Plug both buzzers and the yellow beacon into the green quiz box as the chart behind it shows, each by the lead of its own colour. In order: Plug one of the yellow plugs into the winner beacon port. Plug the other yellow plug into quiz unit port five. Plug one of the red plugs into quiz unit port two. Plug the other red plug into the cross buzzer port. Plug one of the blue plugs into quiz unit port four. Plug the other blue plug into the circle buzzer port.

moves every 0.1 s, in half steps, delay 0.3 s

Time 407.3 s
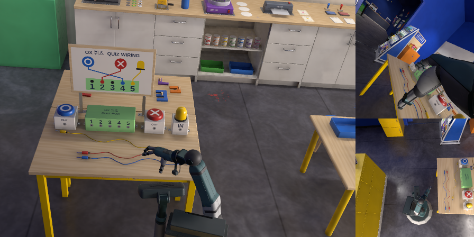C536 R500834614458588522426452548096t515488623i521606624m504606625e578883573

hold
Rm500498500
Ri498500500m500481499
Ri496500500m500456485
Ri495500500m501444462
Rm502457456
Ri498500500m502481467
Rm501495486
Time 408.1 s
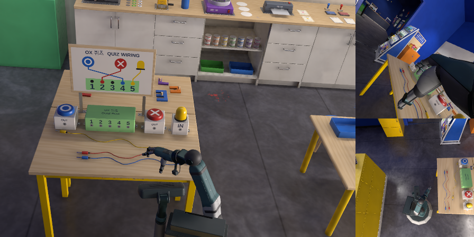C536 R500834614458588522426452548087t515488623i519605624m504574618e578883573

Rm501498493
Rm500500495
R500498500
R500492500e500492500
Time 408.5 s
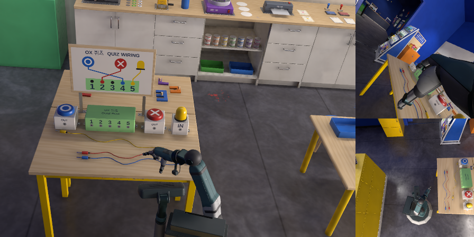C536 R500834614458588522426452548072t515488623i516605624m506544579e578883573

R500484500e501482498
R500476500e503474499
R500468500e501468498
R500460500e500460500
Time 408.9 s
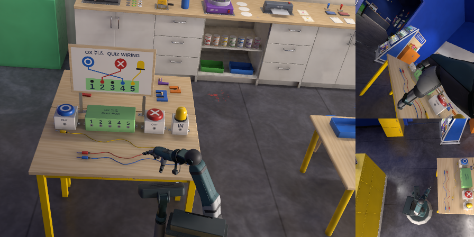C536 R500832615458588522426452548072t515488623i516605624m506544574e578882574

R500454500e497456503
R500448500e488454508
R500450500e489456506
R500454500e494456504
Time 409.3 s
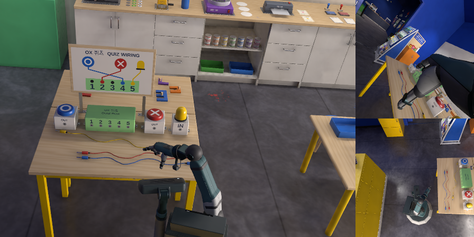C536 R500825614458588522426452548072t515488623i516605624m506544574e578875574

R500456500e500458500
R500458500e501456498
R500458500e500458500
R500458500e501458498
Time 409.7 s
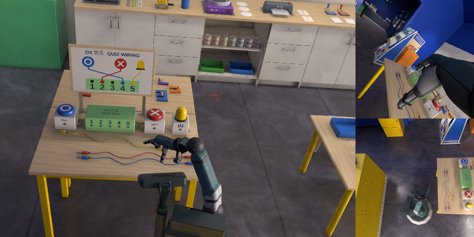C536 R500816614458588522426452548072t515488623i516605624m506544574e576866575

R500458500e501458498
R502458501e503458499
R500456500e500458500
R500458500e503458499
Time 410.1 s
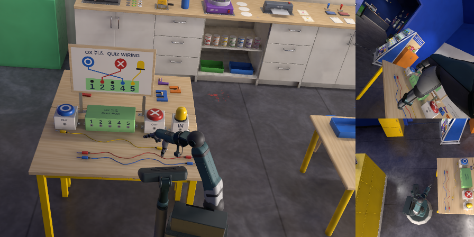C536 R500805615458588522426452548072t515488623i516605624m506544574e576857575

R500456500e500458500
R500458500e501458498
R500456500e497458501
R500458500e500458500
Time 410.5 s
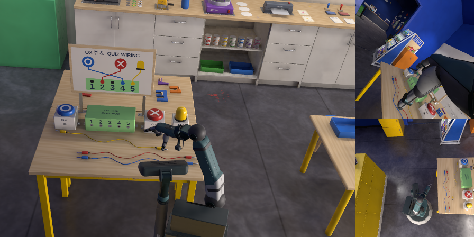C536 R500796615458588522426452548072t515488623i516605624m506544574e576848575

R500460500e503458499
R500458500e500458500
R500458500e501458498
R500458500e503458499
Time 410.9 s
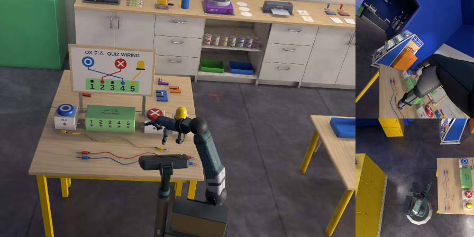C536 R500787615458588522426452548072t515488623i516605624m506544574e576838575

R503456499e503458499
R500458500e501458498
R500456500e497458501
R500458500e500458500
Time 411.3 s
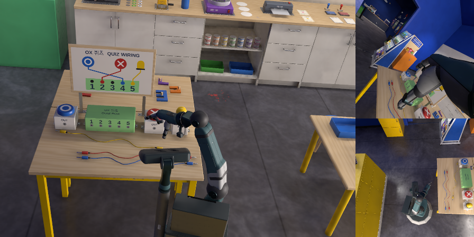C536 R500778614458588522426452548072t515488623i516605624m506544574e576829575

R500460500e503458499
R500458500e500458500
R500458500e500458500
R500458500e501458498
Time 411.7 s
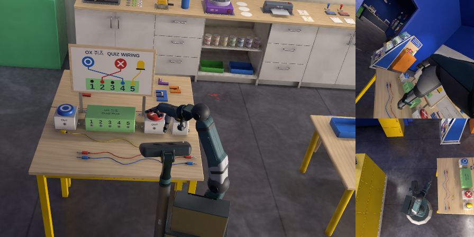C536 R500769614458588522426452548072t515488623i516605624m506544574e576820575

R500460500e505458498
R500466500e511460494
R500472500e515464491
R503480499e510476493
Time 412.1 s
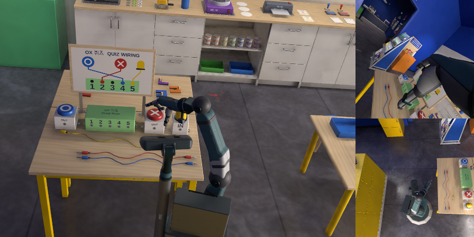C536 R500760614458588522426452548072t515488623i516605624m506544574e576811575

R500488500e503488499
hold
R500498500
hold
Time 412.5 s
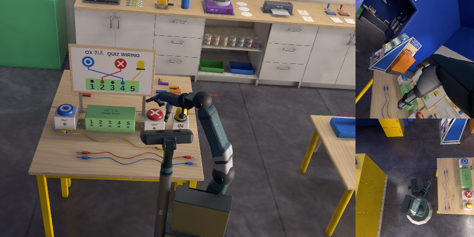C536 R500755614458588522426452548072t515488623i516605624m506544574e578804573

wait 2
R500496500
R500488500e500490500
R500480500e503480499
R500472500e503472499
R500466500e500466500
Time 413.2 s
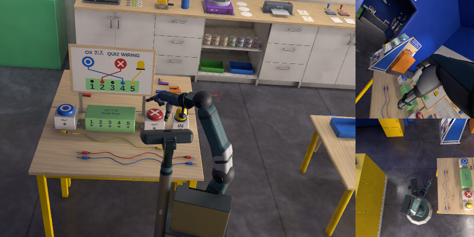C536 R500755614458588522426452548072t515488623i516605624m506544574e578804574

R500460500e497460501
R500452500e491456505
R500448500e486454507
R500450500e490456507
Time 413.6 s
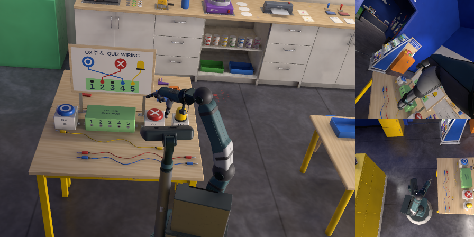C536 R500749615458588522426452548072t515488623i516605624m506544574e578798574

R502456501e497458501
R500458500e500458500
R500458500e501458498
R500458500e500458500
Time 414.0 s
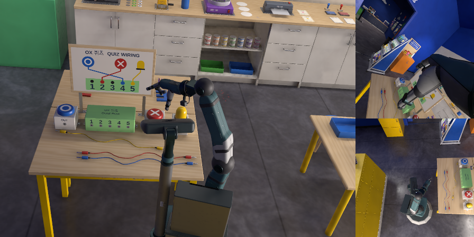C536 R500739614458588522426452548072t515488623i516605624m506544574e576789575

R500458500e503458499
R500458500e501458498
R500458500e503458499
R500456500e500458500
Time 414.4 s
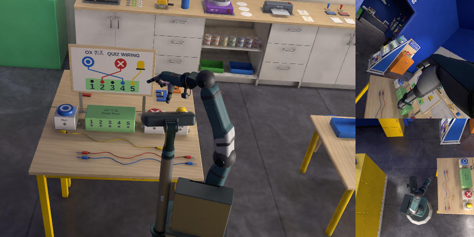C536 R500730614458588522426452548072t515488623i516605624m506544574e576780575

R500454500e497456501
R500456500e500456500
R500456500e500456500
R500456500e503456499
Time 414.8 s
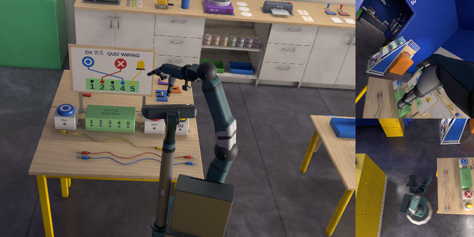C536 R500721615458588522426452548072t515488623i516605624m506544574e576771575

R500456500e500456500
R500458500e503458499
R502458501e500458500
R502458501e503458499
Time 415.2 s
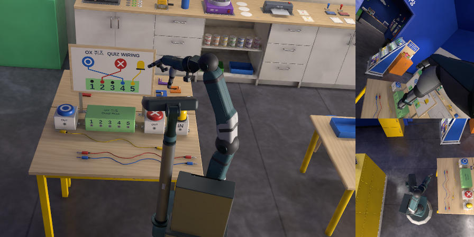C536 R500711615458588522426452548072t515488623i516605624m506544574e576761575

R500458500e503458499
R500458500e503458499
R501454498e497458501
R500456500e499458502
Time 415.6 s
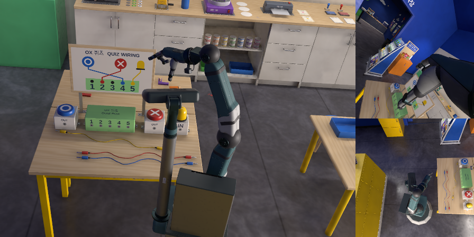C536 R500702615458588522426452548072t515488623i516605624m506544574e576752575

R500458500e500458500
R500458500e501458498
R500458500e503458499
R500458500e500458500
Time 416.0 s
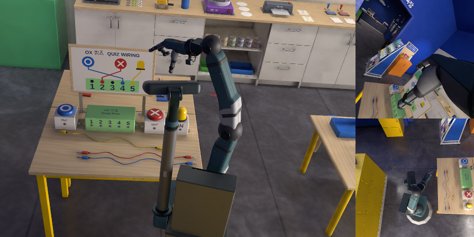C536 R500693614458588522426452548072t515488623i516605624m506544574e576743575

R500458500e501458498
R500462500e509458495
R500468500e518460490
R503476499e512470492
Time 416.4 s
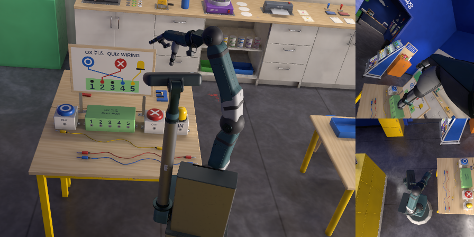C536 R500684614458588522426452548072t515488623i516605624m506544574e576734575

R502484501e503482497
R500492500e497494501
Re497498501
hold
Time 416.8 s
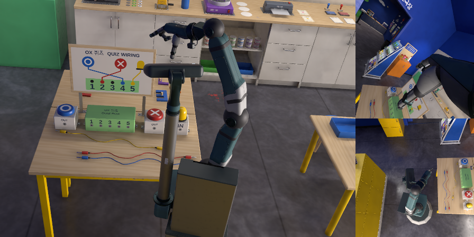C536 R500677614458588522426452548072t515488623i516605624m506544574e578726573

hold
hold
B500500504
B500500509
B500500514
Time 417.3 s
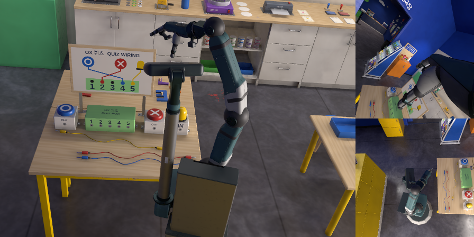C536 R501676614458588522426452548072t515488623i516605624m506544574e578725573

B500500519
B500500524
B500500530
B500500534
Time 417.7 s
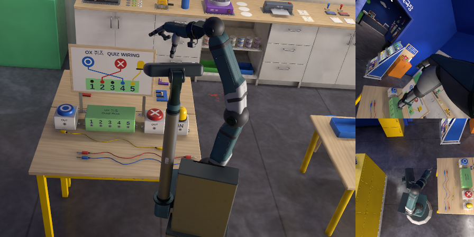C536 R499676613457588521425452546072t515488623i516605624m506544574e578725574

B500500539
B500500543
B500500548
B500500552
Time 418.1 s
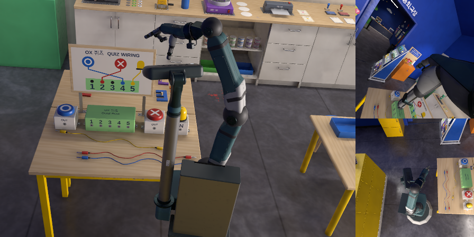C536 R496676608456588517421452540072t515488623i516605624m506544574e578725575

B500500557
B500500561
R498500499 B500500564
B500500567
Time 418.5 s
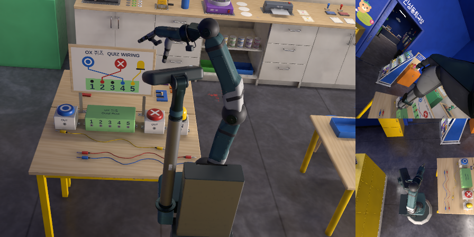C536 R491676599454588511417452528072t515488623i516605624m506544574e576725577

B500500571
B500500575
B500500577
B500500579
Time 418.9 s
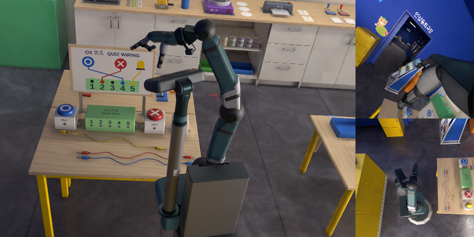C536 R486676585452588502413452512072t515488623i516605624m506544574e574725580

B500500581
B500500583
B500500585
B500500586
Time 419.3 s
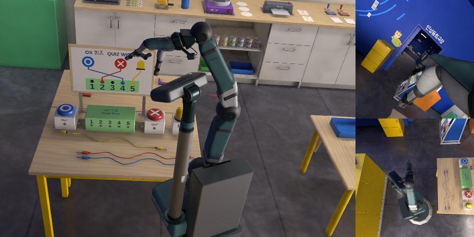C536 R484676568453588491412452492072t515488623i516605624m506544574e571725583

B500500588
B500500588
B500500589
B500500590
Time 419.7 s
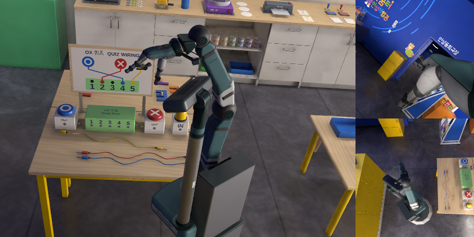C536 R486676549457588480417452471072t515488623i516605624m506544574e567725585

R503500499 B500500589
B500500589
R502498501500500500500 B500500588
B500500587
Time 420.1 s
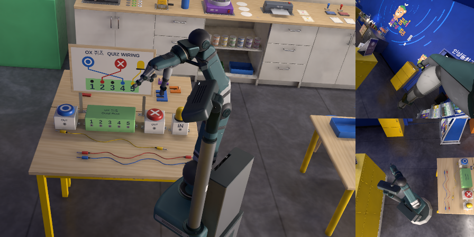C536 R494676530463588469427452450072t515488623i516605624m506544574e562725586

R500500500 B500500586
B500500584
R500500500 B500500582
B500500580
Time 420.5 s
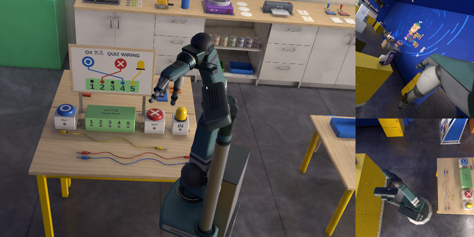C536 R506676514473588461443452433072t515488623i516605624m506544574e557725585

B500500578
B500500575
B500500571
B500500568
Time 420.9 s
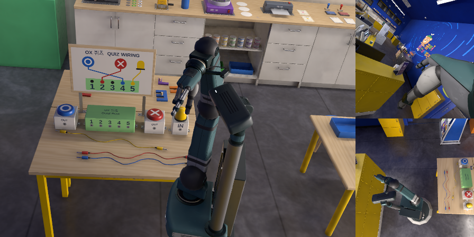C536 R520676502483588455461452421072t515488623i516605624m506544574e553725584

B500500564
B500500561
B500500558
B500500554
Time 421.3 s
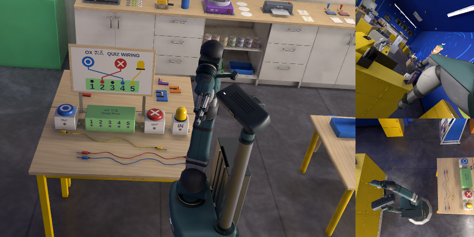C536 R535676495493588453478452415072t515488623i516605624m506544574e549725582

B500500548
B500500544
B500500540
B500500535
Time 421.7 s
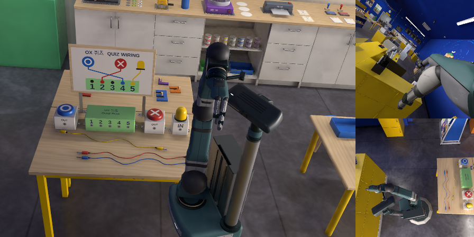C536 R548676492501588452493452412072t515488623i516605624m506544574e547725580

B500500530
R497500501 B500500525
B500500521
B500500516
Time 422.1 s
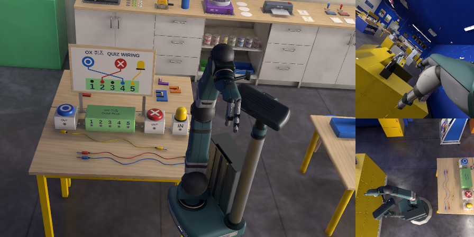C536 R557676491507588453504452412072t515488623i516605624m506544574e546725578

B500500510
hold
B502500498
B505500490
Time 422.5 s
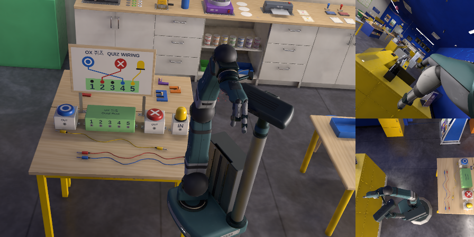C536 R562676491510588453509452413072t515488623i516605624m506544574e545725577

B510500481
B516500471
R496500498500500500500 B521499462
B525499454
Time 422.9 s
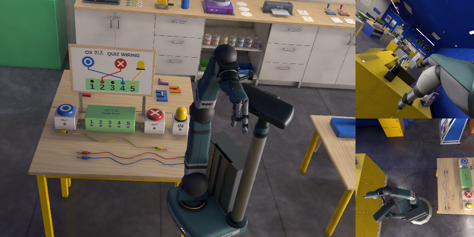C536 R561676491509588453509452413072t515488623i516605624m506544574e544725577

B529499447
B533498441
B536498433
R496500500 B539497429
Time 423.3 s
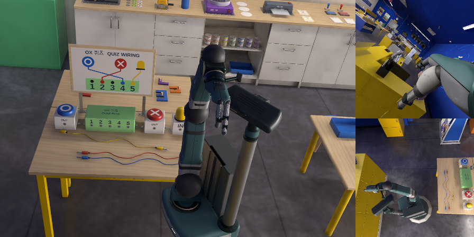C536 R545676487504588452500452412072t515488623i516605624m506544574e538725575

B542497424
B544497421
B546497419
B547496417
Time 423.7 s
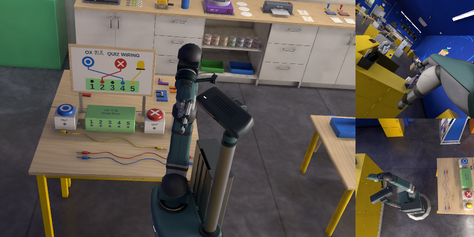C536 R517676485495588453483452414072t515488623i516605624m506544574e526725573

B546496417
B545496418
B545496420
B544497423
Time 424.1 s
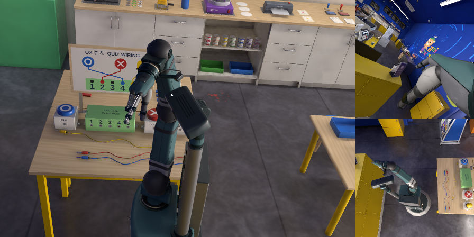C536 R480676491484588455463452420072t515488623i516605624m506544574e510725574

B542497426
B539497429
B536497435
B533498443
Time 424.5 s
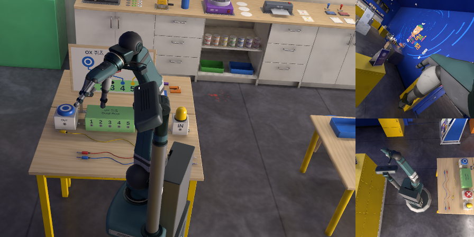C536 R446676506474588460445452431072t515488623i516605624m506544574e496725579

B529498450
B524498457
B519499465
B515499474
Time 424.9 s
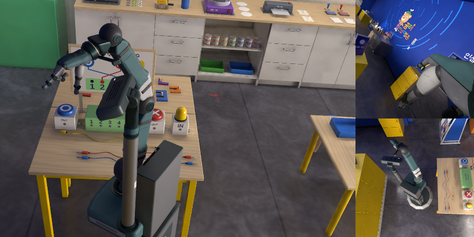C536 R422676523466588466432452444072t515488623i516605624m506544574e485725585

R503500499 B510499482
B505499490
hold
hold
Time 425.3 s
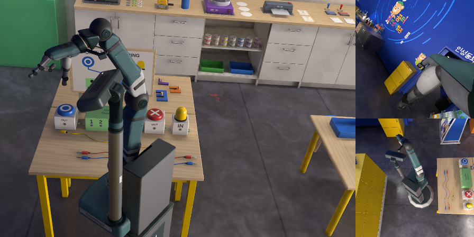C536 R410676535463588470427452451072t515488623i516605624m506544574e479725590

hold
hold
R491522516506506492500t500508501i499493501 B500500500
R480546530513514482500t500512501i499489501
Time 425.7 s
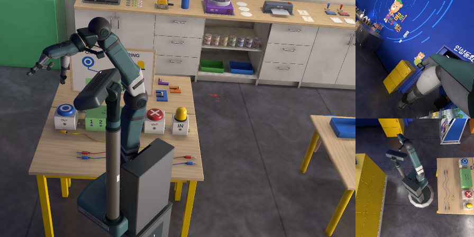C536 R409676536462588471426452452072t515488623i516605624m506544574e478725591

R469568550519524473500t500514501i500487501
R464584565522530466500t500511497i500487493
R464592578522534462500t500511491i500487487
R468594589521536459500t501513483i501488483
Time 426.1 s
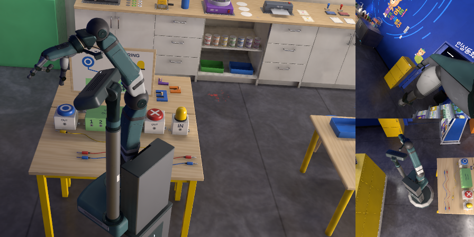C536 R407681540467591476421459454062t515494624i515599625m506544574e479725590

R471594597519536458500i501490488
R477594604516538459500t500511490i501490495
R484594609512538459500t500511496i501490499
R492592615507540459500t501510499i501495500
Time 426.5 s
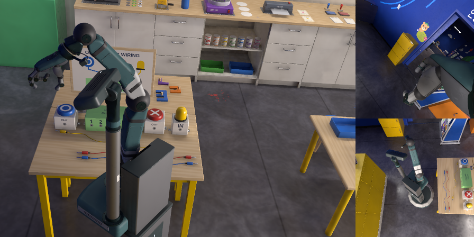C536 R401700555489599495405488470037t516511616i515580613m506544574e481725586

R499590618504540462500t501503500i501496500
R505592619502538466500
R515592621499538469500i500498500
R522592622497538472500t500502500
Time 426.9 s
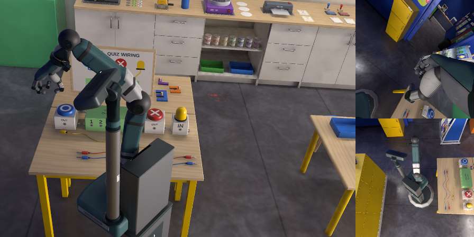C536 R399718573515599501401515494020t516522607i517570608m506544574e482725581

R527594620494536475500t500503500
R530596617493534477500t500503498i501496498
R536596613493534481500t500502500i500499500
R541598609493534486500t500501500
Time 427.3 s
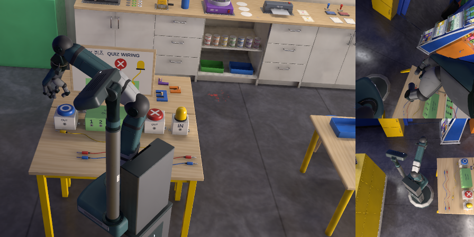C536 R402739598540591491412541524017t517524607i517567608m506544574e481725575

R549598601493532490500i499502501
R551598596493530492500
R555598591494530495500
R559600588497530497500
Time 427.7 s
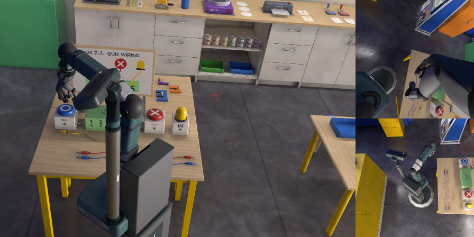C536 R409759619549583474428555541013t517527607i518566608m506544574e475724573

R562600581498528499500
R564600577500526500500
R567600574504526502500
R571600572505524502500
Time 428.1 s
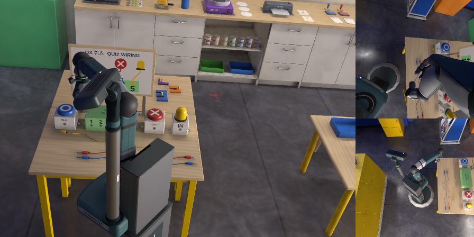C536 R421780638545579458442561553014t517527607i517567608m506544574e469724575

R575598567507524503500
R576598565510524502500
R579598564512522503500
R581596563514520502500
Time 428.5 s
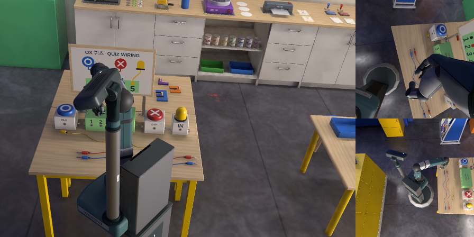C536 R435801653536579450453561563014t517527607i517567608m506544574e464723581

R584594562516520503500
R586594561517520501500
R591592561520520500500
R591590561525518498500
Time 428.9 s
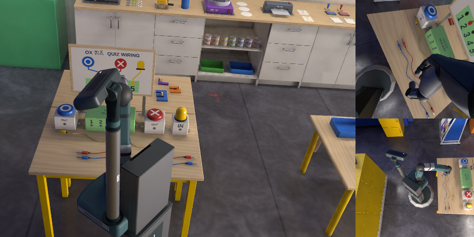C536 R451822666526583450464556574014t517527607i517567608m506544574e463724593

R592586559526516496500
R594584560527516495500
R597582562529514494500
R599582562530514492500
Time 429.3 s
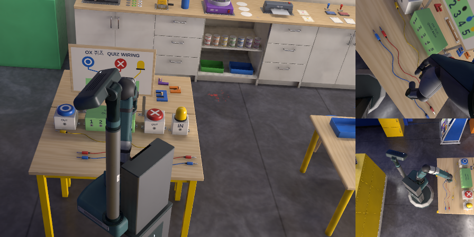C536 R468841679519588457476546585014t517527607i517567608m506544574e466728607

R599580562533514491500
R598578560534512489500
R594572558534512487500
R586566552532510488500
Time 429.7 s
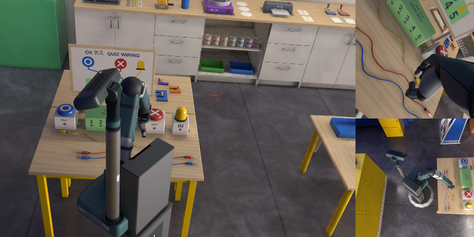C536 R485857690518594470486533593014t517527607i517567608m506544574e473735622

R569552542527506488500
R549536529519504491500
R526518516511502494500
R511506505
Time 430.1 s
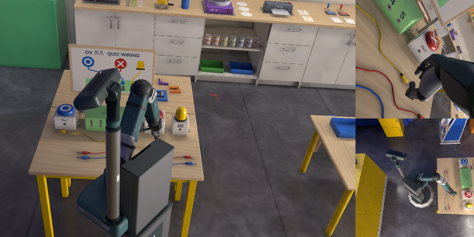C536 R507875705524597491498510600014t517527607i517567608m506544574e483746635

R504500502
hold
hold
hold
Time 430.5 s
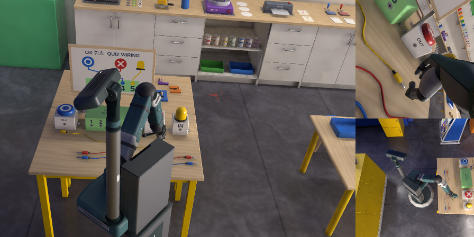C536 R513879709528596499500501600014t517527607i517567608m506544574e487751639

R488526503502498501500
R476552504
R474560504501498503500
R481552502
R488544501500498500500
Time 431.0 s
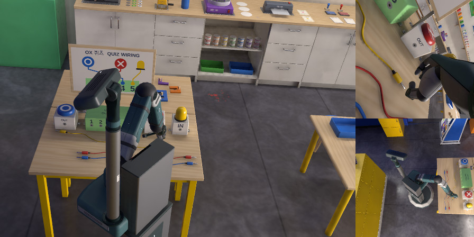C536 R513881709528596500499500600014t517527607i517567608m506544574e487752641

R495536502
R497522501
hold
hold
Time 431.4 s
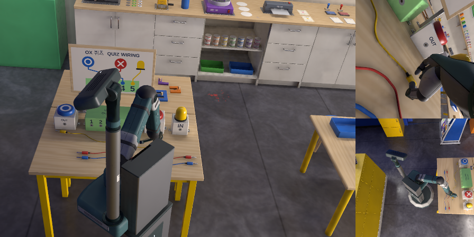C536 R509893710527596500498500600014t517527607i517567608m506544574e487760647

hold
Rt500505500i500495500
hold
hold
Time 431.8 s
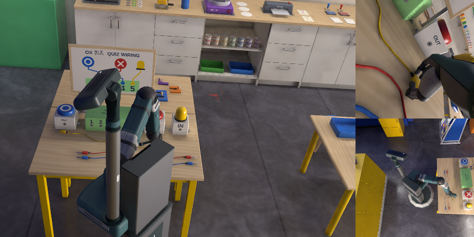C536 R508895710527596500498500600014t517527607i517567608m506544574e487762649

Ri500495500
Rt500501500
Rt500501500i500495501
Rt500499499i500499500
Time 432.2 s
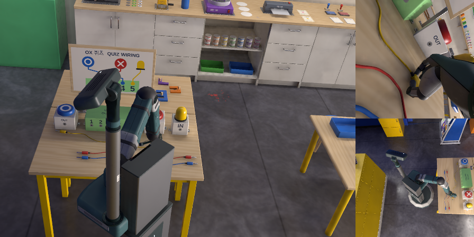C536 R508895710527596500498500600007t517532607i518563607m506544574e487762649

Rt501502498i501498498m500500499
Rt501505497i501495497m500500497
Rt501508496i501493496
Rt501505498i501495498m500500497
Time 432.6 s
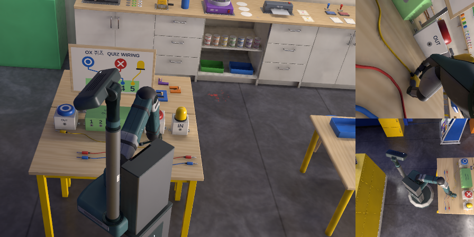C536 R508895710527596500498500600005t517532607i518560608m506544574e487762648

Rt500504499i500496499m500500497
Rt500503500i500497500m500500497
Rt500502499m500500497
R500496500m500500497
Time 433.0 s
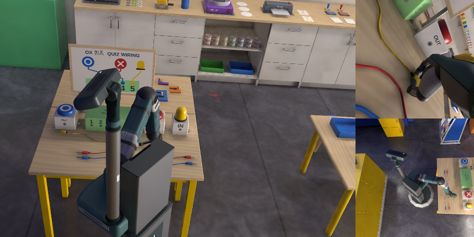C536 R508895710527596500498500600003t518533606i519559607m506544570e487762649

R500474500498498499500t500503498m500500497
R501450498497494497500
R502432490496492494500m500501498
R508428477493490492500
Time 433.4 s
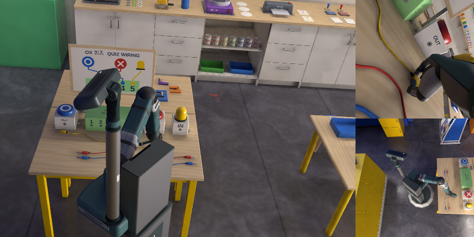C536 R508895710527596500498501600004t518533606i518559608m506544567e487762648

R518438451490490489500i501496498m500501498
R527450426488488488500t501504498i501495497
R533464412486490487500i501494497
R537470405486490487500t501505497
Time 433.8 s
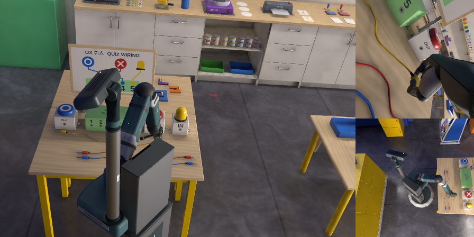C536 R510881706532595499491504600004t517533606i518559608m506545564e485752641

R538474401484490486500t500506497i501493497
R540474402483492488500t500507496i501492496
R540476402483494488500
R541476400483494488500t501508496i502491496
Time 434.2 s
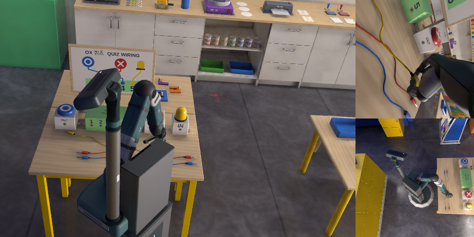C536 R516873687542591493485515598004t518533606i518559607m506545563e486742629

R543474401481492489500
R547476411479488488500
R546486451475474487500
R545498498474458486500
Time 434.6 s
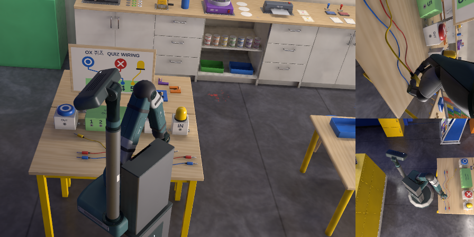C536 R524867667550586486481527594004t518533606i519558608m506545563e486734617

R536510551475450488500
R525518586478448490500t501508497i501492496
R516522604480448491500t501508496
R511524611482450492500
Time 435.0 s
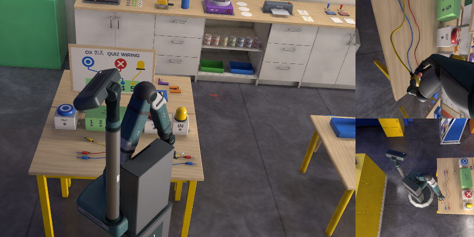C536 R532865661561578485464545582004t518533606i519558608m506545563e487732611

R509524612484452493500
R509524612486452492500
R509524612486454492500
R509522612488454492500
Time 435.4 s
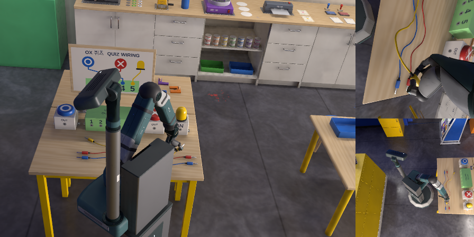C536 R536869680568573496443557559004t518533606i519558608m506545563e492741624

R510522610488456492500
R509524607487456494500
R507530591489462495500
R505536572492466494500
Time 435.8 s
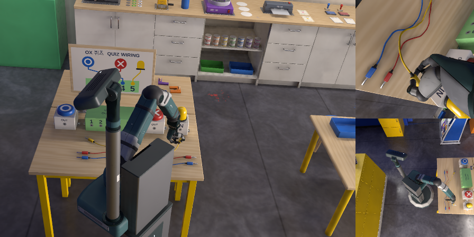C536 R539874707571569515430566527004t518533606i519558608m506545563e494753638

R501538551494472495500
R500536535495480498500
R499522517498490499500
R499508506501496498500t500506498i500494497
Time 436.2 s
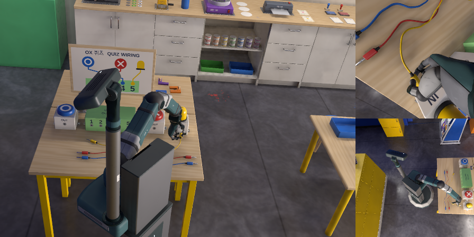C536 R541881726567569528428570501004t518533606i519558608m506545563e496769649

Rt500503499i500496498
hold
hold
hold
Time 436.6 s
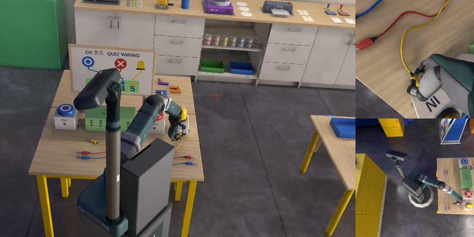C536 R541885729566569531429570495004t518533607i518558608m506545563e497776653

R499500506495498502500
R498500514492496503500
R496500518495498502500
R497500516
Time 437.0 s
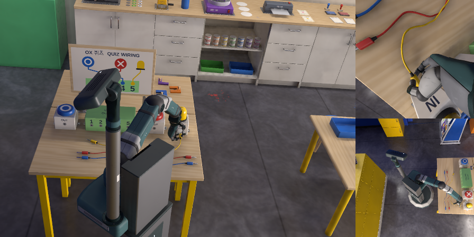C536 R541885729566569531429570495004t518533607i518558608m506545563e497776653

R499498517
R502498516
R501496512500500500500
hold
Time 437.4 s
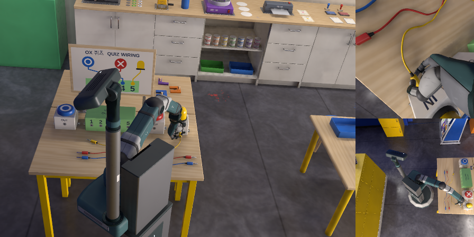C536 R540885733564571530428569492004t518533607i518558608m506545563e496780654

hold
hold
R501500503
R499500506t501506497i501493496m500500501
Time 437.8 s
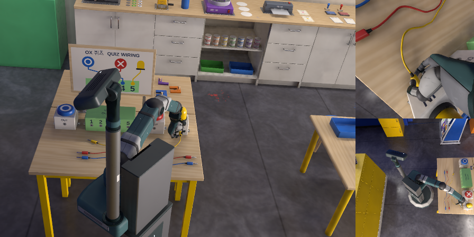C536 R540885735564571530428569491004t517533607i518558608m506545563e496782655

R499500508t501510495i502490494
R500498509t501511495i502489494
R500498509m500500499
R500498511t502513494i503488493
R498498514t502515492i503486491
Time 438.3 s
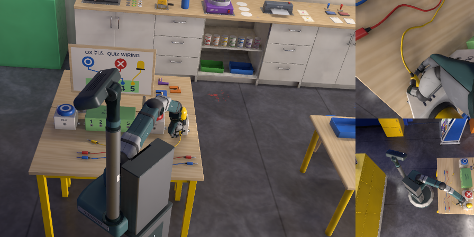C536 R540885736564571530428569491004t517533607i518558608m506545564e496783656

R499498517500500500500t501517491i502484490
R498500519t501519489i500482488
R500498524t501521487i502480486
R499496526t502523485i504478484
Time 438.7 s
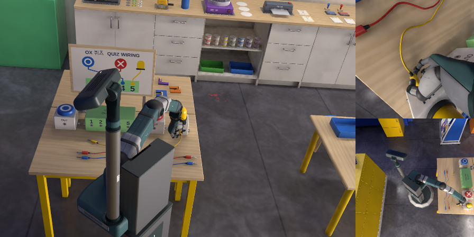C536 R540885737564571529428569492003t519534607i523558608m506545563e496785656

R499494526
R500496520
hold
hold
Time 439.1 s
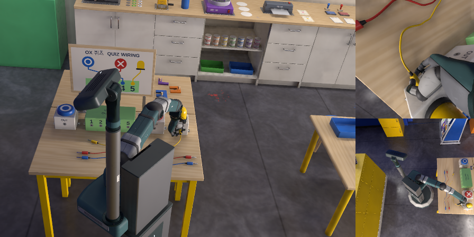C536 R540885740564571529428568491003t519534607i519558608m506545563e496789658

hold
R499494513
R498494519
R500494520
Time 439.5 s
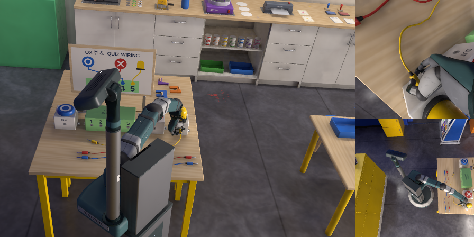C536 R540885742564571529428568491003t520534607i519558608m506545563e496791658

hold
hold
R501496507t499518489i503483489
R501498498t500506497i501493497
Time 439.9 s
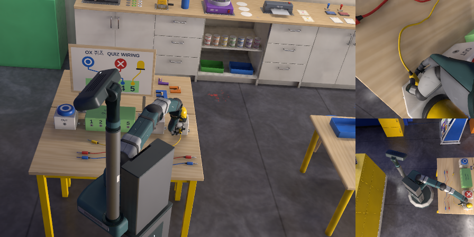C536 R540885743564572529427568491003t522534606i519559608m506545563e496793658

R500498496t500499500i500501500
R498496495t500497500i500503500
R490480489t500495500i499505500
R478464481500502500500t498492500i499509499m500499505
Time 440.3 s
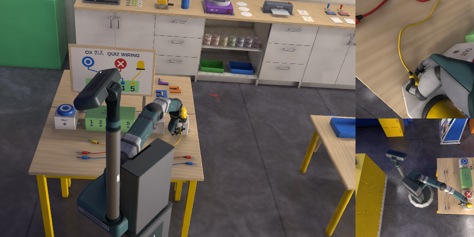C536 R540885742564571530428569491003t521534607i519558608m506545563e496791658

R459458475504510502500t497495500i499507499m500499506
R442464474507524503500t497498500i499504500m500500506
R419474476512540508500m500500506
R401482477517552512500t499501500i500499500m500500505
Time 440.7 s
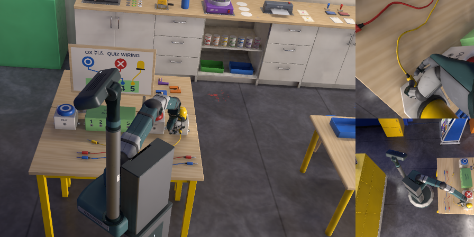C536 R537880740564571530428569493013t520527607i518566608m506544565e495784657

R393486475519556515500m500499504
R391486475520556518500t499500500
R392490477519556522500m500500501
R392492477518556523500
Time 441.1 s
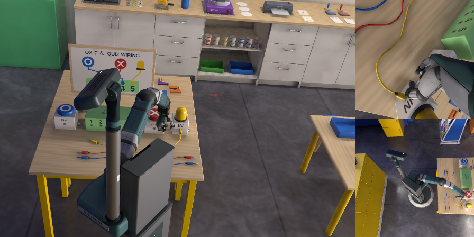C536 R519875734566573517425563523014t518527607i517567608m506544572e487769653

R394496476519554526500
R395500474518554528500
R395502474516552532500
R394504476517550534500
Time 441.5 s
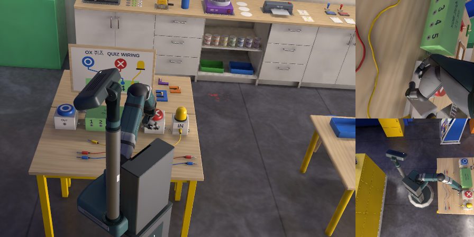C536 R497873728558581502434545560014t517527607i518567608m506544574e477758648

R395506474517550536500
R396510473516550538500
R396512473515548540500
R397514471512546541500
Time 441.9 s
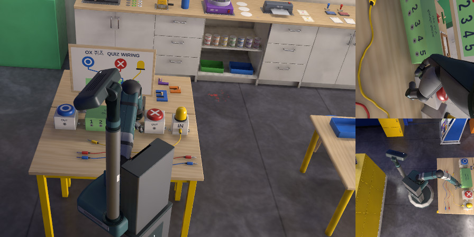C536 R475874723538593496455522586014t517527607i518567608m506544574e469752644

R397514471511544544500
R397514471510542546500
R401516471508540545500
R407518473506536545500
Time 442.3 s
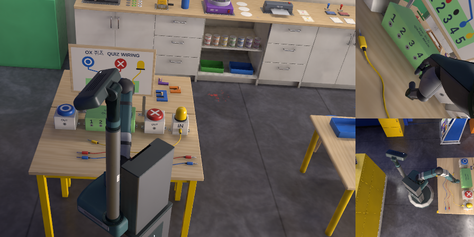C536 R452877717508600497483504599014t517527607i518567608m506544574e461750642

R424516479505528537500
R446510484503520528500
R469504490500510515500
R488502497
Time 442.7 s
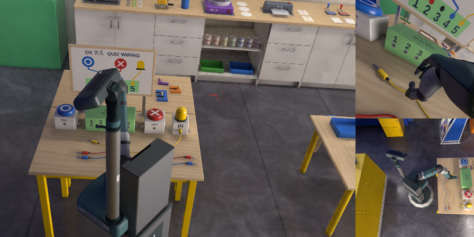C536 R432881712476597505511497599014t517527607i518567608m506544574e453751643

hold
R498500499
hold
hold
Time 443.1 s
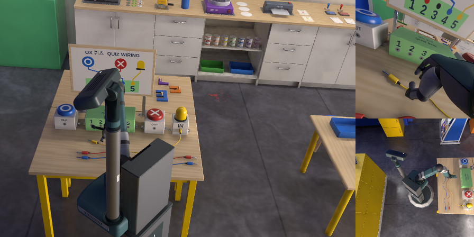C536 R426881710467594508518498598014t517527607i518567608m506544574e450753643

R483512503501500503500
R464526506500498504500
R451536506498498505500
R449538505498498505500
R462536502500498504500
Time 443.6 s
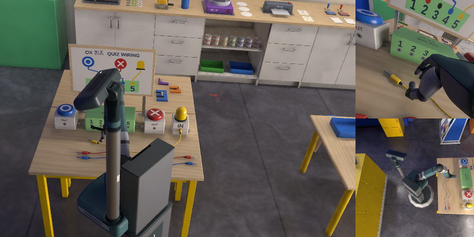C536 R424883710466594508518498598014t517527607i518567608m506544574e449753644

R475532502
R488528501501500503500
R497526501
R501518498
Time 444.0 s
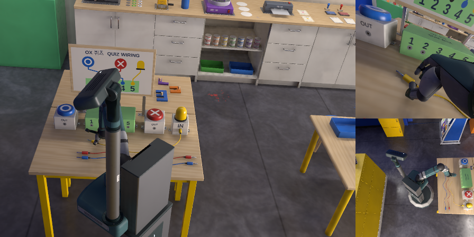C536 R415891711463593506516500599014t517527607i518567608m506544574e443761648

R500506500500500500500
hold
hold
Rt500505500i500495500
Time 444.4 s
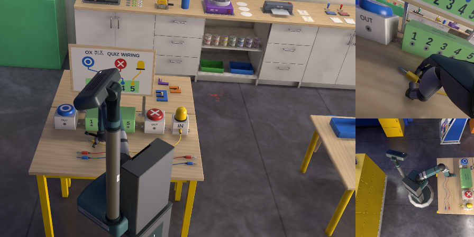C536 R414895712462592506516500599014t517527607i518567608m506544574e442765651

hold
Ri500495500
Ri501495500
Ri501495500
Rt500498500i500495500
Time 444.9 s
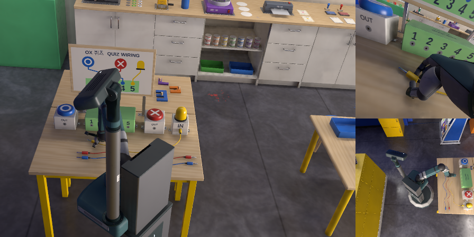C536 R414895712462592506516500599008t517530607i518563608m506544574e442765651

Rt501499499i500499499
Rt501504498i501497498m500500498
Rt501508496i501495496m500500497
Rt501508497i501494497m500500497
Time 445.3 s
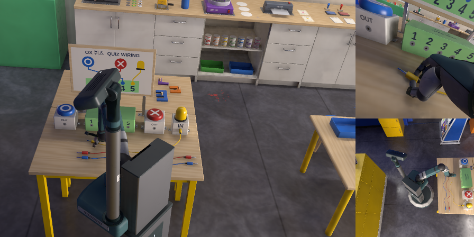C536 R414895712462592506516500599006t517530607i518559608m506544574e442765651

Rt501508497i501492496m500500497
Rm500500497
Ri502491496m500500497
R500498500m500500497
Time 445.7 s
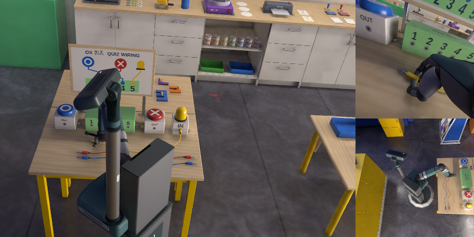C536 R414895712462592506516500599003t518533605i518558607m506544571e442765651

R500486500499502502500m500500497
R500462500497504503500
R508442501493512506500m500500497
R518434504489520510500
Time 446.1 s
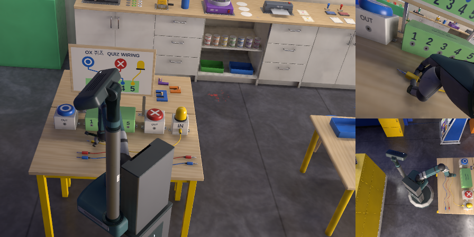C536 R414895712462592506516500599003t518534606i519558608m506544567e442765650

R533438509483530514500
R550448512479538517500m500501498
R565460512478546519500
R573472513478550521500
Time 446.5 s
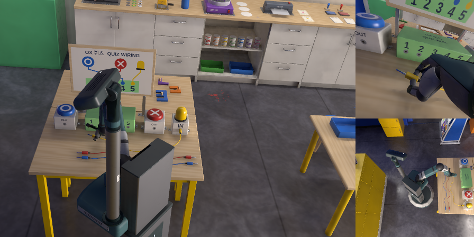C536 R416883712457590505526507596003t518534606i519558608m506544564e445757645

R574482516479552521500
R574492516480552520500
R575498514480552520500
R575504514481552518500
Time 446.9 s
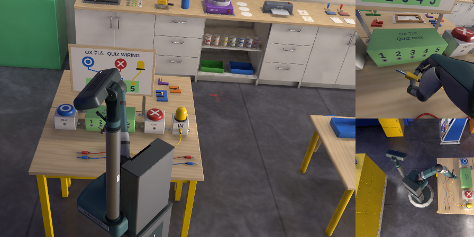C536 R429875715446584508554528579003t518534606i519558608m506545563e452750641

R573510513481552518500
R573514513482552516500
R568520515482550516500
R560532518484548515500
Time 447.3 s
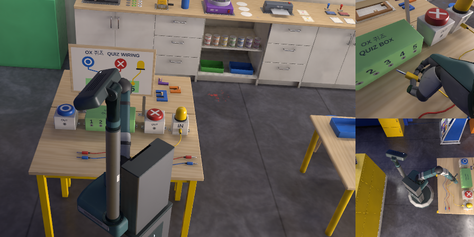C536 R444875718439577519574546548003t518534606i519558608m506545562e458749641

R543540522488538512500
R523542522492524507500
R510532518494512504500
R505516509
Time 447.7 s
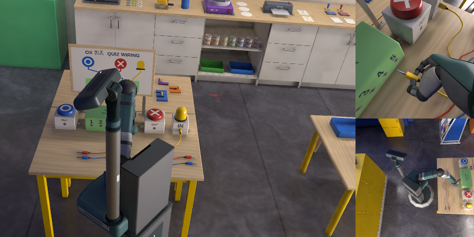C536 R456880722440573532579559514003t518534606i519558608m506545562e464753645

hold
hold
hold
R503500508497502501500
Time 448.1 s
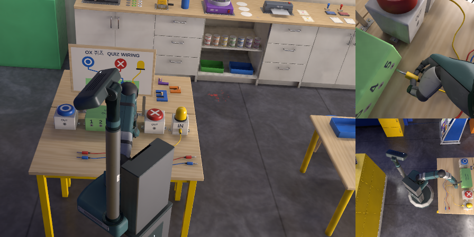C536 R458886725441573534579561505003t518534606i519558608m506545562e465759650

R504502515496504500500
R502502519496502500500
R498500519
R497498516
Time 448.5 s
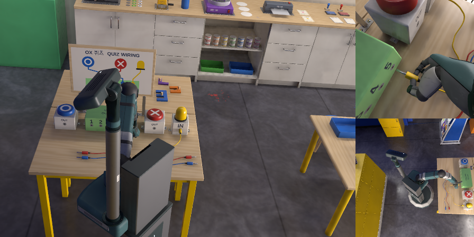C536 R459886726441573534579562503003t518534606i519558608m506545562e465760650

R497496516
hold
hold
R500500500
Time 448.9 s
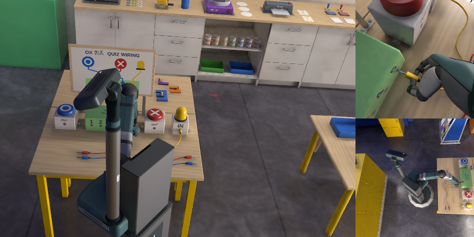C536 R458886730441574533579562502003t518534606i519558608m506545562e465762652

hold
hold
R500500504t500509496i501489493m500500501
R500500509t501516491i503483488
R498500514t503521488i505479484
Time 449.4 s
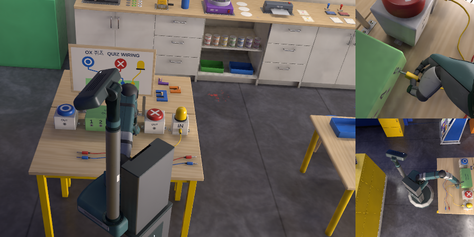C536 R458885731441574533579562502003t518534606i519558608m506545562e465762652

R498498519
R499498522t503522487i505477483
R498498523m500500499
R498498530
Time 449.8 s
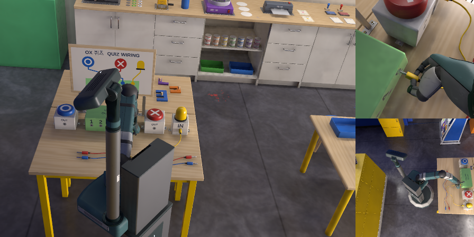C536 R458885733441574533579562502003t518534606i518558608m506545563e465763653

R498498534
R497496525
Rt504522486i505478484
hold
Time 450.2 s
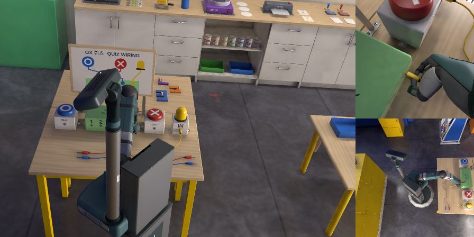C536 R458886736441574533579562502003t517534606i518558608m506545563e465766654

hold
R499498506t503512494i503487493
R501498498t500499500i500499500
R501500498t499497501i499502500
R501496498t499496500i496504499
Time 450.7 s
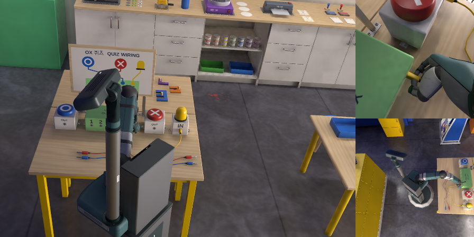C536 R458886737441574533578562502002t516535606i518558609m506545562e465766655

R508482488500500500500t499492500i498509499m500499503
R513464477t501493500i498509499m500499507
R506458468503490497500t501497500i498505499m500499509
R490460460507478494500i499501499m500499507
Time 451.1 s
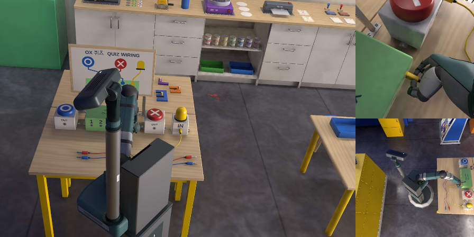C536 R458885736441574533579562502007t516531606i519562609m506545563e465765654

R468470455509462489500t501501500i500499500m500500505
R452478450513452486500i500499500
R445484447515446482500
R443488448516446483500m500500501
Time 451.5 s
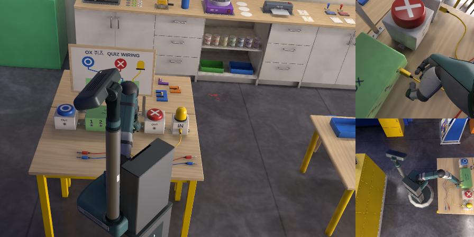C536 R458877729440574530580559513014t516526606i517568608m506543572e465757648

R441494447516446483500
R441500447515446481500
R441504447515446481500
R440508449517446481500
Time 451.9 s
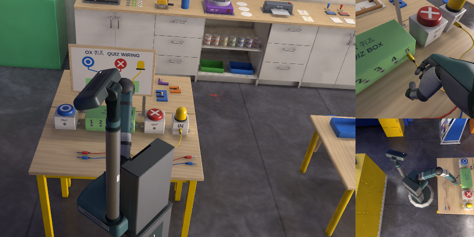C536 R447874717441579515574546549014t517527606i517567608m506543574e461749642

R440512449518448480500
R440512449518448480500
R440514449518448480500
R443516448520450480500
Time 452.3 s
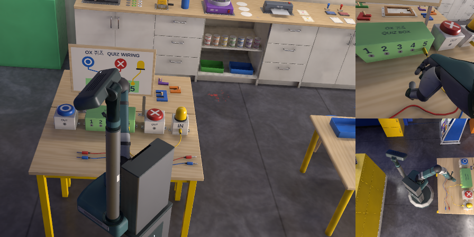C536 R436875706450586503553528580014t517527606i517567608m506543574e456746638

R444518448520450480500
R447516452517454481500
R456514462515464487500
R469510473510476492500
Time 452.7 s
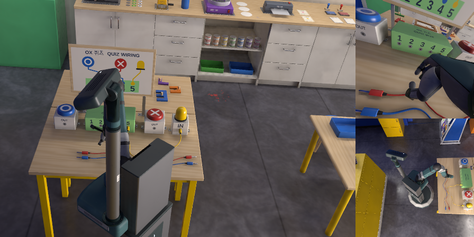C536 R425879695464593500522509597014t517527606i517567608m506543574e450746636

R482506485504486495500
hold
R496500498
hold
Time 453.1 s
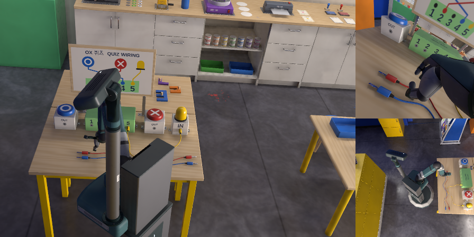C536 R418881688473596501499499600014t517527606i517567608m506543574e444747636

hold
hold
R482512501501500503500
R465526500499498506500
R452536498497498507500
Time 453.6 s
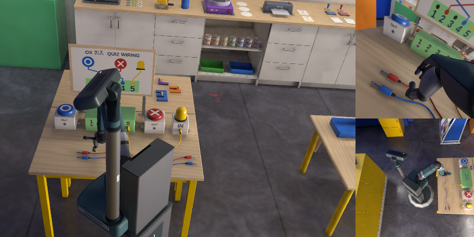C536 R417881688473596501498499600014t517527606i517567608m506543574e444747636

R451538497497498507500
R463536499498500505500
R477532498500500504500
R489530500
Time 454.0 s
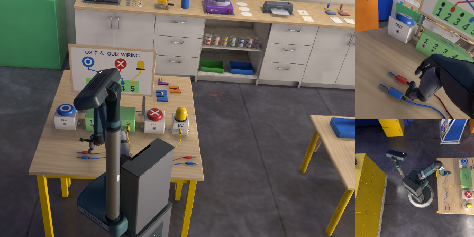C536 R409887688470595499497500600014t517527606i517567608m506543574e439752639

R496526498
R499518497
hold
R503516499500500500500
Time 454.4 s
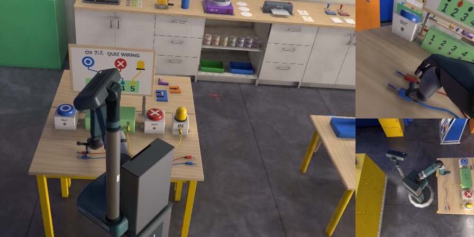C536 R405893688467594499496500600014t517527606i517567608m506543574e435758643

Rt499499502
hold
Rt498498502
Rt498498502
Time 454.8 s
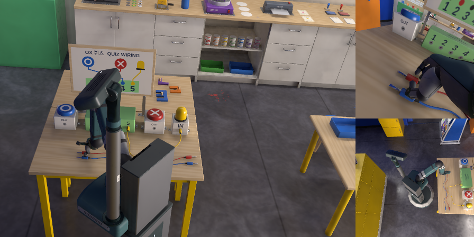C536 R404893687467594498497501600013t518528605i517567608m506543574e434758643

Rt498497502
hold
Rt497497502
hold
R504510500499500497500t497497502
R502504501492498494500
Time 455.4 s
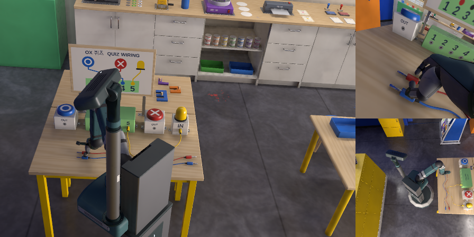C536 R404893687467594497497502600013t518528606i517567608m506543574e434758643

R501502503487498490500t497497502
R504502506484498491500
R504502511490500493500
R502502514t500501499
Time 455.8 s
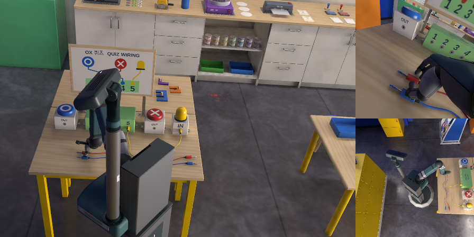C536 R404893687469595494496505600014t517527607i517567608m506543574e434758642

R500502515504502502500t502502499
R501502513507502503500
R502502514513502506500t501501499
R502504514516502507500t501501499
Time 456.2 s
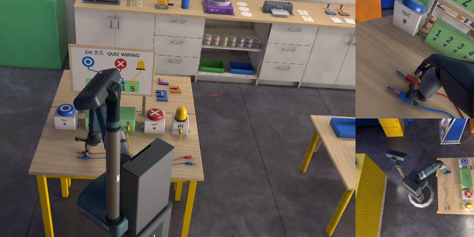C536 R404894689474595486496513599016t515525608i517567608m506543574e435757642

R503506508515502507500
R504504500509500504500
R504502495505500502500
hold
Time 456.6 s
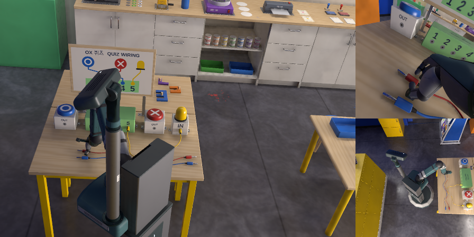C536 R405895692470595494497505600014t517526607i517567608m506543574e435759644

hold
hold
Rt500504500i501495500
hold
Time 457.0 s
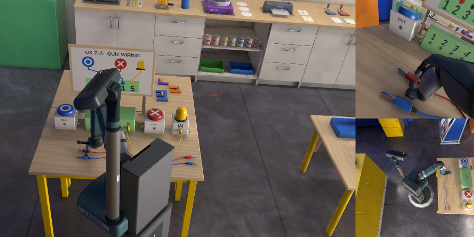C536 R405895692468595499497500600014t517527606i517567608m506543574e435761645

Rt500504500i501495500
Ri500495500
Rt500502500i500495500
Rt500498500i500495500
Rt500498500i500499500
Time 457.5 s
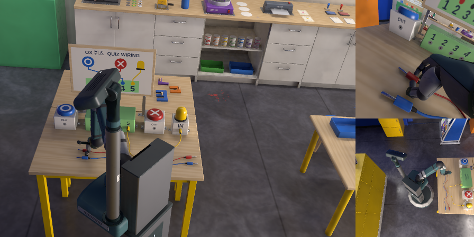C536 R405895692468595499497500600008t518530606i518563608m506543574e435761645

Rt500502498i500497498m500500499
Rt501507497i501495497m500500497
Rt501509497i502493496
Rt501506497m500500497
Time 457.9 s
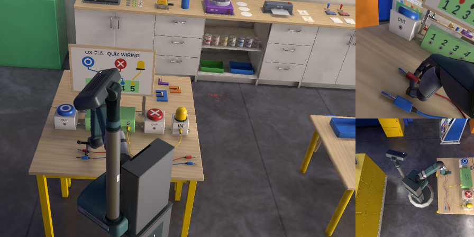C536 R405895692468595499497500600006t517530607i518559608m507543574e435761645

Rt501508497i502491496m500500497
Ri501491496m500500497
Rm500500497
R500486500499502502500m500500497
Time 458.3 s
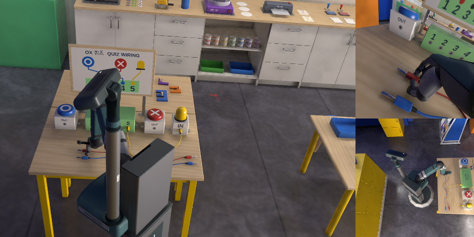C536 R405895692468595499497500600003t518533606i519558607m507543571e435761645

R502460501496508505500
R504440506490516508500i501491495m500500497
R507430514483528514500
R513436524477538518500
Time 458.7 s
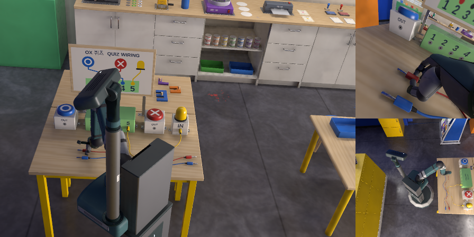C536 R405894692467595499498500600003t518533606i519558608m507543567e435760644

R518450532476546520500m500501498
R520466538475550522500
R521476540473552521500
R523484541474552519500
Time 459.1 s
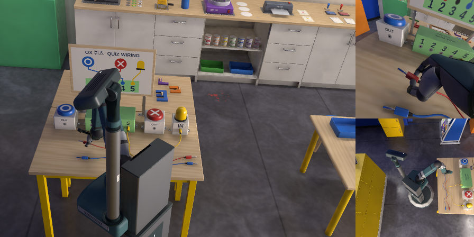C536 R406881695458591496517513598003t518533606i518558608m507543564e440749637

R523490541476554520500
R523498541477554518500
R523502541477554518500
R524508539477556516500
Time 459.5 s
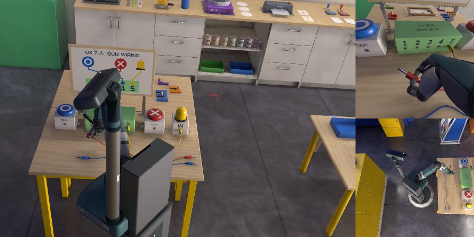C536 R410875703443582498547535581003t518533606i518558608m507544563e444747636

R522512539477556516500
R519520540478556514500
R517530541479554512500
R513538539483544508500
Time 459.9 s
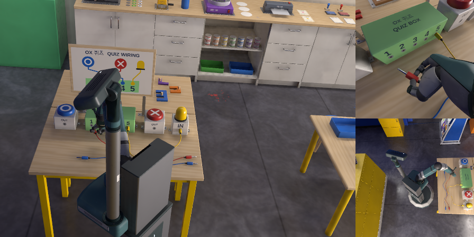C536 R414875711434574510568554549003t518533606i518558608m507544563e446750640

R507542532489530506500
R503534521494518504500
R502516510497508501500
hold
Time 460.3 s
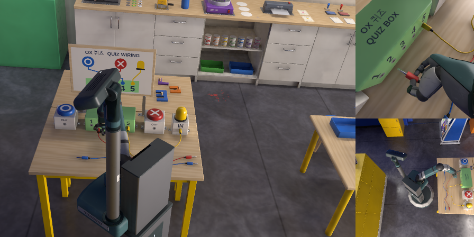C536 R417881720434571524575565512003t518533606i518558608m507544563e445757646

hold
hold
hold
hold
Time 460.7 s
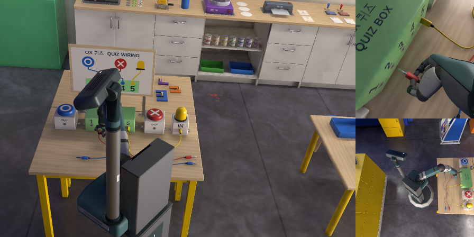C536 R417885723435571528574567504003t518533606i518558608m507544563e445762649

R499500508
R496500518
R497500521
R499500517
R502500516
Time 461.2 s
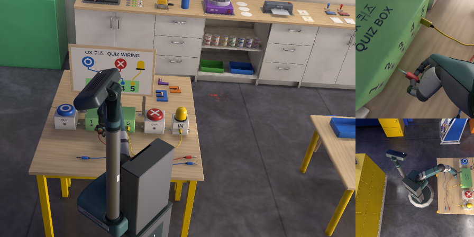C536 R417885724435571528574567504003t518533606i518558608m507544563e445762649

R502502516
R501502512
hold
hold
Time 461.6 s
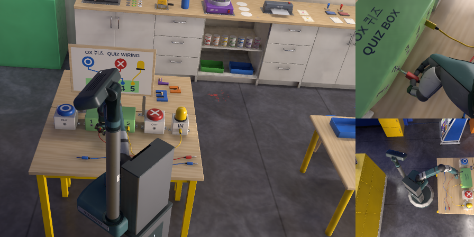C536 R417885728435571528575567504003t518533606i518558608m507544563e445764651

R500500500
Rt501509495i502488493
R500500504t502517490i504482488m500500501
R498500510t503521487i505478484
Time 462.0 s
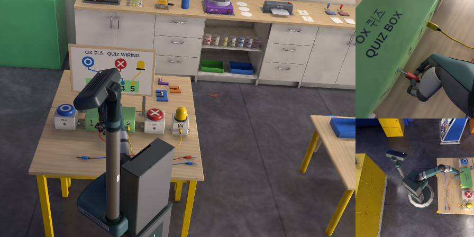C536 R417885729435571528575566504003t517533606i518558608m507544563e445765651

R498500514
R498498519t503523486i505477483m500501499
R499498522
R497498525
R497496531
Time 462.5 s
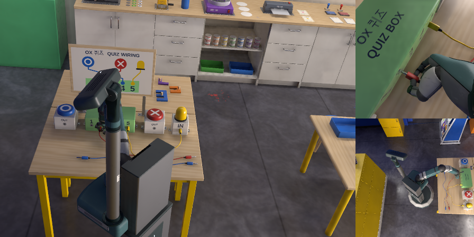C536 R417885731435571528575566504003t517533606i518558608m507544564e445766652

R496496533
hold
R496496518
hold
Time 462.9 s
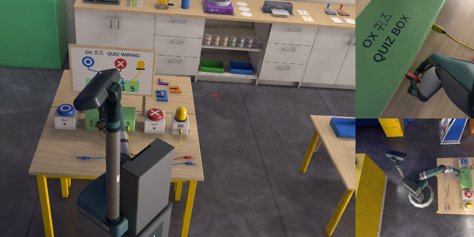C536 R417885734435571528575566504003t516534606i519558608m507545563e445769653

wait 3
R499498506t504515492i503485491
R500500500t501503499i501497499
R501500498t500498500i500502500
R502496496t500496500i500504500
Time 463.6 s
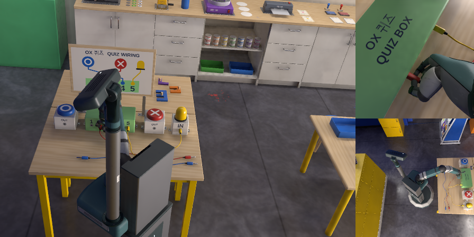C536 R417885735436571528575566504003t514534606i518558609m507545563e445770654

R509482489500500500500t500493500i499509499m500499502
R522464481t501491501i499509498m500499505
R542458475503494497500t502496500i499505499m500499506
R561464473507482494500t502500500m500500506
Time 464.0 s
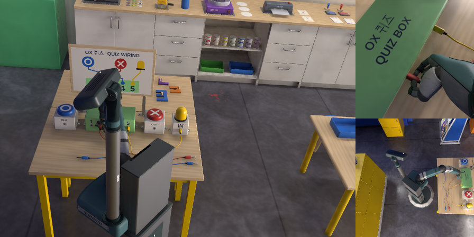C536 R417885735435571528575566504006t515532607i518560609m507545563e445768653

R590476471512468488500m500500506
R615482469518456480500m500499505
R628484466521448474500
R629484466520448470500m500500502
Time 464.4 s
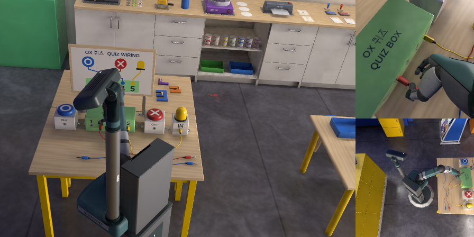C536 R426878730436572527576564510016t516525607i517568608m507544569e450759649

R629488466518450466500
R628490464515452463500
R628494464514454460500
R626496465512454459500t501500500
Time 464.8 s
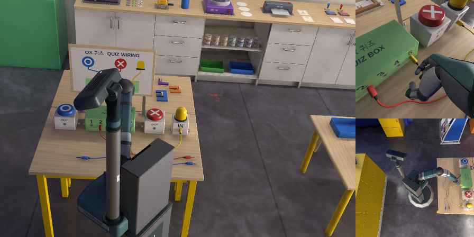C536 R451874722441580515576547546014t517527607i517567608m507543574e463751643

R623500466509456456500
R622502463507458455500
R622504463504458451500
R618506463501460450500
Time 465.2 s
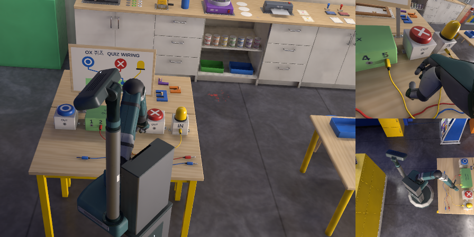C536 R478873715462592507564521574014t517527607i517567608m507544574e474747638

R617508465499462449500
R615510464497462448500
R614512466494464447500
R612514465491466448500
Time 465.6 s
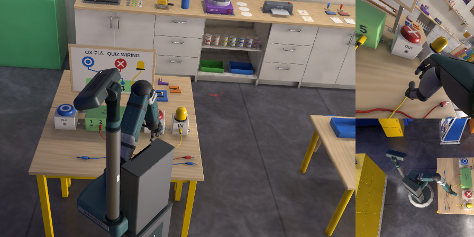C536 R504874707494600504542499591014t518527607i517567608m507544574e484746635

R610514466488468449500
R601512467487472450500
R580510473490478460500
R557508480492486470500
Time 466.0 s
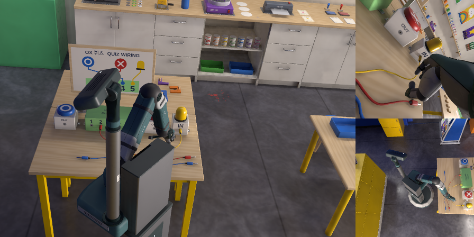C536 R529876700530595503515493599014t518527607i517567608m507544574e493749634

R532504488496492485500
R511500494498498495500
hold
hold
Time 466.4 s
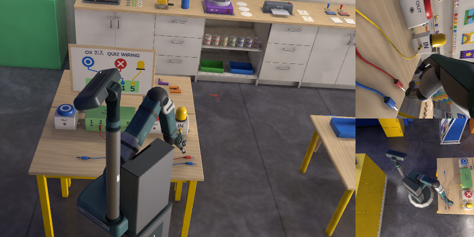C536 R546878695556583503496499600014t518527607i517567608m507544574e500753634

R510528502
R517556506499500497500
R517562506
R511552505
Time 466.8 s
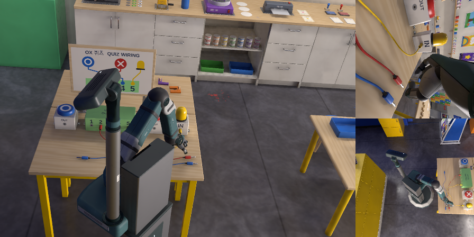C536 R548878694558581503495500600014t518527607i517567608m507544574e501753634

R505544502
R502536501
R500522500
hold
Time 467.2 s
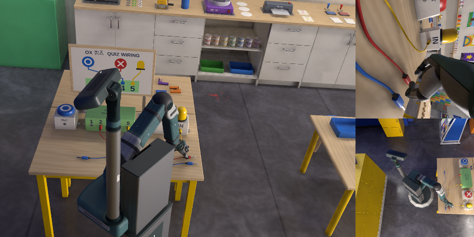C536 R551890695559581502495500600014t518527607i517567608m507544574e506762639

hold
hold
hold
Rt500505500i500495500
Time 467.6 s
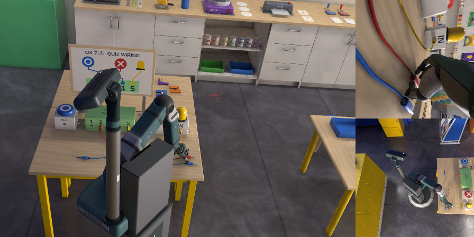C536 R552895695559581502496500600014t517527607i517567608m507544574e508767641

hold
Ri500495500
Ri500495500
Ri500495500
Rt500501500i500495500
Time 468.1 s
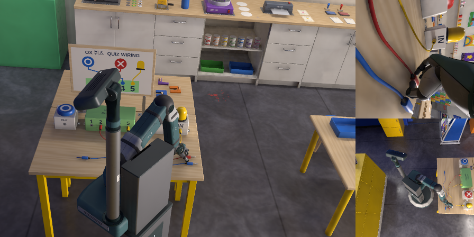C536 R551895695559581502496500600009t517530607i518564608m507544574e508767641

Rt500501500i500499500
Rt500501498i500498498
Rt501504497i501495497m500500497
Rt501507496i502492496
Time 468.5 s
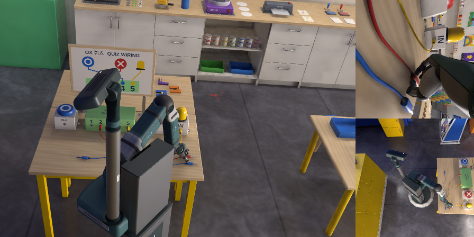C536 R551894695559581503496500600005t517532607i518560608m507544574e508767641

Rt501504498i501495498m500500497
Rt500501500i501497499m500500497
Rm500500497
Rm500500497
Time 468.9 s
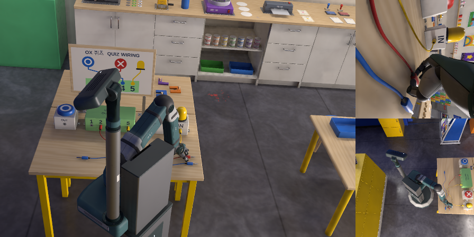C536 R551895695559581502496500600004t518533605i518559607m507544572e508767641

R500492500i500497498m500500497
R500470500495496498500
R497448503490490493500t499503499i500495498m500500497
R485436509485480489500
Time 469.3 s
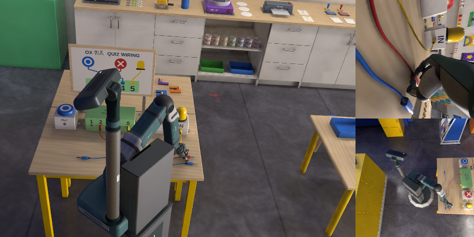C536 R551894695559581502496500600004t518533606i519559608m507544569e508766641

R468438516481472485500
R453450527477462483500m500501498
R440466534473456481500
R432476537474452479500
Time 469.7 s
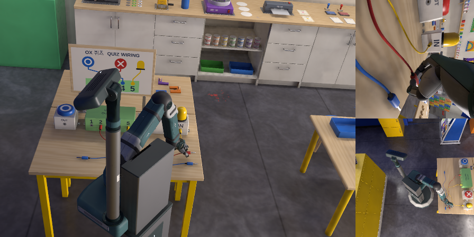C536 R550885696562578502488507599004t518533606i518559608m507544565e504759638

R430482538475450478500t500504498i501494497
R430488538477450478500t500505498i501493497
R432492539477450478500t501506497i502492496
R432496539477450478500t501507497
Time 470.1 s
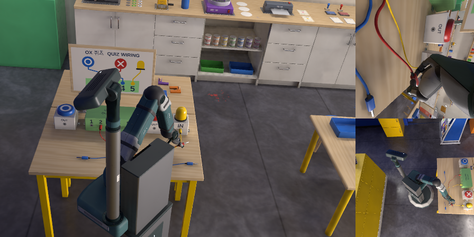C536 R539877703571570510461528588004t518533606i518559608m507545563e495752637

R430500538479448479500i502491495m500500499
R431504537479448479500t500508496
R431508537480448480500
R432510537483448479500
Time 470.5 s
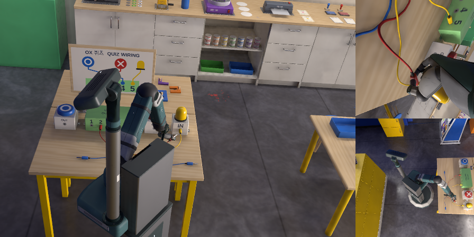C536 R525874711575561526438549562004t518533606i519559608m507545563e487751639

R435514536483450479500
R443524538484454482500
R457534537485460484500
R475540530490472489500
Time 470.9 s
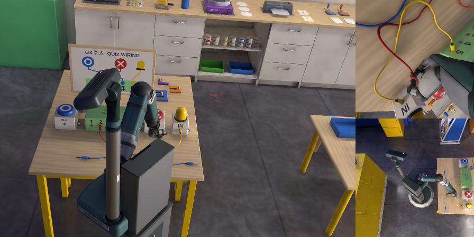C536 R511876720570554546430566527004t518533606i519559608m507545562e481753643

R488536521494482493500
R495520511
Rt500504498i500493496
R497498501t500502499i500495497
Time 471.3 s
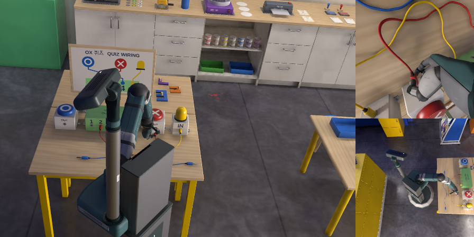C536 R502882728561553560435576500004t518533606i519559608m507545562e477759649

Rm500500501
hold
hold
R499500506
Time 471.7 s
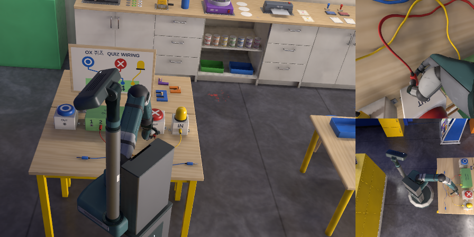C536 R501885730559552561436577497004t518533606i518559608m507545562e477762651

R499502513
R499502517
R499502517
R499500517
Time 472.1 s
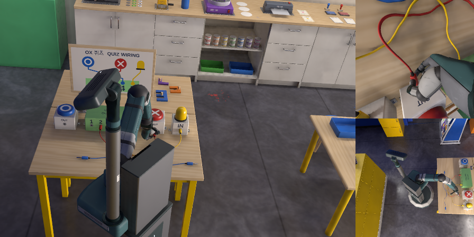C536 R501885731559552561436577497004t518533606i518559608m507545563e477762651

R496498518
R496496514
hold
R500498500500500500500
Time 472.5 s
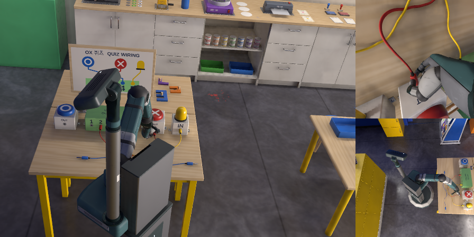C536 R501885734559552561435576497004t518533606i518559608m507545563e477764652

hold
Rt500503499
R501500503t500506497i502492495m500500501
R499500506t500510495i502488493
R499500508m499500500
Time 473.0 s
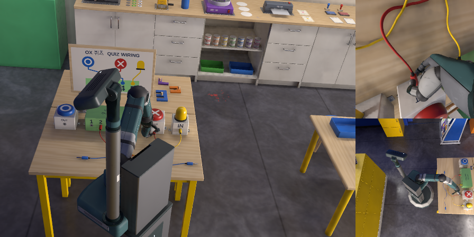C536 R500885735559553561435576497004t518533606i518559608m507545563e477765653

R499498508t501511495i503487493m500500499
R500498509t501514493i503485491
R501500512t501516492i503483489
R501500513t501519490i500482487
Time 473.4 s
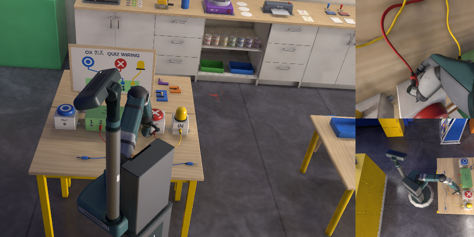C536 R500885736559553561435576497004t518533606i518559608m506545564e477765653

R502500516t502521488i502480485
R501498518t503523486i504478483
R500496524i504478483
R500496529
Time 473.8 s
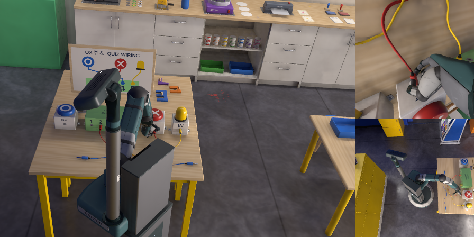C536 R500885738559553561435576497004t518533607i520558608m507545563e477766654

R502496529
R503496523
Rt502524485i505478485
hold
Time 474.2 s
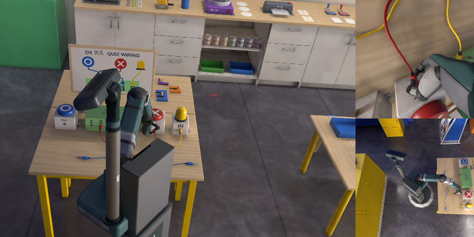C536 R500885741558553561435576496004t519533607i519558608m507545563e477768655

R503496517
Rt501522486i504480486
R502498510t500511495i502490495
R502500501t500499500i500500501
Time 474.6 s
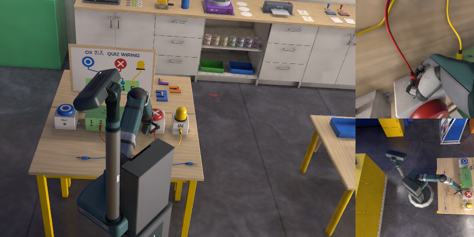C536 R500885741558553561435576496004t520533607i518558608m507545563e477768655

R501500498t500497501i500502500
R502500496t500495501i499505500
R495488487500500500500t498492500i498510499m500499504
R488472473t498494500m500500506
R495464458503508503500t498499499i499505500m500500506
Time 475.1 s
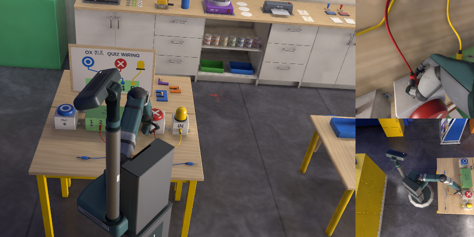C536 R500885741558553562435576497006t520531607i519559608m507545563e476768655

R512466450507522510500i500501500m500500506
R536472446510536516500i500499500m500499505
R553476441513548519500m500499504
R563482439517554521500
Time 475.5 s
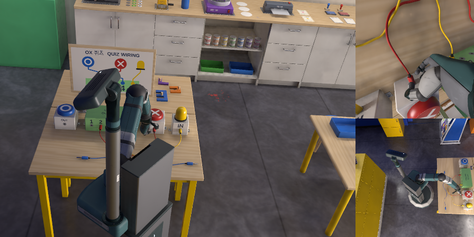C536 R499879735560553560434575501016t518525607i517568608m507545569e476762651

R568486437519556522500
R567490438519554522500
R567494438521554522500
R567498440521554522500
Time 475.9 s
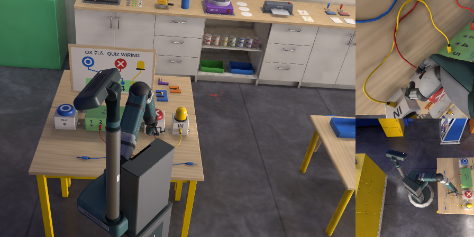C536 R510875721570556543430563533014t518527607i517567608m507543574e480753644

R567502438521554522500
R569504439523554522500
R569506439523554522500
R569508439525552522500
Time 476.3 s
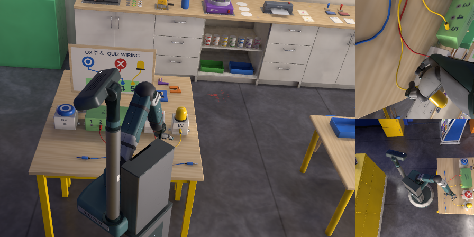C536 R524874708574564523441544568014t518527607i517567608m507543574e486749638

R569508439526552521500
R567510438526550521500
R564510441527548519500
R554508450522540514500
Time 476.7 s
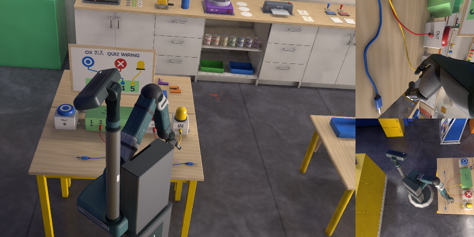C536 R537876695568573507468522592014t518527607i517567608m507543574e494749634

R542506462517530510500
R524504476508516506500
R511502490504506502500
hold
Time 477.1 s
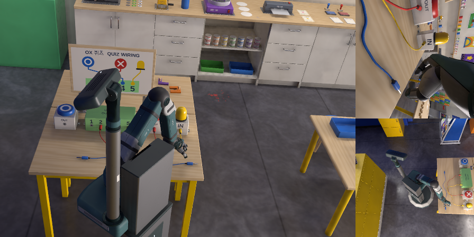C536 R549878683559581500497502600014t518527607i517567608m507543574e501750630

hold
R510528498498500499500
R516554498
R516562498498502499500
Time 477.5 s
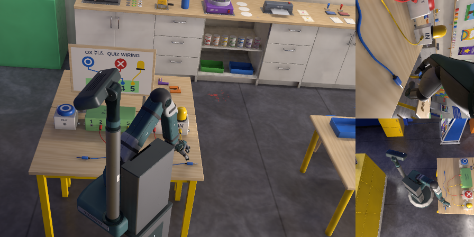C536 R551878681558581499503499600014t518527607i517567608m507543574e503750629

R512552499
R505544498
R503536499
R500522500
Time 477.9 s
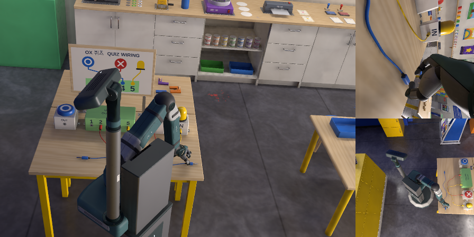C536 R553888681558581498504500600014t518527607i517567608m507543574e508757633

hold
hold
hold
Rt500504500i501495500
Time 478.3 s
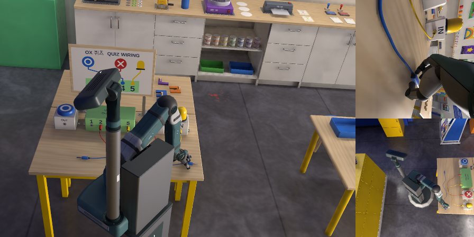C536 R554895681558581498504500600014t517527607i517567608m507543574e511764636

hold
Rt500504500i501495500
Rt500503500i500495500
Ri500495500
Rt500502500i500495500
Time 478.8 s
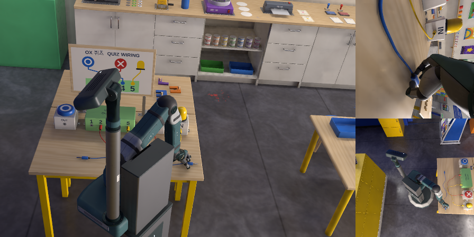C536 R554895681559581498504500600009t518530607i518563608m507543574e511764636

Rt500499500i500499500
Rt501502498i501497498
Rt501505496i501494496m500500497
Rt501508496i502493496
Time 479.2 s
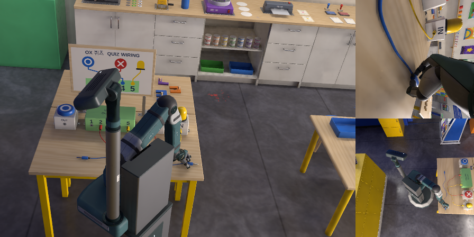C536 R554894681559581498504500600005t517532607i518559608m507543574e511764636

Rt500505498i501494497m500500497
Rt500503499i501495498m500500497
Rt499502499m500500497
Rm500500497
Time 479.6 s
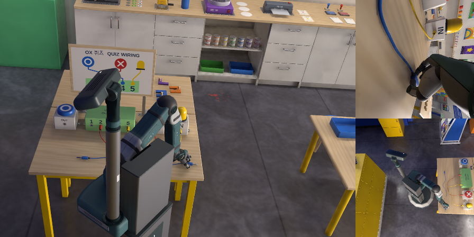C536 R554895681559581498504500600003t518533606i519559608m507543571e511764636

R500496500m500500497
R500476500496496498500m500500497
R497452501493492497500
R484436506491488496500m500501498
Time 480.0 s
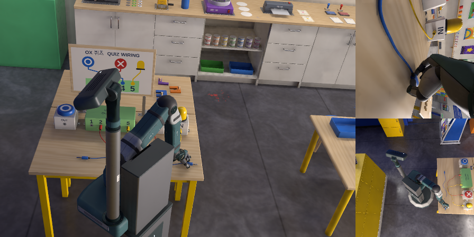C536 R554894681558581498504500600003t518533606i519559608m507544568e511764636

R464436512487480494500
R434450525484470493500
R405468536482462492500t500502499m500500499
R389478542482458492500t500503499i501493497
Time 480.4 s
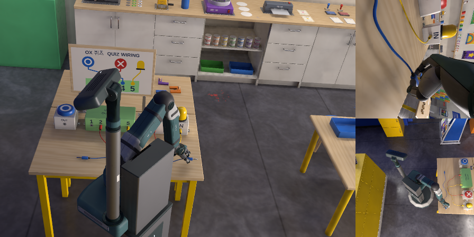C536 R552884682561579498497505600004t518533606i518559608m507544565e507756633

R384484542482456492500t500504498i501493496
R382488543483454490500t500505498i501492496m500501499
R381488545485452489500t500506497i502491495
R381490545485452489500t500507497
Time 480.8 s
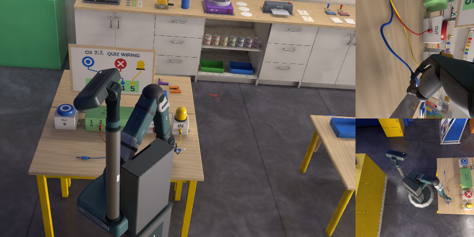C536 R532877689565575506470519593004t518533606i518559608m507544564e495748632

R379494544485452489500
R379498544485452489500
R379500544488452488500
R379502544488452488500
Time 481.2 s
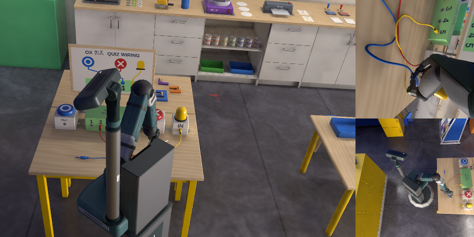C536 R509874699567571520442533575004t518533606i519558608m507545563e483745634

R379504544488452488500
R380508542489452486500
R380510542491452487500
R381510540491454487500
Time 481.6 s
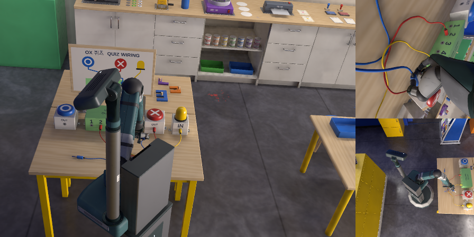C536 R484874708564568537424545547004t518533606i519559608m507545563e471745637

R385512540491456487500
R404520538492462488500
R426530537493470490500
R457536531494480493500
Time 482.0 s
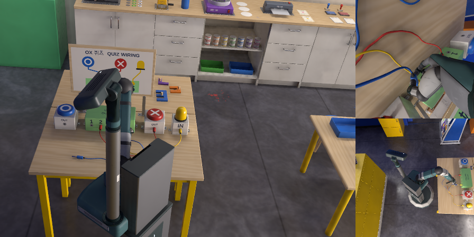C536 R460876718555565552419556516004t518533606i519559608m507545563e460749641

R480536524498488495500
R492524512499494497500
Rt501505498
Rt501503499i500494496
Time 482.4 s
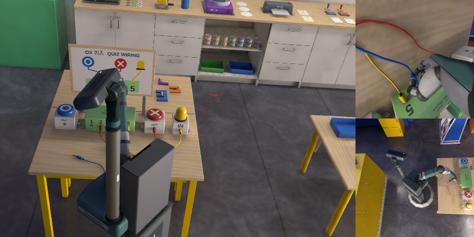C536 R448883726549564559422562497004t518533606i519559608m507545563e453757647

Rt501502499i500495497
hold
Rt500502499
R498500504
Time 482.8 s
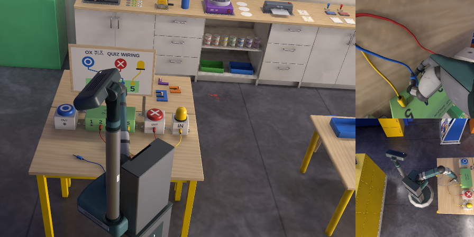C536 R447885727548564560422563496004t518533607i519558608m507545563e452759649

R496500509
R495500515
R496500518
R499500517
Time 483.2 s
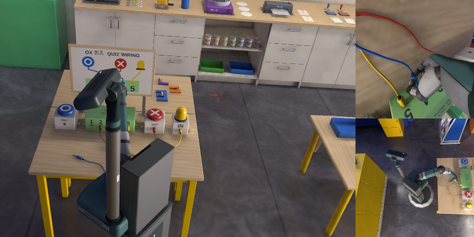C536 R447885727548564560422563496004t519533607i518558608m507545563e452760649

R499500517
R500500515
R500498511
hold
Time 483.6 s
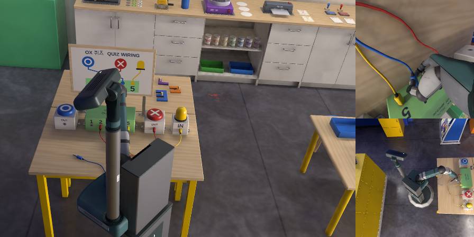C536 R446885731548564560422563496004t519533607i518558608m507545563e452761650

hold
R501500503
R499500506t500505497i502492495m500499501
R500500509t500509495i502489493
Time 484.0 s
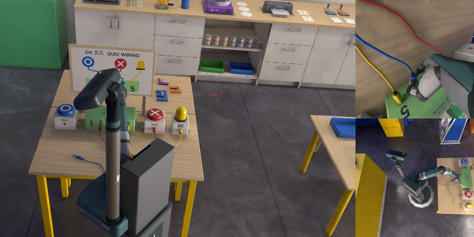C536 R446885732548564560422563496004t519533607i518558608m507545563e452762651

R500500509t500511495i503487492
R500498511t500513494i503486491
R500498511t501516492i504484489m500501499
R501500513t501518490i504482487
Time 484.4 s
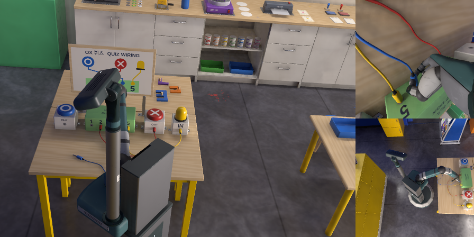C536 R446885733548564560422563496004t519533606i518558608m507544564e452763651

R502498516t501520489i505480486
R500498520t501522487i505478484
R499498526
R499498530
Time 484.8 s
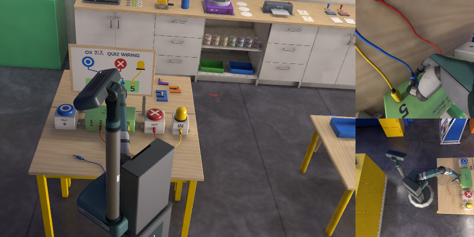C536 R446885735548564560422563495004t519533607i518558608m507545563e452764652

R500498529
R502498521502500501500
Rt501523486i504479486
R501496518
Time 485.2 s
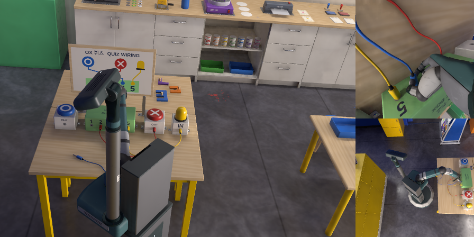C536 R446885738548564560423563495004t519533607i519558608m507545563e452766653

hold
Rt500518491i503483490
R500498509t500506497i501494497
R500500500t500499500i500501500
R499500497t500496501i500503500
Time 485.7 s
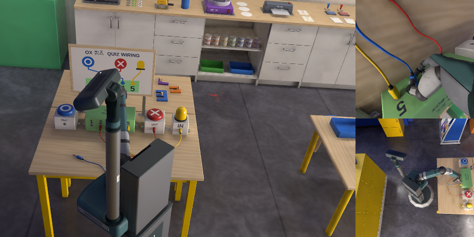C536 R446885738548564560423563495004t521533606i519558607m507545563e452766653

R498498495t499494502i499505500
R494482484t498492501i499509500m500499505
R487466470499500502500t497496499i499506500m500498507
R479460460501510507500t497500499i499504500m500498507
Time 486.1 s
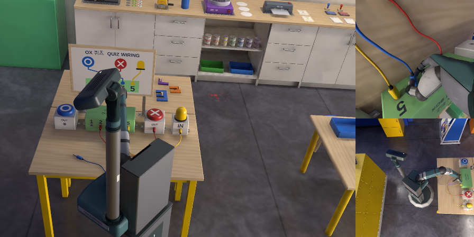C536 R446885738548564560422563496007t521530607i519560608m507545563e452765653

R475464454500522515500t498502499m499500506
R471474452500536524500m499500505
R471482452499546530500
R470484449500552535500m500500502
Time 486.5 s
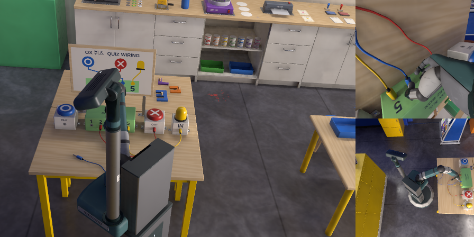C536 R442878731548565558420560500014t518526607i518567608m507543570e451759649

R470484449499552537500
R470488449499552537500
R470494449499550537500
R470498449496550538500
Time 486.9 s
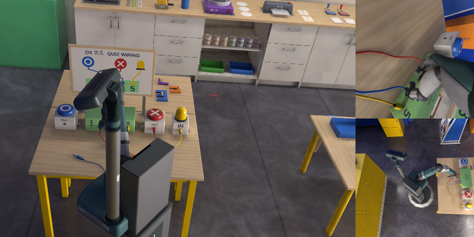C536 R436874720549576541413540529014t517527607i517567608m506543574e449751642

R472500450496550538500
R472502450495550540500
R474504451497548540500
R475508449494548541500
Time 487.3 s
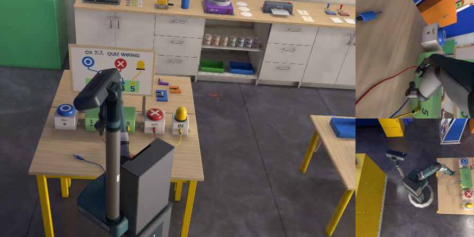C536 R430874709538589523422518560014t517527607i517567608m506543574e448746637

R476510447494546541500
R476512447494546543500
R474514446494546543500
R476514447491544544500
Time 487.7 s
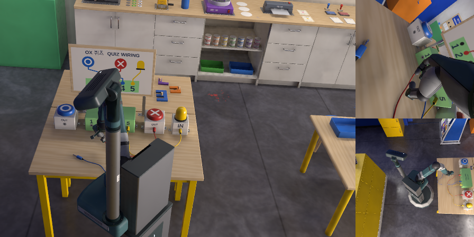C536 R424875698516598510445500584014t517527607i517567608m506543574e447744633

R476516447491542544500
R476518447491540544500
R478518451490536542500
R481514459491528533500
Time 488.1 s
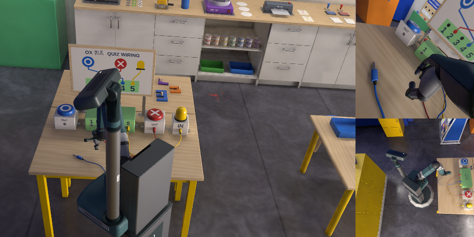C536 R418878686487599505477492597014t517527607i517567608m506543574e445744632

R486510472493520525500
R491506485496510514500
R496502494
hold
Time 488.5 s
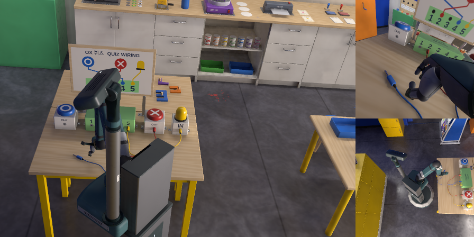C536 R413881677462592505503495600014t517527607i517567608m506543574e441747635

R500500500500500500500
R497502501
R482514501498500505500
R463526499498502510500
R450534499498502514500
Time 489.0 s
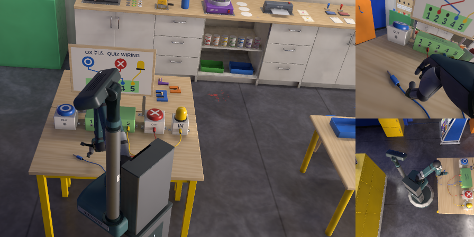C536 R412881675458591506506497600014t517527607i517567608m506543574e439748635

R445538501498502514500
R456536500497502512500
R474532499
R490530498
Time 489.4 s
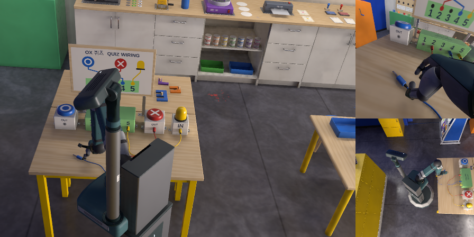C536 R405886676453588505507498600014t517527607i517567608m506543574e434754638

R496528498501500503500
R498518499
R500506500500500500500
hold
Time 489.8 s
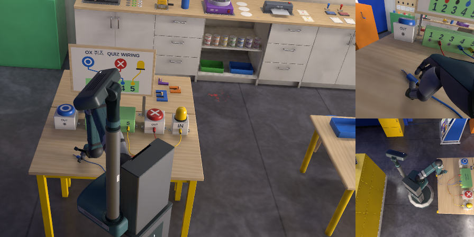C536 R399893676448585504508500600014t517527607i517567608m506543574e428762642

hold
Rt500505500i500495500
hold
Ri500495500
Ri501495500
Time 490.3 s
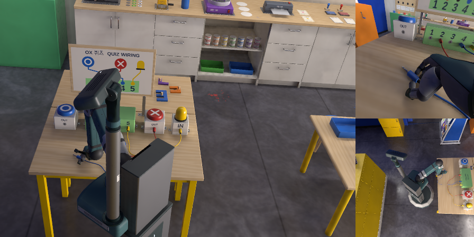C536 R398895675448585504508500600014t517527607i517567608m506543574e427764643

Ri501495500
Rt500497499i500499499
Rt500501498i500498498m500500499
Rt501505497i501495497m500500497
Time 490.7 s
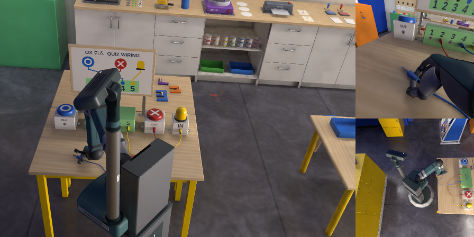C536 R398895675448585504508500600007t517532607i518562608m506543574e427764643

Rt501507497i501493496
Ri501494497m500500497
Rt501507498i501492497m500500497
Rm500500497
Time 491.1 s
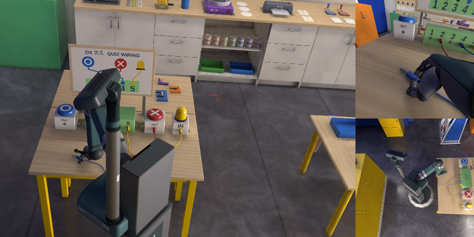C536 R398895675448585504508500600005t517532605i518560607m506544573e427764643

R500494500m500500497
R500472500496506505500i502491496m500500497
R499448502491512509500m500500497
R493434510487518514500
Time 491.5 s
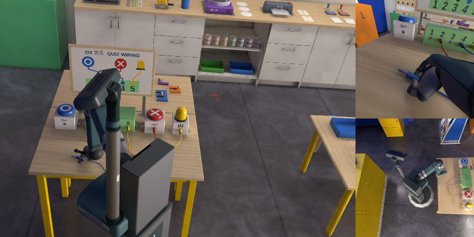C536 R398895675448585504508500600003t517534605i518559608m506544569e427764643

R483434523482524520500i501491495m500500497
R468446541475534526500
R457460555471540531500
R450474563468542532500m500501499
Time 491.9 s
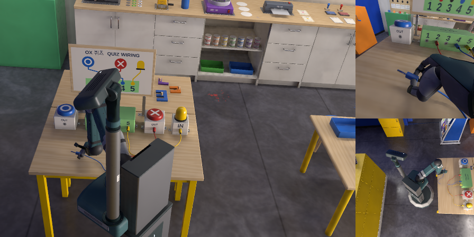C536 R398886676442582504515506599003t517534605i519559608m506544566e431755638

R447482564468544532500
R447488564469544530500
R450494563469544530500
R450500563471546531500
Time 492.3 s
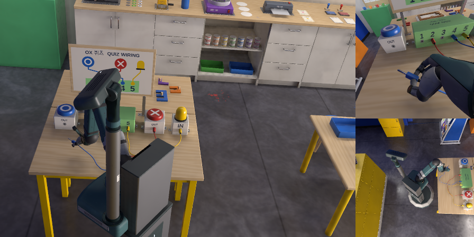C536 R389876687428569506537531587003t517534606i518559608m506544563e432750633

R448506562472548529500
R448510562470548528500
R449514560471548526500
R455524556472544523500
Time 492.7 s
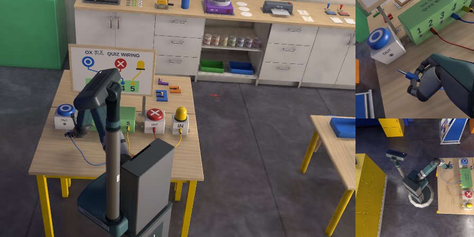C536 R377875701418554519552559562003t517534605i518559608m506545563e429754635

R463532552476542520500
R479538541483532514500
R490538531489522510500
R499526517496512505500
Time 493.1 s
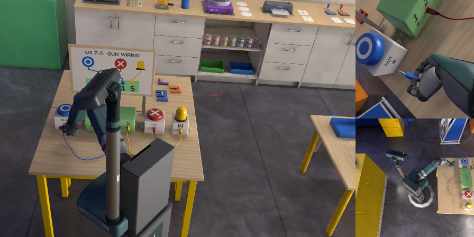C536 R366878714418544537555579527003t517534605i518559608m506545563e423763640

hold
hold
R500498500500500500500
hold
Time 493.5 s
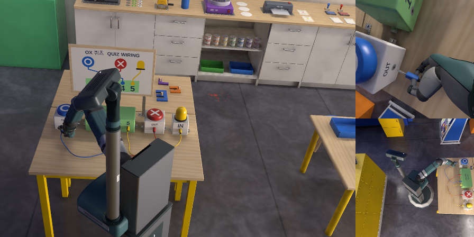C536 R362885721422542547552585510003t517534605i518559608m506545563e420772644

R501500507
R503502512
R502502516501500498500
R499500517
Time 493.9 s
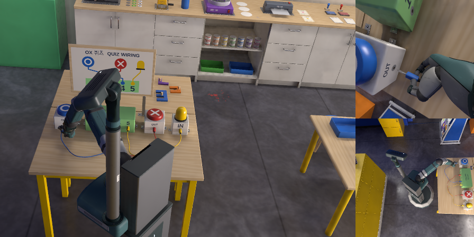C536 R363885721422542547552585510003t517534605i518559608m506545563e420772644

R499496517
R502496516
R501498512
hold
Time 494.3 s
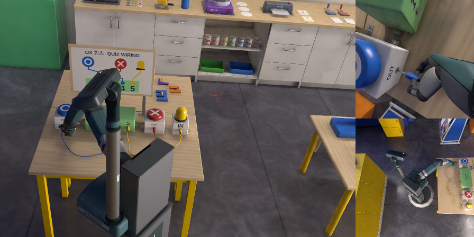C536 R363885725423542547552585510003t517534605i518559608m506545563e420774645

hold
hold
R500500504
R500500511t501512495i503486490m500500501
R498498514t503519490i505480485
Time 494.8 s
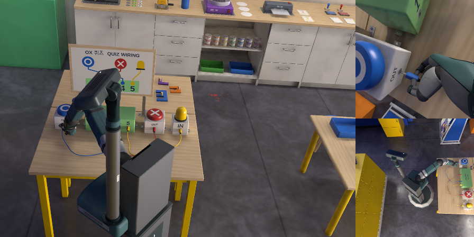C536 R363885727423542548553584510003t517534605i518559608m506545563e420775645

R498498519501500498500t503520489i505479484
R498496523t504521488i505477483m500500499
R497496525
R496496529
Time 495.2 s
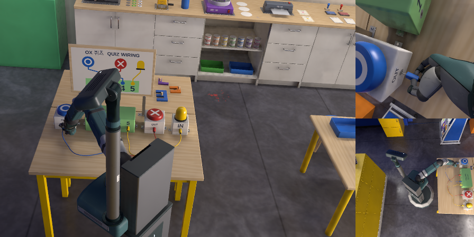C536 R363885728423543548553584510003t517534606i518559608m506545564e420776646

R496496533
hold
R497494516502500501500t504522487i505478485
hold
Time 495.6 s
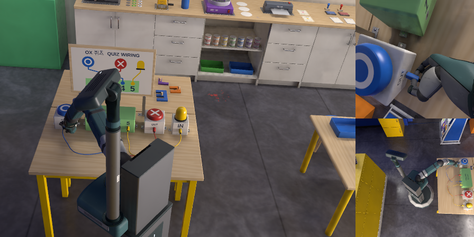C536 R362885732423543548554584510003t516534606i518558608m506545563e421779647

R497496516
R498496514t504517491i504482489
R499498506t501506497i501493497
R501500498t501499500i500501500
R498500495t501496500i500503499
R498498495t500495500i499505499
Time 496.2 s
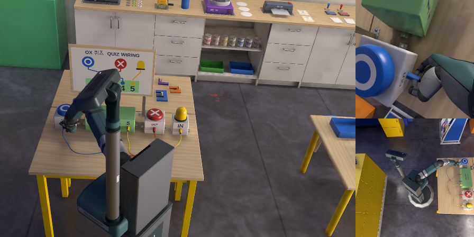C536 R362885733424543548554584510002t515534606i518559608m506545563e421779648

R508486486t501490500i499511499m500499505
R517468473t501490501i499509500m500498507
R520454461t501496501i499505500m500498508
R516444455500498500500t501500500i500501500m500500506
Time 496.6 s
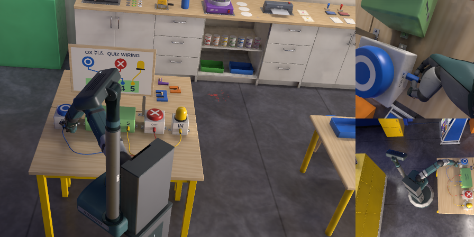C536 R363885732423543548553584510009t515530606i518562608m506545563e421778648

R511428446500496500500m500501505
R506416439498496499500
R505412436498494499500
R503416440498494499500
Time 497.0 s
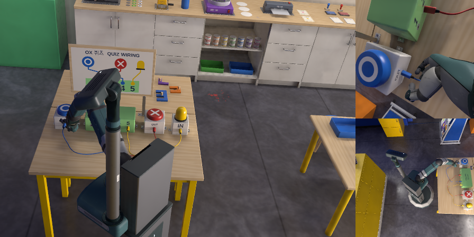C536 R367874724423542548553584511018t516524607i517570608m506543572e424767643

R503432451500494500500
R500450465
R498476481
R497492492
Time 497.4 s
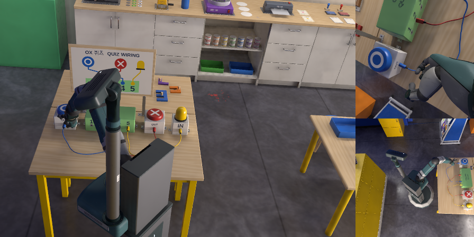C536 R368856711421543545553584513018t517524606i517570608m506544574e429750631

hold
hold
hold
hold
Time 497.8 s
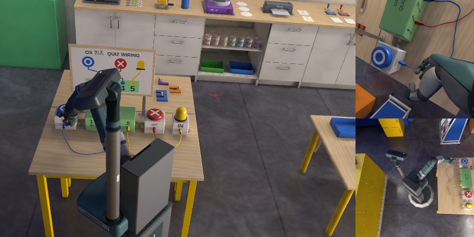C536 R368852707421543544553584513018t517524606i517570608m506544574e431745626

hold
hold
hold
hold
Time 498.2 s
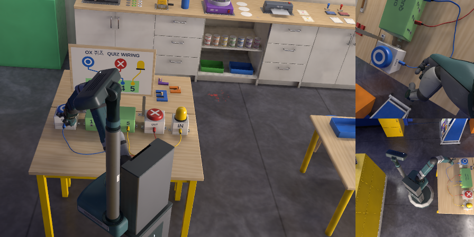C536 R368852707421543544553584513018t517524606i517570608m506544574e431745626

hold
hold
hold
hold
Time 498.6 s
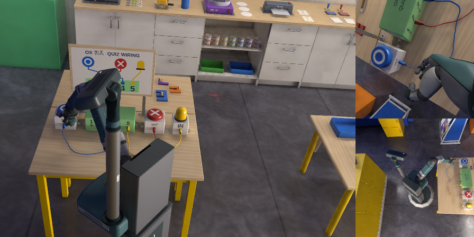C536 R368852707421543544553584513018t517524606i517570608m506544574e431745626

done
